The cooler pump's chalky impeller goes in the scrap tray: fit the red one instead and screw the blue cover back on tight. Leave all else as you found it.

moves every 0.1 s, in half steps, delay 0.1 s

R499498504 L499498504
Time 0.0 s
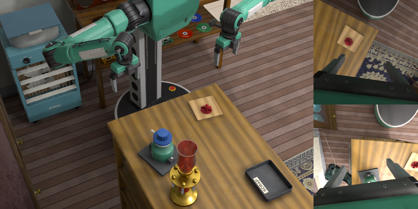C547 R471816577499600501576500565110e394801609 L581812615500600500575500566110e634769690

B501500497
B502500489
B504499478
B506498467
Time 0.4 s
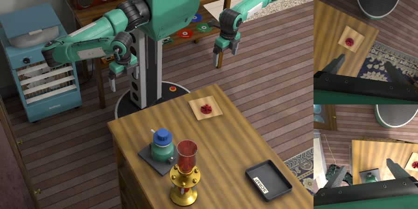C547 R467816578499600501578500563110e390801612 L578812612500600500577500563110e633769686

B508497457
B510497448
B511497439
B513497432
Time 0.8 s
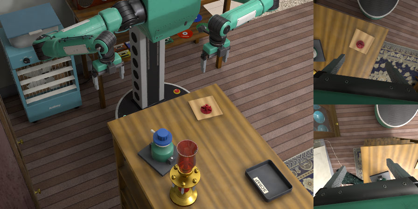C547 R450816580500600501585500553110e380801621 L564812601500600500584500553110e629769670

B514496426
B515495421
B515495418
R500498502 L500498502 B515495417
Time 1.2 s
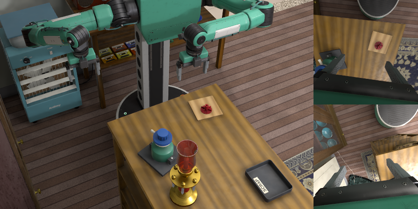C547 R418816592500600501595500531110e359801652 L534813584500600500595500531110e612769632

B515495417
B515495419
B514496422
B513496427
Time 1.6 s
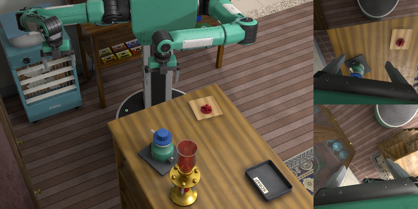C547 R393816608500600501599500510110e349801674 L505812576500600500599500511110e595769610

B512496433
B511496441
B510497450
B508498460
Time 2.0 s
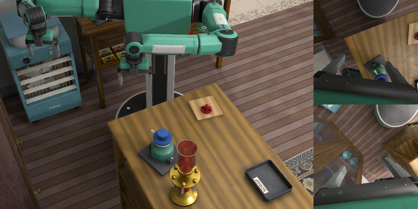C547 R374816626500600501600500492110e344801701 L478812574500600500600500492110e572769590

B506499470
B503499480
hold
hold
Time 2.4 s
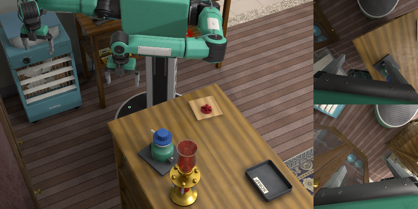C547 R368816635500600501599500484110e343801714 L467812574500600500599500484110e560769582

hold
hold
hold
hold
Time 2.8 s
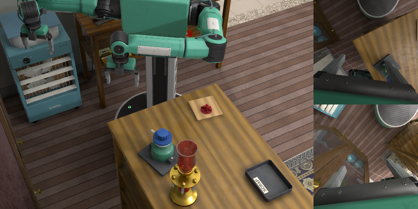C547 R368816634500600501599500484110e343801714 L468812574500600500599500484110e560769582

hold
hold
L514502490500504500462
L528508474500508500500
L548516453500512500500
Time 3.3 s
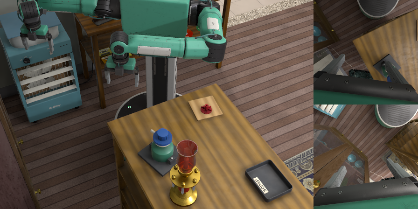C547 R368816634500600501599500484110e343801714 L469813573500600500598500483093e562770582

L564520437500516500500
L574524427500520500500
L577524423500522502500
L577526421500522500500
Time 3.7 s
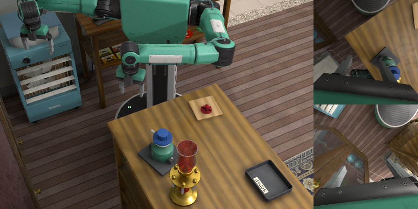C547 R368816634500600501599500484110e343801714 L482818559500600500596500471072e573776581

L577524421500520500500
L577526423500520500500
L577524423498520500500
L572522428498520500500
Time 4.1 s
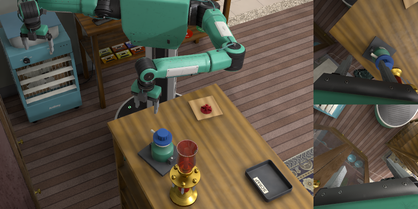C547 R368816634500600501599500484110e343801714 L495822544500600501591500458072e581780581

L563520435498518500500
L548516453500514500500
L531510470500508500500
L516504486500504500500
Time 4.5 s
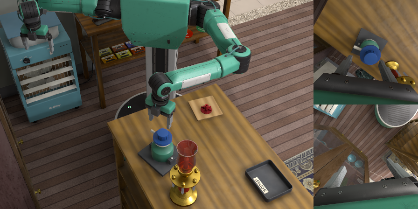C547 R368816634500600501599500484110e343801714 L508827531500600500585500447072e586783581

hold
hold
hold
hold
hold
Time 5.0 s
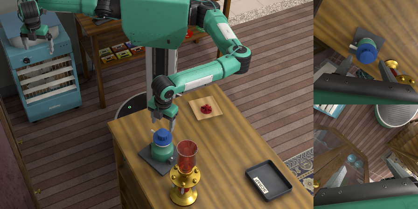C547 R368816634500600501599500484110e343801714 L510828529500600500584500445072e586784581

L503496505
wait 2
L504498503
hold
L504500501498500500494
L503506494
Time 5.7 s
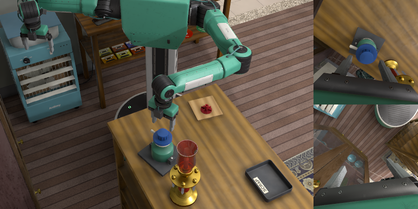C547 R368816634500600501599500484110e343801714 L510827529500600500584500445072e587783581

L502518490
L500536490
L501548494e494516497
L502546498e496516497
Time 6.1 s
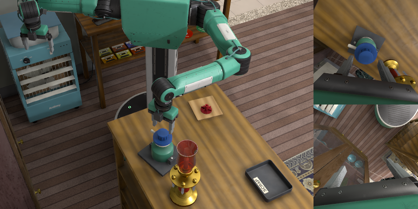C547 R368816634500600501599500484110e343801714 L510831527500600500584500445066e586785581

L504536501
L504528503
L502520502
L502510502
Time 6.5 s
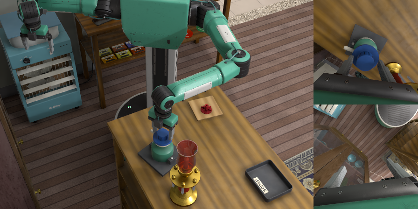C547 R368816634500600501599500484110e343801714 L510840527500600500584500445066e586788581

hold
hold
L502498502500500502467
hold
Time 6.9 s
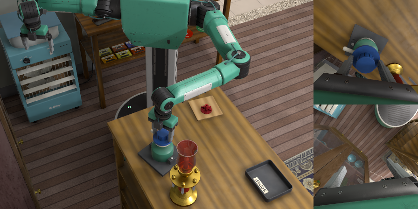C547 R368816634500600501599500484110e343801714 L510842527500600500584500445066e586789581

L502498502500500500500
hold
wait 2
L504498501500488500500
L504498501500466500500
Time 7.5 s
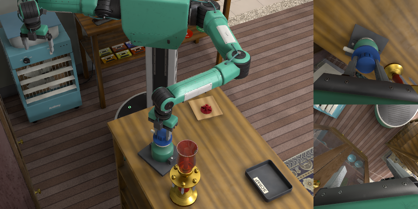C547 R368816634500600501599500484110e343801714 L510842527500600500584500446044e587789581

L504498501500444500500
L504498501500432500500
L504498501500444500500
L504498503500468500500
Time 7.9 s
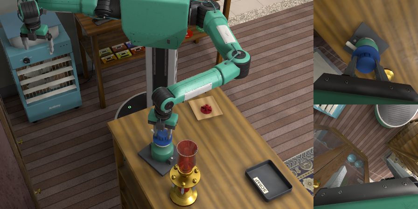C547 R368816634500600501599500484110e343801714 L510842527500600499598500479044e587789581

hold
hold
hold
L504498503500462500500
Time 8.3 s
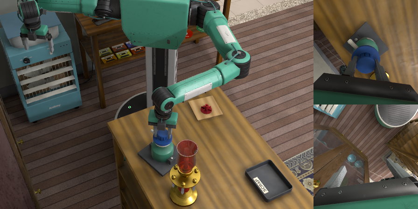C547 R368816634500600501599500484110e343801714 L510842527500600499599500483044e587789581

L504498503500424500500
L504498503500398500500
L504498503500390500500
L504498503500386500500
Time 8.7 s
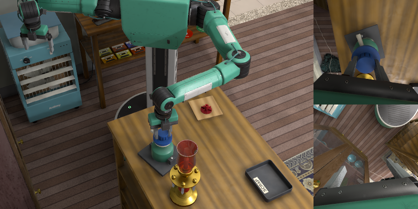C547 R368816634500600501599500484110e343801714 L510841527500600499589500546044e587789581

L502498502500386500500
L502498502500386500500e492492499
L502498502500386500500
L504498501500384500500
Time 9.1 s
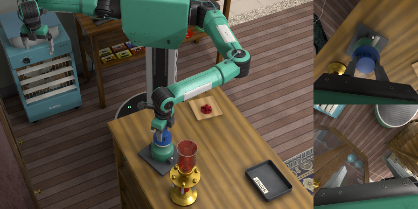C547 R368816634500600501599500484110e343801714 L510841527500600499538501593044e586788581

L504498501500384500500
L504498501500386502500
L502498500500386502500
L502498500500386502500e496494499
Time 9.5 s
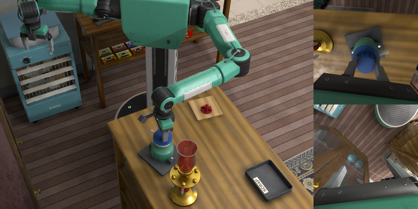C547 R368816634500600501599500484110e343801714 L510841527500600499449501586044e586787581

L502498500500384502500
L502498500500384502500
L502498500500384502500
L502496500500386502500
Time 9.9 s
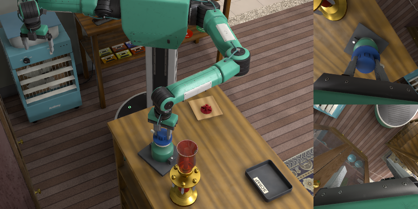C547 R368816634500600501599500484110e343801714 L510841527500600500405500531044e586786581

L502496500500386502500e494490499
L502496500500386500500
L504496501500384500500
L504496501500384500500
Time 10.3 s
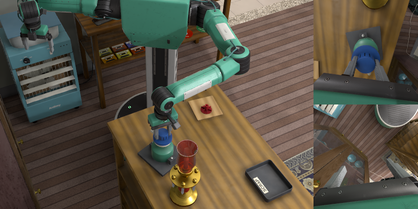C547 R368816634500600501599500484110e343801714 L510841527500600500412500452044e586784581

L504496501500386500500
L504494501500386500500
L504494501500386500500
L504494501500396500500
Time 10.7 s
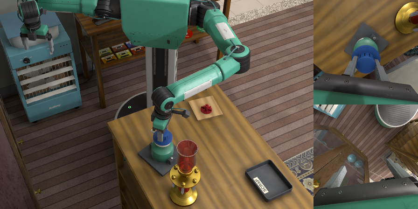C547 R368816634500600501599500484110e343801714 L510841527500600500485500401044e586783581

L504494501500412500500
L504494501500446500500
hold
hold
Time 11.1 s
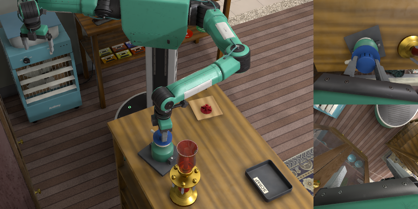C547 R368816634500600501599500484110e343801714 L510841527500600500526500403044e586782581

hold
L504494501500500500513
hold
hold
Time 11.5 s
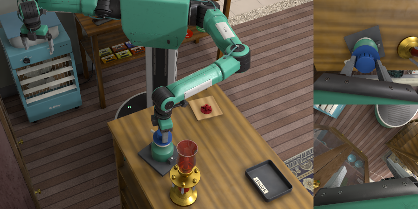C547 R368816634500600501599500484110e343801714 L510840527500600500526500404057e586782581

hold
L500500502500518500500
L502500502500550500500
L502498502500578500500e494500499
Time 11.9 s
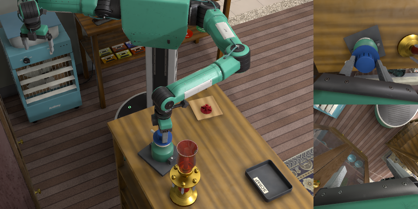C547 R368816634500600501599500484110e343801714 L510840527500600500518500402057e586782581

L504498503498596500500
L502496502498604500500
L502498502500606500500
L502498502500606500500
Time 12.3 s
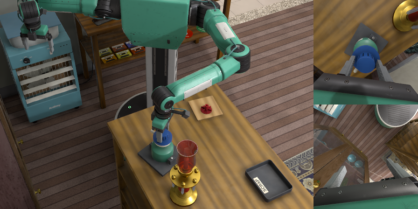C547 R368816634500600501599500484110e343801714 L510840527500600500443500418057e586783581

L504500503500606500500
L504498503500606500500
L502498502500606500500
L502498502500606502500
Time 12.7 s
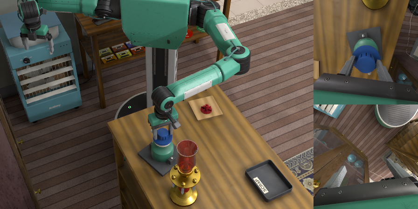C547 R368816634500600501599500484110e343801714 L510840527500600500402500480057e586784581

L502500502500606502500
L504500501500606500500
L502498500500606500500
L502498502500606500500e496502499
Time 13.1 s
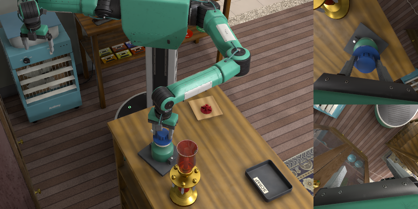C547 R368816634500600501599500484110e343801714 L510841527500600500415500553057e586786581

L502498502500606500500
L504498503500608500500
L504500503500606502500
L504500501500600502500
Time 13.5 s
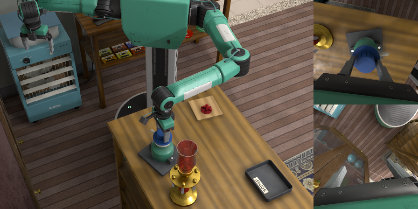C547 R368816634500600501599500484110e343801714 L510840527500600500466500594057e586786581

L502500500500590500500
L502498502500566500500
L502498502500532500500
hold
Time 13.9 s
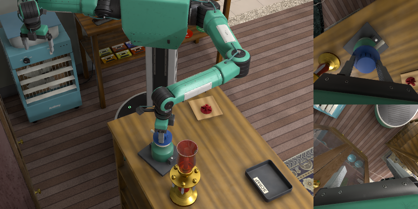C547 R368816634500600501599500484110e343801714 L510841527500600500522500598057e586788581

hold
L502498502498500500476
hold
hold
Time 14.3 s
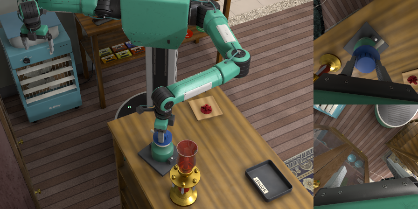C547 R368816634500600501599500484110e343801714 L510841527500600499522501598044e586788581

hold
L502498500500482502500
L502498500500450502500
L502498500500422500500
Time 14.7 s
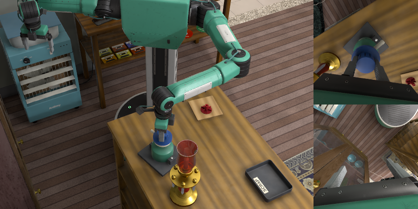C547 R368816634500600501599500484110e343801714 L510841527500600499507501600044e586788581

L502498500500404500500e498492502
L502498500500396502500
L502498500500392502500
L502498500500392500500
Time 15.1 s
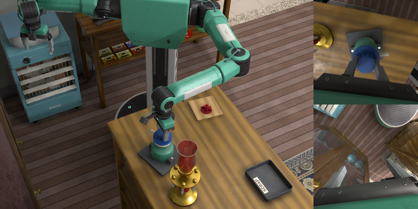C547 R368816634500600501599500484110e343801714 L510841527500600500448500586044e586786581

L502498500500392502500
L502498500500394502500
L502498500500394500500
L502498500500392500500e496490501
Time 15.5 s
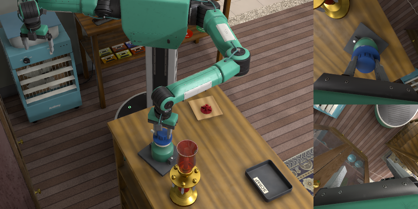C547 R368816634500600501599500484110e343801714 L510841527500600500401500517044e586786581

L502498500500392500500
L502498500500392500500
L504498501500392500500
L504496501500392500500
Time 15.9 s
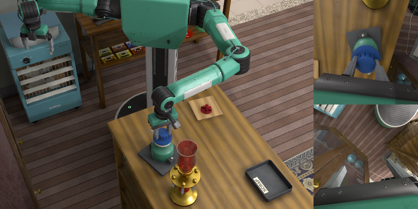C547 R368816634500600501599500484110e343801714 L510840527500600500412500452044e586784581

L504496501500394500500
L504496501500394500500
L504496501500392500500
L504496501500398500500
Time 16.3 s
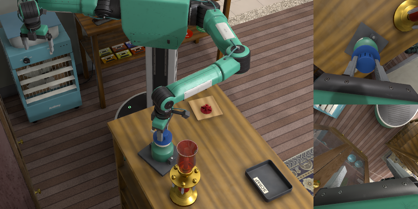C547 R368816634500600501599500484110e343801714 L510840527500600500469500405044e586783581

L504496501500408500500e494486501
L504496501500434500500
L504496501500466500500
hold
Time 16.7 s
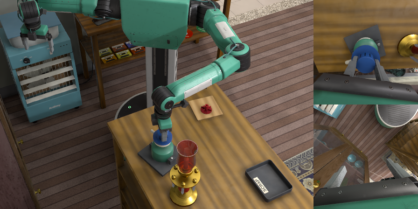C547 R368816634500600501599500484110e343801714 L510840527500600500524500403044e586781581

hold
L504496501500500500513
hold
hold
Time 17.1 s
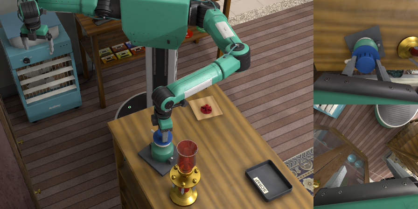C547 R368816634500600501599500484110e343801714 L510840527500600500526500404057e586781582

hold
L501498504500506500500
L501498504500534500500
L502498502500564500500
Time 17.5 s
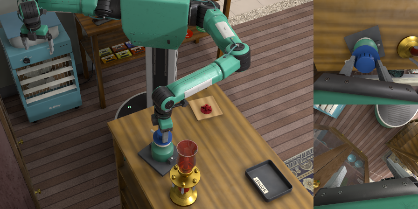C547 R368816634500600501599500484110e343801714 L510840527500600500523500403057e586781582

L502498500500588500500
L502498500500600500500
L502500502498606500500
L504500503500606500500
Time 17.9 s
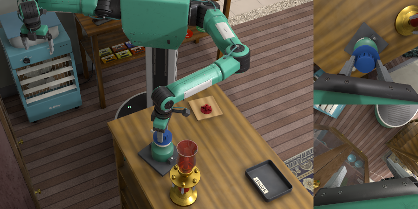C547 R368816634500600501599500484110e343801714 L510840527500600500452500413057e586783581

L504498503500606500500
L502498502500606502500
L502498502500608502500
L504498503500606500500
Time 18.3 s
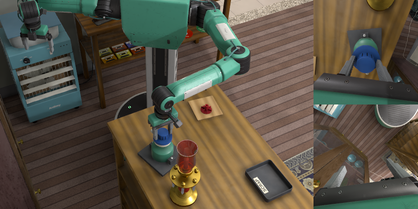C547 R368816634500600501599500484110e343801714 L510840527500600500405500470057e586785581

L504498501498606500500
L502500502500606500500
L502500502500606500500e496502499
L502498502500606500500
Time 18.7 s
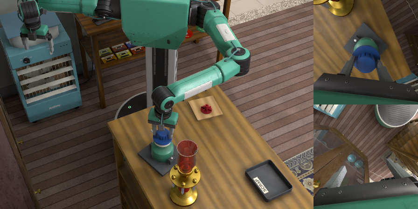C547 R368816634500600501599500484110e343801714 L510840527500600500410500544057e586786581

L502496500500606502500
L502498500500606502500
L504500501500606500500
L504500503500606500500
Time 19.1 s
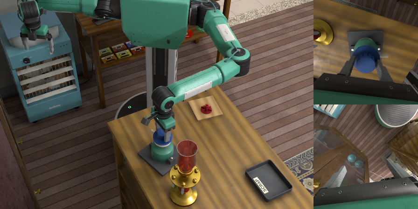C547 R368816634500600501599500484110e343801714 L510840527500600500465500594057e586787581

L502500502500596500500
L502500502500580500500
L502500502500548500500
hold
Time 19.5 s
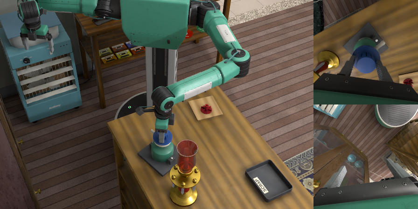C547 R368816634500600501599500484110e343801714 L510840527500600500520500598057e586788581

L504498503500504502500
L504498503500500502476
hold
hold
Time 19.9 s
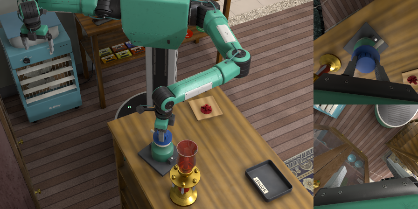C547 R368816634500600501599500484110e343801714 L510840527500600500522500598044e587788581

hold
L502498502500494500500
L502498502500468500500
L502498502500436500500
L502498500500410500500e494492499
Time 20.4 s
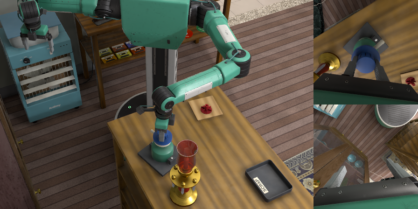C547 R368816634500600501599500484110e343801714 L510840527500600500507500600044e587788581

L502498500500398500500
L502496500500394500500
L502496500500394500500
L502496500500394500500
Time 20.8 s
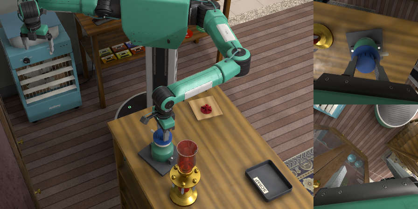C547 R368816634500600501599500484110e343801714 L510840527500600499440500580044e587786581

L502496500500392500500
L502496500500392500500
L502494500500394500500e490488498
L502494500502394500500
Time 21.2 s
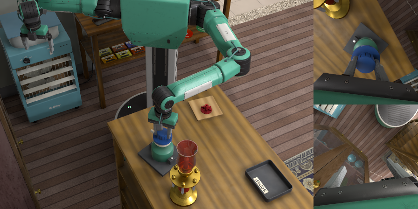C547 R368816634500600501599500484110e343801714 L510840527500600499401500516044e586785581

L502494500502392500500
L504494501502392500500
L504492501502392500500
L504492501502394500500
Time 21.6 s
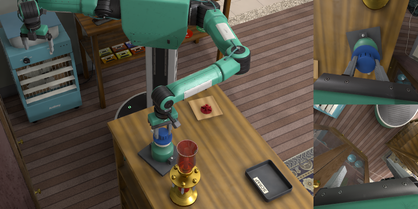C547 R368816634500600501599500484110e343801714 L510840527500600499412500452044e586784581

L504492501500394500500
L504492501500392502500
L504492501500394502500
L504492501500404502500e496486501
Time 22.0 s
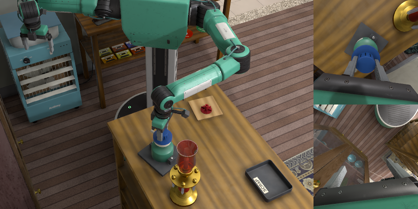C547 R368816634500600501599500484110e343801714 L510840527500600499470499405044e586783581

L504490501500420502500
L504492501500450502500
L504496503500480500500
hold
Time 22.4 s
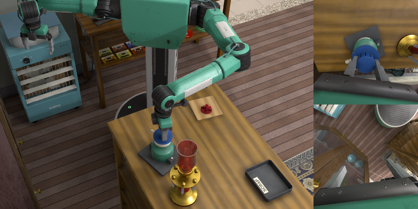C547 R368816634500600501599500484110e343801714 L510839527500600499525499403044e586780582

hold
L502484502502500500500
L504466503
L513452506
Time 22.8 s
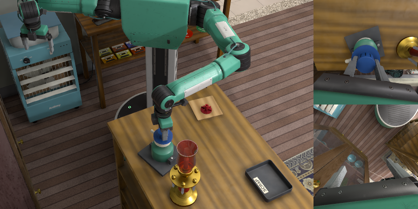C547 R368816634500600501599500484110e343801714 L510837527500600500527500404044e586779582

L531450511500502500500
L561462522
L590480530500502500500
L604504534500502500500
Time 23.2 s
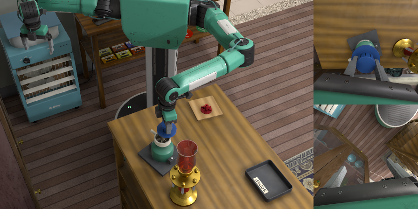C547 R368816634500600501599500484110e343801714 L516829529500600500526500403044e592776584

L602522534
L590544532502502500500
L580560531502504500500
L569576525
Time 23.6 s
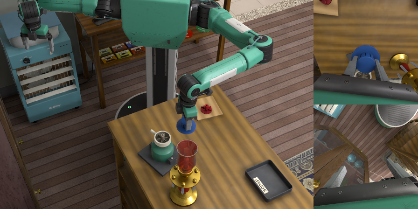C547 R368816634500600501599500484110e343801714 L536834536500600500525500403044e611778591

L561584522500502500500
L550592518500502500500
L540596516e522534512
L526590512500502500500
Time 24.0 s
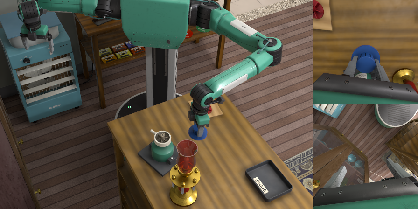C547 R368816634500600501599500484110e343801714 L549851540500600500523500403044e622787596

L515578506
L508560503
L504542503
L502526502
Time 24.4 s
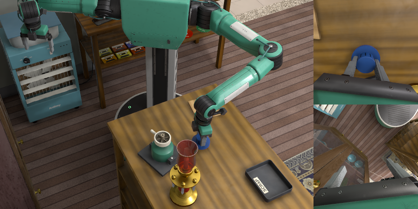C547 R368816634500600501599500484110e343801714 L552868541500600501522501402044e624793597

L502518502
L502510502
hold
L502502502
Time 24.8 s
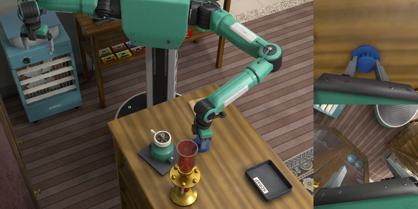C547 R368816634500600501599500484110e343801714 L552872541500600500522500402044e624795597

hold
L502502502500500500516
hold
hold
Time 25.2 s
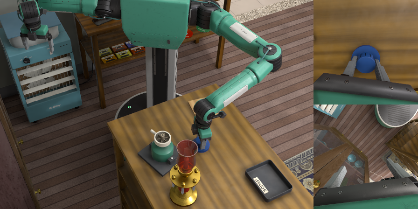C547 R368816634500600501599500484110e343801714 L552873541500600500522500402060e624795597

hold
hold
hold
L502480500
L500460500502500502500
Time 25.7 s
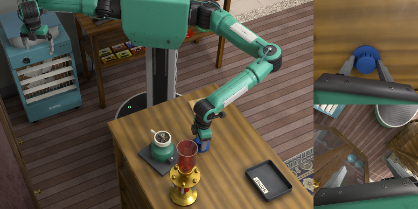C547 R368816634500600501599500484110e343801714 L552872542500600500522500402060e624795597

L500434500
L498414500500500500474
L488400496
L475394492e478454488
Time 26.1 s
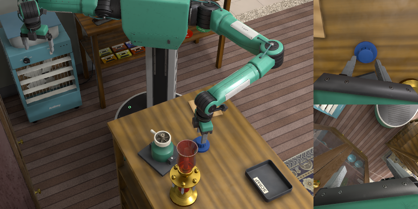C547 R368816634500600501599500484110e343801714 L552858541500600500522500402041e625791598

L459398488e466452483
L448404484e451456474
L430422479e435466465
L415440473e417472459
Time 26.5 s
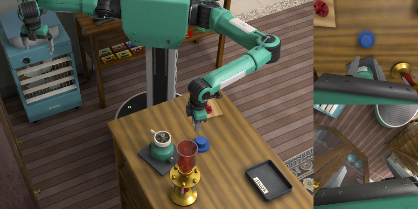C547 R368816634500600501599500484110e343801714 L540836537500600501522501402034e615779593

L404464469
L400482466
L406496469
L415502473
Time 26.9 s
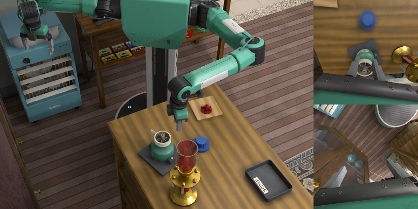C547 R368816634500600501599500484110e343801714 L522831531500600501522501402034e600777587

L436502480
L459500488
L483498495
hold
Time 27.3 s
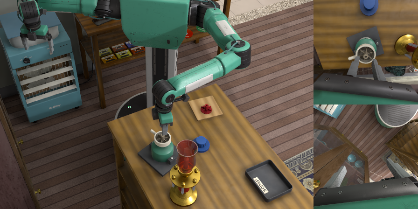C547 R368816634500600501599500484110e343801714 L510832527500600501522501402034e586777582

hold
hold
L502514502498500500496
L502532502
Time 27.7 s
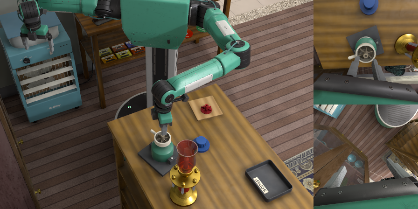C547 R368816634500600501599500484110e343801714 L510832527500600500522500402032e585778582

L502544502
L502548502
L504540503
L504528503
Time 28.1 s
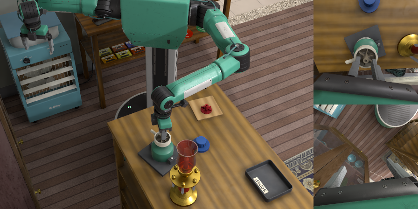C547 R368816634500600501599500484110e343801714 L510841527500600500522500402030e586781581

L502514502
hold
hold
L502496500500500500470
hold
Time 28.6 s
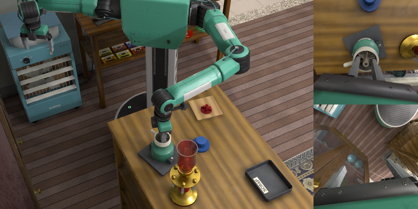C547 R368816634500600501599500484110e343801714 L510844527500600500522500402030e586783581

hold
L504498503
hold
hold
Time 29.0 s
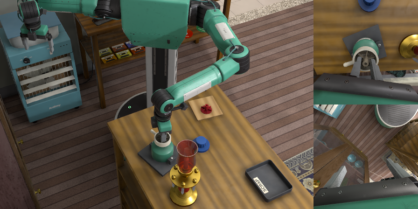C547 R368816634500600501599500484110e343801714 L510844527500600500522500402015e586783581

hold
L502488502
L502478502
L502466502
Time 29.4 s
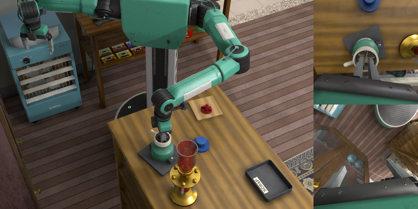C547 R368816634500600501599500484110e343801714 L510843527500600500522500402014e586783581

L502462502
L502458502
L504460503
L504464503
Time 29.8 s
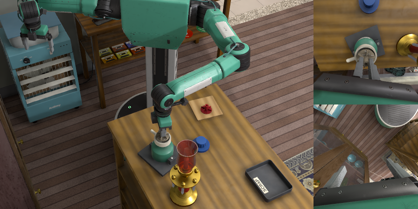C547 R368816634500600501599500484110e343801714 L510835527500600500522500402014e585779582

L504478503
L502488502
hold
hold
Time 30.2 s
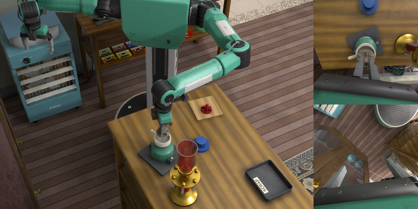C547 R368816634500600501599500484110e343801714 L510832527500600500522500402014e585778582

hold
L520498501
L542498501
L575498500
L597498499
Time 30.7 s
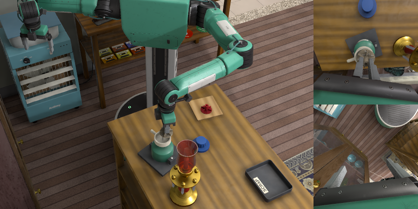C547 R368816634500600501599500484110e343801714 L515832527500600500522500402014e588778583

L613500500e579500526
L615500500
L616504498
L616510494
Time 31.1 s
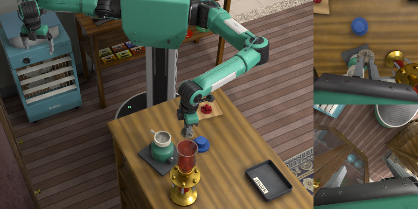C547 R368816634500600501599500484110e343801714 L541832526500600500522500402014e609778590

L614518485
L611524477
L608528470
L607530466
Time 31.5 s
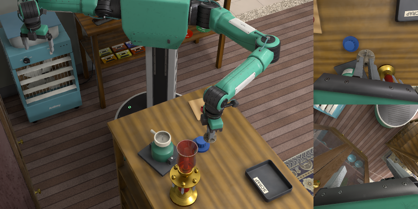C547 R368816634500600501599500484110e343801714 L561836523500600500522500402014e618781595

L605532464
L603532461e513512508
L601530461
L603530461
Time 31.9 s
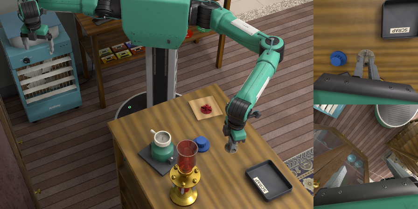C547 R368816634500600501599500484110e343801714 L582843514500600500522500402014e624785598

L605532462
L603532461
L595530464
L584526469
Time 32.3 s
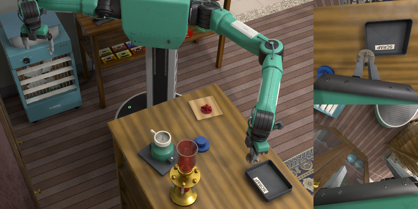C547 R368816634500600501599500484110e343801714 L606851505500600500522500402014e623790597

L562520477
L541512484
L519504493
hold
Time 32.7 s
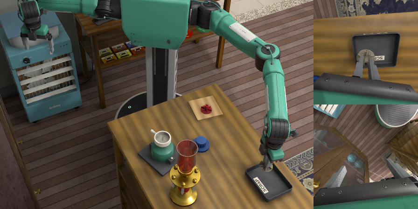C547 R368816634500600501599500484110e343801714 L616854501500600500522500402014e620793595

hold
hold
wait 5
L500514502
L500532502500500502500
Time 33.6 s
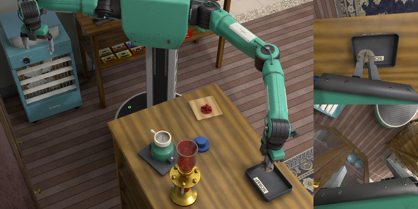C547 R368816634500600501599500484110e343801714 L616854501500600500522500402014e620793594

L500552502
L499562504
L499556504
L501540504
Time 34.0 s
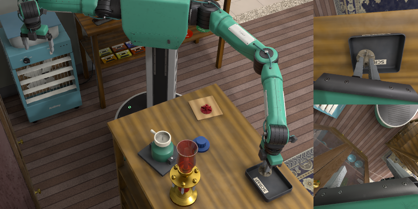C547 R368816634500600501599500484110e343801714 L615866501499600500522500402014e619799594

L500526502
L500520502
hold
L502504502
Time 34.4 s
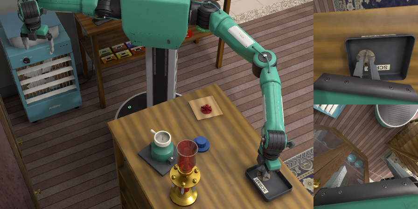C547 R368816634500600501599500484110e343801714 L615871501500600500522500402014e618801593

hold
hold
L502504502500500500510
L502504502500500500509
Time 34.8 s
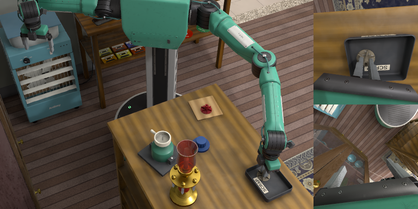C547 R368816634500600501599500484110e343801714 L615871501500600500522500402024e618801593

hold
hold
hold
hold
L499482504
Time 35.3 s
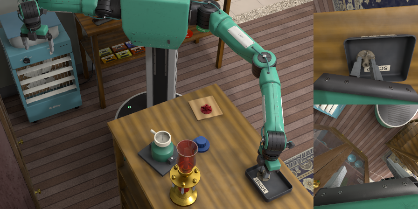C547 R368816634500600501599500484110e343801714 L615871501500600500522500402023e618801593

L499464504
L496440512500502500500
L488430526500506500511
L471440554500508500500
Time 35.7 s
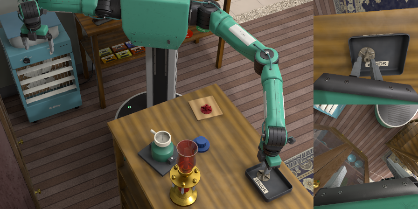C547 R368816634500600501599500484110e343801714 L614861503500600500520500402023e622796596

L457462580500510500500
L449482595500512502500e568480559
L446494599500512502500e558484556
L444500601502512502500
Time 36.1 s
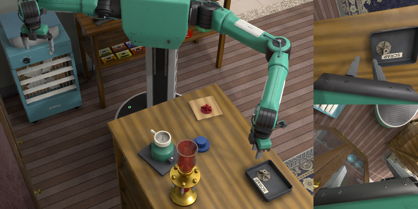C547 R368816634500600501599500484110e343801714 L604856521500600499512499401034e637791608

L444502601502512500500
L444500599502514500500
L444500599502514500500
L444500599502512502500
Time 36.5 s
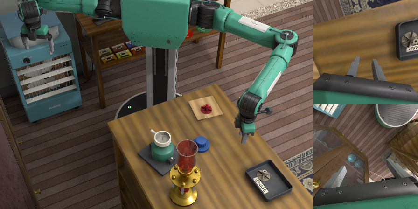C547 R368816634500600501599500484110e343801714 L594857539500600499504499400034e643791616

L444502599500512502500
L444502599500512500500
L444502599502512500500
L444502599502512500500e508496513
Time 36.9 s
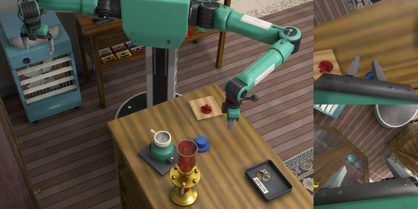C547 R368816634500600501599500484110e343801714 L583857559500600499496499400034e648792623

L444502599502512500500
L444500599502512502500
L446502597502512502500
L450502589502512500500
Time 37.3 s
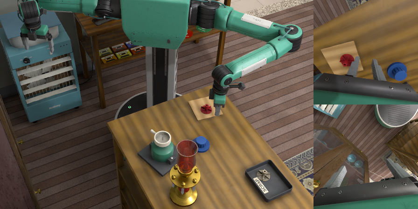C547 R368816634500600501599500484110e343801714 L571858579500600499487499401034e650792626

L455500580502510500500
L466500562500508500500
L477500541
L491500521
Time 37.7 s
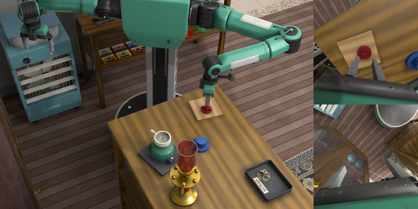C547 R368816634500600501599500484110e343801714 L562858593500600499481499402034e650792625

L497500508502502502500
hold
L502498500
L502500500
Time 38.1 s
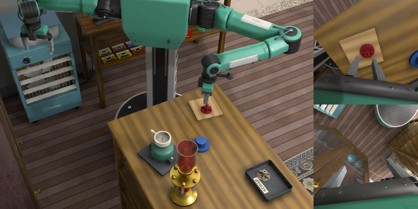C547 R368816634500600501599500484110e343801714 L561858595499600500480500402034e649792624

L507512497e498498500
L509528495500500498500
L509542495
L504548499
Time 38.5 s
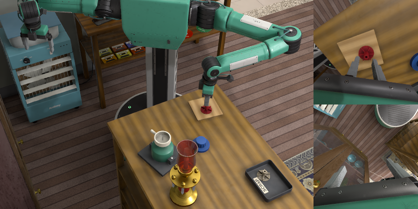C547 R368816634500600501599500484110e343801714 L562862594500600500480500402034e649793624

L502542500
L500528502
L500514502
hold
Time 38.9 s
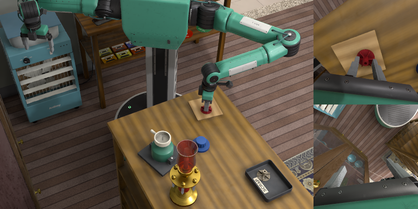C547 R368816634500600501599500484110e343801714 L563870594500600500480500402034e648795623

hold
L502498500500500500466
hold
hold
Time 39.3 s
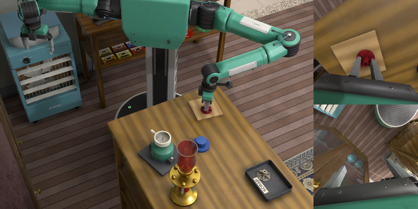C547 R368816634500600501599500484110e343801714 L563870593500600500480500402016e648796623

hold
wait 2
L502480502
L500460500498500502500
L493432493
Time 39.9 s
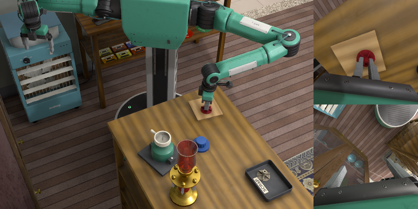C547 R368816634500600501599500484110e343801714 L563869593500600500480500402014e649795623

L483414481e488464484
L466410458
L451420438
L441438426
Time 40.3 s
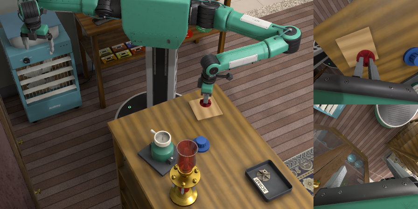C547 R368816635500600501599500484110e343801714 L558851587499600499480499402014e643787617

L436448419500498500500
L434454419e426472430
L434456417e423470435
L434458417e422472441
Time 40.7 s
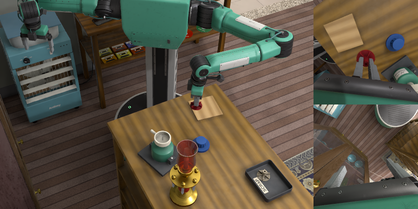C547 R368816634500600501599500484110e343801714 L544840570500600500480500402014e629782602

L434462415
L432468415
L431476412
L431484410
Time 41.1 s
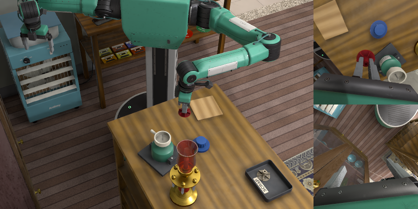C547 R368816634500600501599500484110e343801714 L532834554500600500480500402014e616778594

L431492410
L434500417
L441504426
L458504443
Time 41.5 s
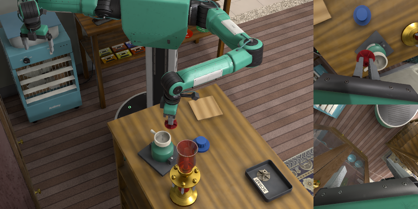C547 R368816634500600501599500484110e343801714 L515832534500600500480500402014e592779583

L473502463
L491500482
hold
hold
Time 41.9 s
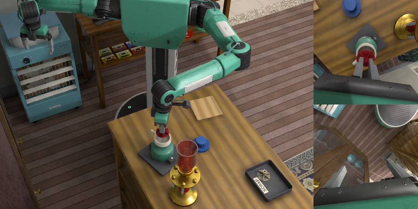C547 R368816634500600501599500484110e343801714 L510832527500600500480500402014e586779582

hold
hold
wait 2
L504500503
hold
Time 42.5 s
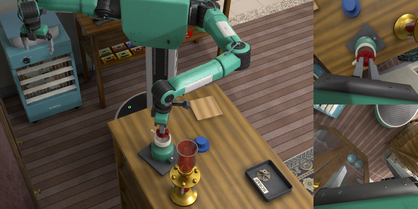C547 R368816634500600501599500484110e343801714 L510832527500600499480499402014e586779582

L504498501
hold
hold
L502506502
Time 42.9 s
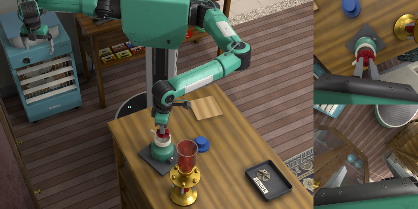C547 R368816634500600501599500484110e343801714 L510832527500600500481500402014e586779582

L501514504502500500500
L501520504
L502520502
L502522502
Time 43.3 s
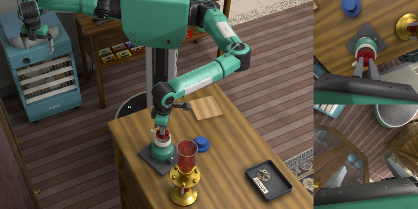C547 R368816634500600501599500484110e343801714 L510835527500600501481500402014e586781581

L502522502
L504520503
L504524503
hold
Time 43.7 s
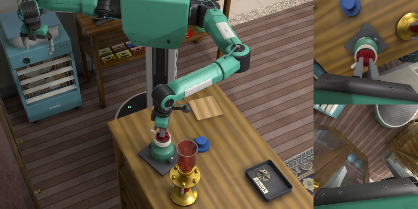C547 R368816635500600501599500484110e343801714 L510838527500600500481500402014e586782581

L502518500
hold
hold
L504518503
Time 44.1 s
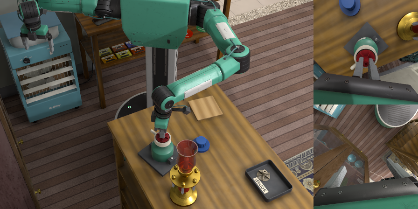C547 R368816635500600501599500484110e343801714 L510840527500600500481500402014e586783581

L504524503
L504530503
L502530502
L502530502
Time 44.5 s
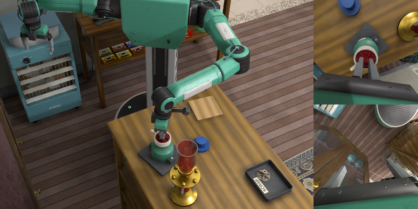C547 R368816634500600501599500484110e343801714 L510842527500600500480500402014e586784581

L504528503
L504522503
hold
hold
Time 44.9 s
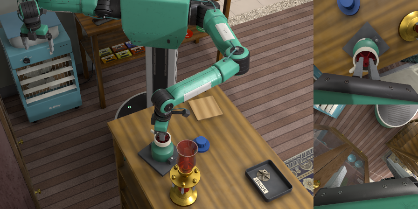C547 R368816635500600501599500484110e343801714 L510844527500600500480500402014e586785581

L504512503
L504504503
L504500503
L502496502
hold
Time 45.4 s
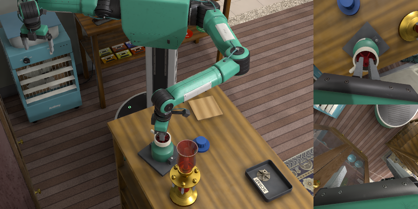C547 R368816634500600501599500484110e343801714 L510844527500600500481500402014e586785581

hold
L504496503500500500516
hold
hold
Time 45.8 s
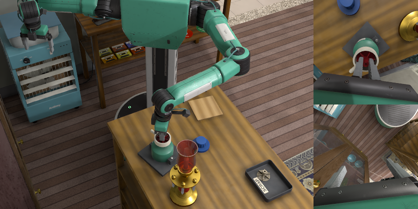C547 R368816634500600501599500484110e343801714 L510844527500600500481500402024e586785581

hold
L502500500
hold
hold
hold
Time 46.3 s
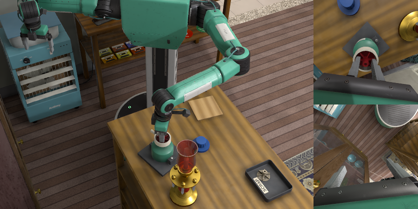C547 R368816634500600501599500484110e343801714 L510844527500600500481500402030e586785581

L502482502
L504464503500500500540
L509442505500496500540e499468504
L523432510500492500538
L554440519500486500500
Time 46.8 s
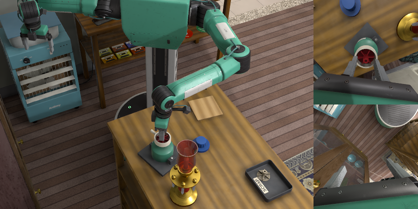C547 R368816634500600501599500484110e343801714 L510837527500600501481501402056e586781581

L584464529500482500500
L600492534500480500500
L602516534500480500500
L592542533500480500500
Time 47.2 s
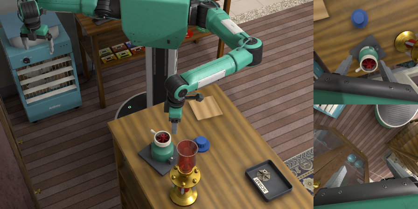C547 R368816634500600501599500484110e343801714 L527830533500600500495500400072e605778588

L582560531500478500500
L571576527500478500500
L563582522502480500500
L554582519502482500500e537530520
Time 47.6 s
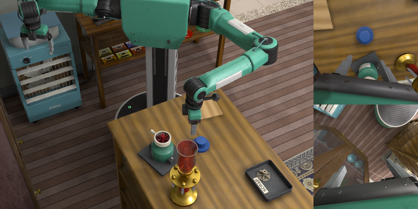C547 R368816634500600501599500484110e343801714 L544843539500600500510500401072e619785595

L546572517500482500500
L532554513500486500500
L521536509500492500500
L512516504
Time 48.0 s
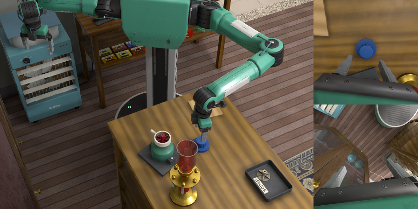C547 R368816634500600501599500484110e343801714 L551856541500600500521500402072e624788598

L504504503
hold
hold
L502498502
L502502502500500500494
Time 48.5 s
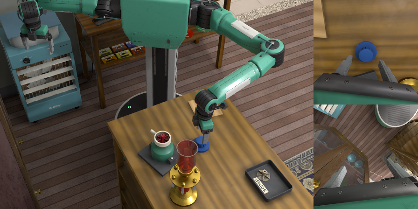C547 R368816634500600501599500484110e343801714 L552858542500600500522500402072e625790598

L502516502
L502534502
L502548500
L502554500
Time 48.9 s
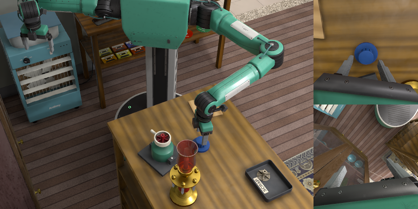C547 R368816634500600501599500484110e343801714 L553865542500600500522500402066e625792598

L502546502
L502530502
L502514502
hold
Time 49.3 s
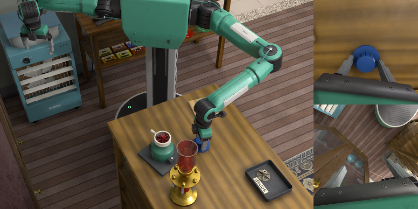C547 R368816634500600501599500484110e343801714 L553872542500600500522500402066e624795597

hold
L502498500498500500467
hold
hold
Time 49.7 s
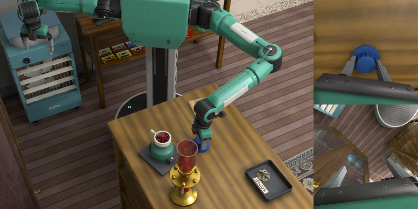C547 R368816634500600501599500484110e343801714 L553872542500600500522500402044e624795597

hold
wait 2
L502482502
L500462502
L498432502
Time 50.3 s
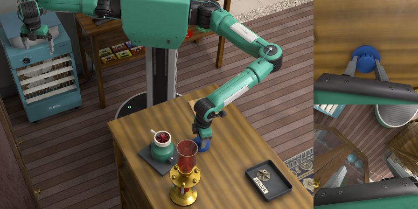C547 R368816634500600501599500484110e343801714 L553870541500600499522499402044e624795597

L494410499502500500500e496460499
L485394496
L475392492
L461396488
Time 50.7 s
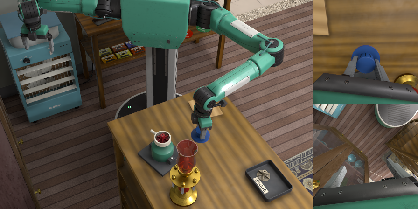C547 R368816634500600501599500484110e343801714 L550851541500600500522500402044e624788598

L450402484
L432418479
L417436473
L404462469
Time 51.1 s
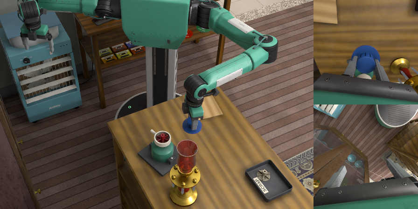C547 R368816634500600501599500484110e343801714 L538833537500600501522501402044e615780593

L398480466e399484460
L404496469
L415500473
L436502480
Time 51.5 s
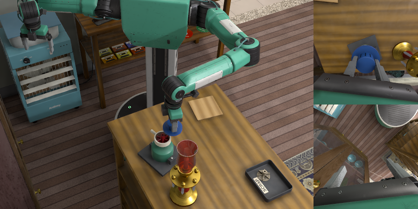C547 R368816634500600501599500484110e343801714 L515829529501600501522501402044e591776584

L460500486
L483500493
hold
L504498503
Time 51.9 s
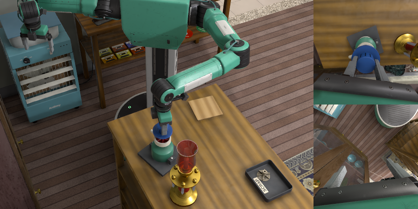C547 R368816634500600501599500484110e343801714 L510830527500600500522500402044e585777582

hold
hold
hold
L502510502
L502522502
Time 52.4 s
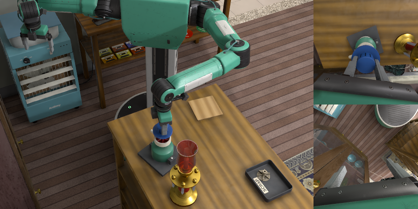C547 R368816634500600501599500484110e343801714 L510830527500600500522500402044e585777582

L504534503
L504536503
L501530504
L502520502498500502500
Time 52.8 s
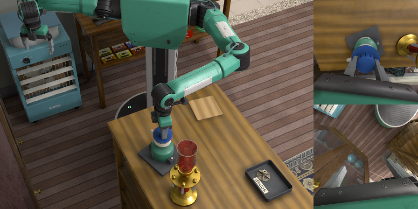C547 R368816634500600501599500484110e343801714 L510837527500600500522500402044e585780582

L502514502
L504512503500506500500
L504508503500534500500
L502504502500566500500
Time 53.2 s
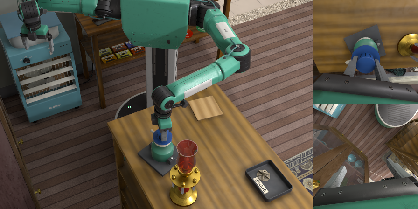C547 R368816634500600501599500484110e343801714 L510840527500600499518500402044e586782581

L502504502500590500500
L502504502500604500500
L502504502500608500500
L502504502500610500500
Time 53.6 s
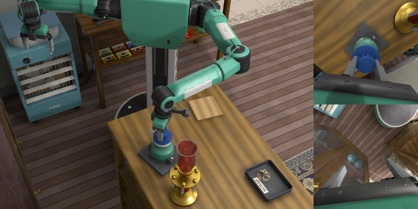C547 R368816634500600501599500484110e343801714 L510840527500600500455500411044e586783581

L502504502500610500500
L502504502500610500500
L502504502500610500500e498506500
L502504502500610500500
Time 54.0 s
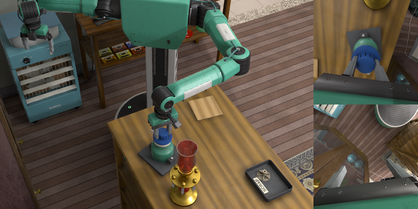C547 R368816634500600501599500484110e343801714 L510840527500600500403500477044e586785581

L502504502500610500500
L502504502500610502500
L502504502500610502500
L502504502500610502500
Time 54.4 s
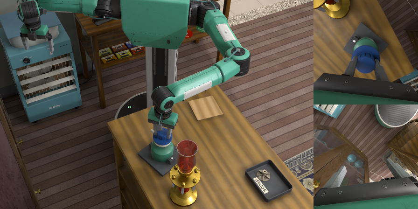C547 R368816634500600501599500484110e343801714 L510840527500600500414500551044e586786581

L502504502500610502500
L502504502500610502500
L502504502500610502500e494502497
L502504502500610502500
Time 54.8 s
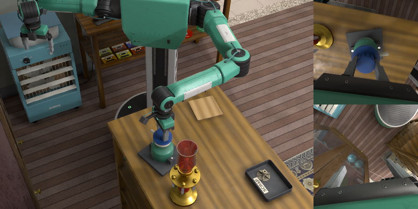C547 R368816634500600501599500484110e343801714 L510840527500600500466500594044e586787581

L502502502500610502500
L502502502500610502500
L502502502500610502500
L502502502500610502500
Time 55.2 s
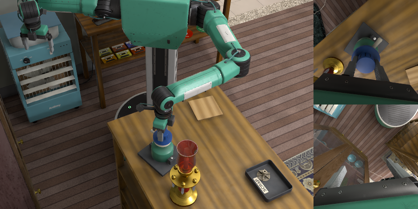C547 R368816634500600501599500484110e343801714 L510840527500600499541500591044e586788581

L502502502500610500500
L502500502500610500500
L502500502500610502500
L502500502500610500500
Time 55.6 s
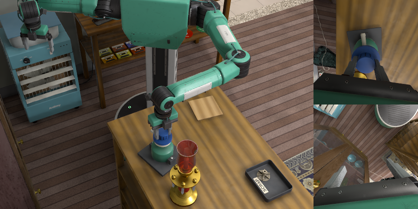C547 R368816634500600501599500484110e343801714 L510841527500600499596500527044e586789581

L502500502500610500500
L502498502500606500500
L502498502500598500500
L502498502500582500500
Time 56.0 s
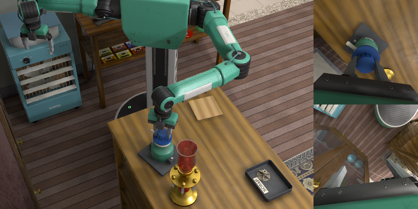C547 R368816634500600501599500484110e343801714 L510841527500600499589500454044e586790581

L502498502500550500500
hold
hold
hold
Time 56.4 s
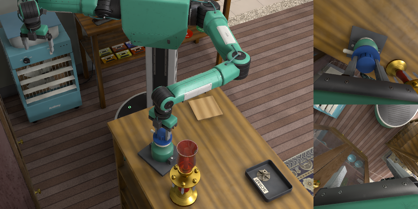C547 R368816634500600501599500484110e343801714 L510841527500600499576500436044e586790581

L502498502500500500513
hold
hold
hold
L504498501500482500500e496496499
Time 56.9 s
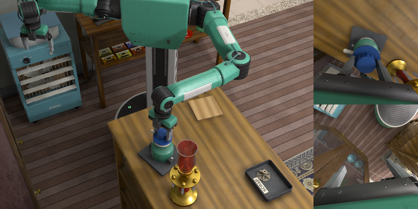C547 R368816634500600501599500484110e343801714 L510841527500600500576500435057e586790581

L504498501500452500500
L502498502500424500500
L502500502500406500500
L502500502500400500500
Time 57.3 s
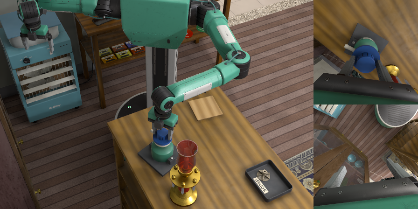C547 R368816634500600501599500484110e343801714 L510841527500600500595500469057e586790581

L504498501500396500500
L504498503500396502500e498492500
L502498502500396502500
L502498502500396500500
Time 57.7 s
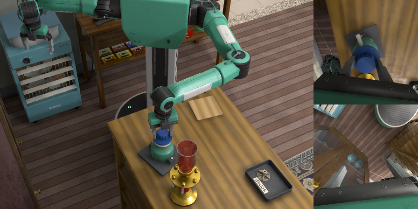C547 R368816634500600501599500484110e343801714 L510841527500600500595500533057e586789581

L502498502500396500500
L504498503500396500500
L504498503500396500500
L502498500500396500500
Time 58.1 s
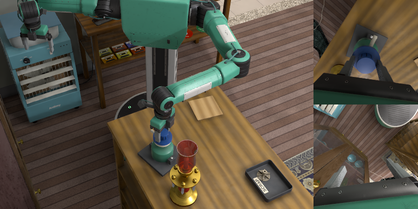C547 R368816634500600501599500484110e343801714 L510841527500600500548500588057e586788581

L502498500500396500500
L502498502500396500500
L502498502500396500500
L502498502500396500500e494494499
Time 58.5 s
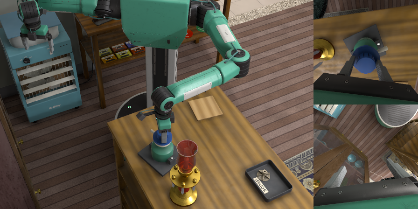C547 R368816634500600501599500484110e343801714 L510841527500600500466500594057e586787581

L502498502500396500500
L502498502500402500500
L504500503500412500500
L504498503500436500500
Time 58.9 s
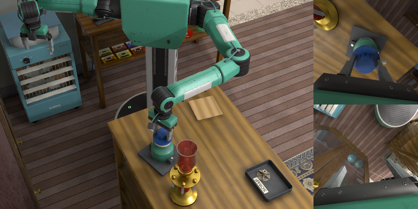C547 R368816634500600501599500484110e343801714 L510841527500600500413500549057e586786581

L504498503500468500500
hold
hold
L502498500498502500476
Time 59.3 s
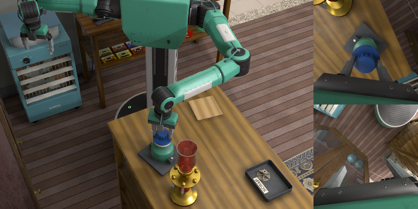C547 R368816634500600501599500484110e343801714 L510841527500600500404500529057e586786581

hold
hold
hold
L502498502500518500500
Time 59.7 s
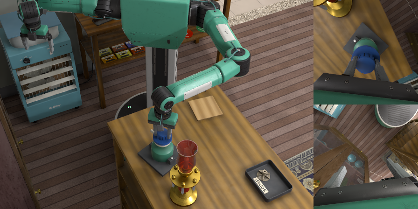C547 R368816634500600501599500484110e343801714 L510841527500600500404500530044e586786581

L502498502500548500500
L502498502500576502500
L502498502500594500500
L502498502500602500500
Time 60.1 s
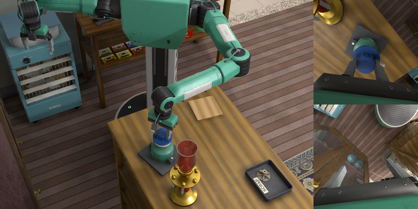C547 R368816634500600501599500484110e343801714 L510841527500600500423500563044e586787581

L502498502500604502500e498500500
L502498502500604500500
L502498502500606500500
L502498502500606502500
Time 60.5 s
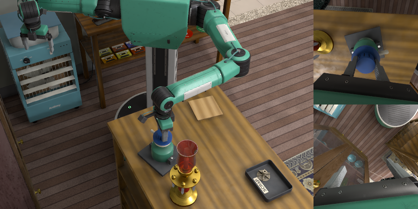C547 R368816634500600501599500484110e343801714 L510841527500600500486500599044e586787581

L502498502500606500500
L502498502500604500500
L502498500500604500500
L502498500500606500500
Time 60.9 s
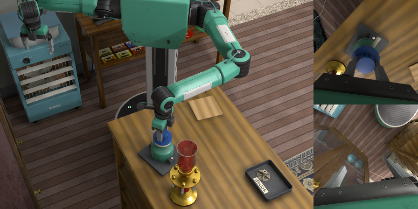C547 R368816634500600501599500484110e343801714 L510841527500600500549500587044e586788581

L502498500500606500500
L502498500500604500500
L502498500500604500500
L502498500500606500500
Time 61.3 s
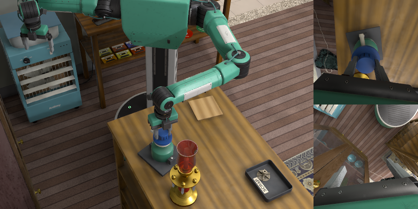C547 R368816634500600501599500484110e343801714 L510841527500600500598500521044e586790581

L502498500500606500500
L502498500500598500500
L502498500500588500500
L502498500500564500500
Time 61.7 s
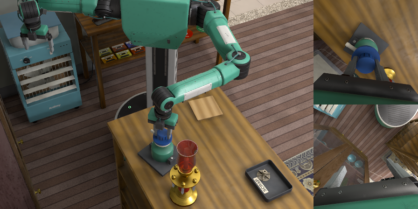C547 R368816634500600501599500484110e343801714 L510841527500600500591500458044e586790581

L502498500500532500500
hold
hold
L502498500500500500513
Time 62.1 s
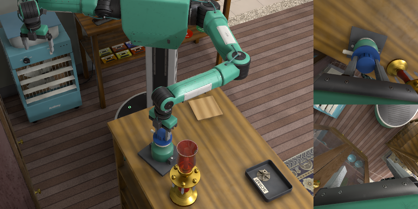C547 R368816634500600501599500484110e343801714 L510841527500600500575500434044e586791580

hold
hold
L502498502
L502498502500494500500
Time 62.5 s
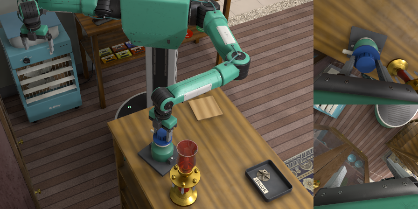C547 R368816634500600501599500484110e343801714 L510841527500600500575500433057e586791580

L502498502500464500500e494494499
L502498502500430500500
L504498503500404500500
L504500503500392500500
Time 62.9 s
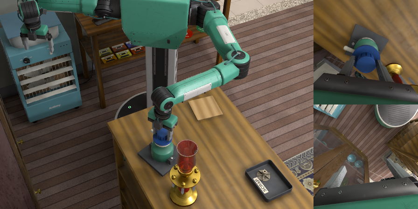C547 R368816634500600501599500484110e343801714 L510841527500600500592500461057e586789580

L504498503500386500500
L502498502500386500500
L502498502500386500500
L502498502500386500500e498490502
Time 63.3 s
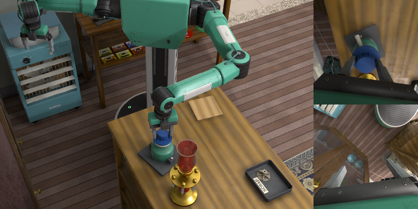C547 R368816634500600501599500484110e343801714 L510841527500600500592500540057e586789580

L502498500500386500500
L502498502500386500500
L502498502500386500500
L504498503498388500500
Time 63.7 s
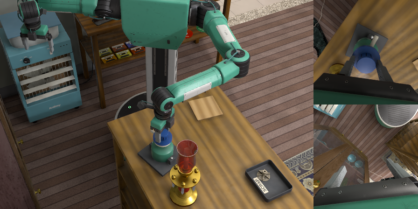C547 R368816634500600501599500484110e343801714 L510841527500600500543500590057e586788581

L504498501498388500500
L502498502500386502500
L502498502500386502500
L504498503500386500500
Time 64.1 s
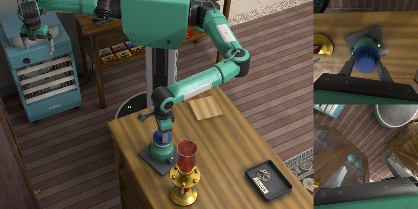C547 R368816634500600501599500484110e343801714 L510841527500600500464500593057e586787581

L504498503500386500500
L502498502500388500500
L502498502500398500500
L502498502500414500500e494492499
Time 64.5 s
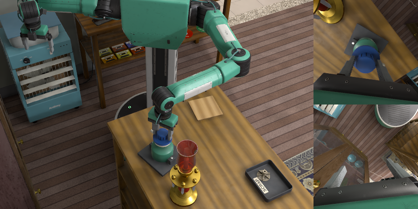C547 R368816634500600501599500484110e343801714 L510841527500600500405500530057e586787581

L502498502500448500500
L502498500500480500500
hold
L504498501500500500476
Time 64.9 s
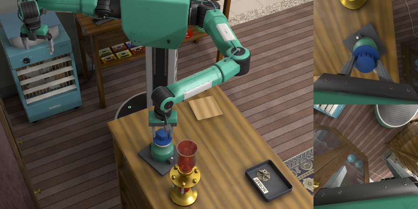C547 R368816634500600501599500484110e343801714 L510841527500600500400500498057e586785581

L504498503
hold
hold
L502498502500506500500
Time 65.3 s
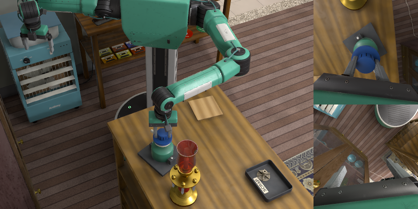C547 R368816634500600501599500484110e343801714 L510841527500600500400500498044e586785581

L502498502500534500500
L502498502500564500500
L502498502500588500500
L502498502500600502500
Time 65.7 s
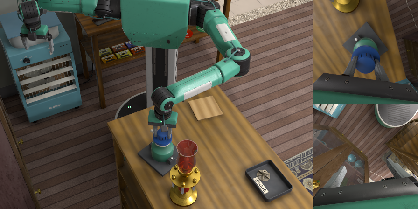C547 R368816634500600501599500484110e343801714 L510841527500600500404500528044e586786581

L502498502500606502500
L502498502500606500500
L502498502500606502500
L502498502500606502500
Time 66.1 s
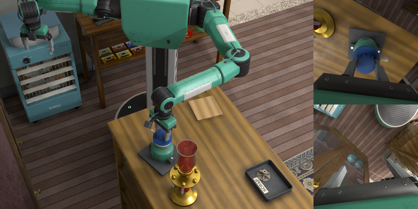C547 R368816634500600501599500484110e343801714 L510841527500600500441500581044e586787581

L502498502500606502500
L502498502500606502500
L502498502500606500500e494500499
L502500502500606500500
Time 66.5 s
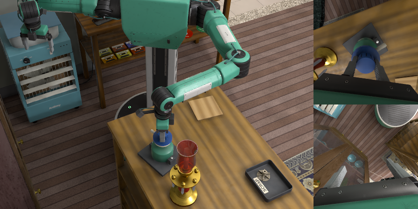C547 R368816634500600501599500484110e343801714 L510841527500600500522500598044e586788581

L502500500500608502500
L502500500500606502500
L502500500500606500500
L502500500500604500500
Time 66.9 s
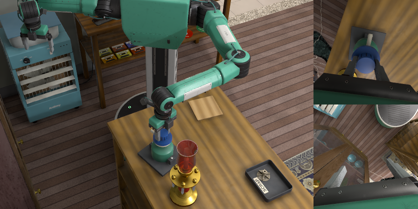C547 R368816634500600501599500484110e343801714 L510841527500600500583500555044e586789581

L502502500500598502500
L502502500500586500500
L502502500500568500500
L502502500500554500500
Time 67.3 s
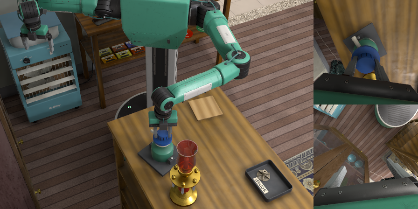C547 R368816634500600501599500484110e343801714 L510841527500600499600500500044e586790581

L502502500500548500500
L502502500500546500500
L502502502500534500500
L502502502500522500500
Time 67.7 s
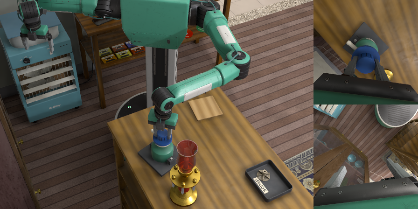C547 R368816634500600501599500484110e343801714 L510841527500600500595500469045e586790581

hold
hold
L502502502500512500526
hold
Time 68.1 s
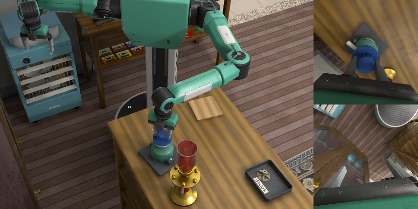C547 R368816634500600501599500484110e343801714 L510842527500600500594500465044e586790580

hold
hold
L504496503
L504486503
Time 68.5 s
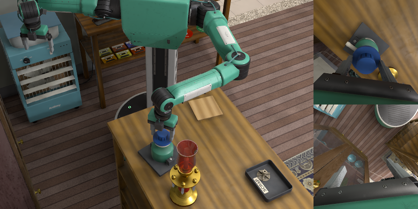C547 R368816634500600501599500484110e343801714 L510842527500600500592500460070e586791580

L502470502
L502448502
L502432502
L502426502e490460502
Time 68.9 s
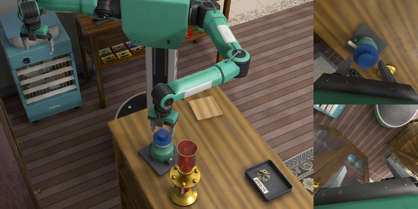C547 R368816634500600501599500484110e343801714 L510835527500600500592500460070e586788581

L502430502
L504446503
L504464503
L504482503
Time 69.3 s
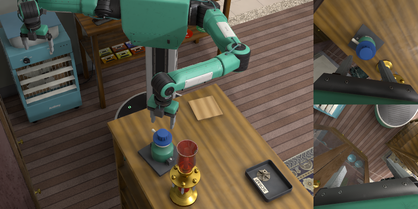C547 R368816634500600501599500484110e343801714 L510822527500600500592500460070e585781581

hold
hold
hold
hold
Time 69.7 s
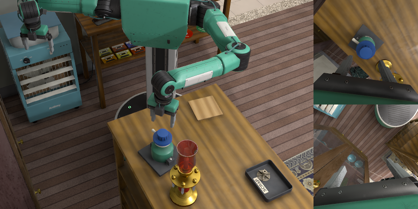C547 R368816634500600501599500484110e343801714 L510821527500600500592500460070e585780581

hold
hold
hold
hold
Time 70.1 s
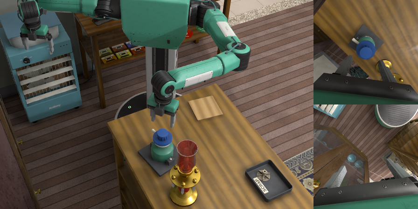C547 R368816634500600501599500484110e343801714 L510821527500600500592500460070e585780581

hold
hold
hold
hold
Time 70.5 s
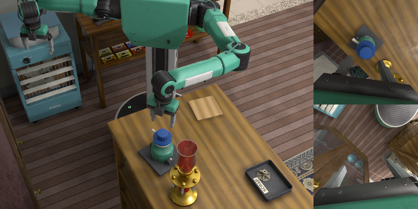C547 R368816634500600501599500484110e343801714 L510821527500600500592500460070e585780581

done
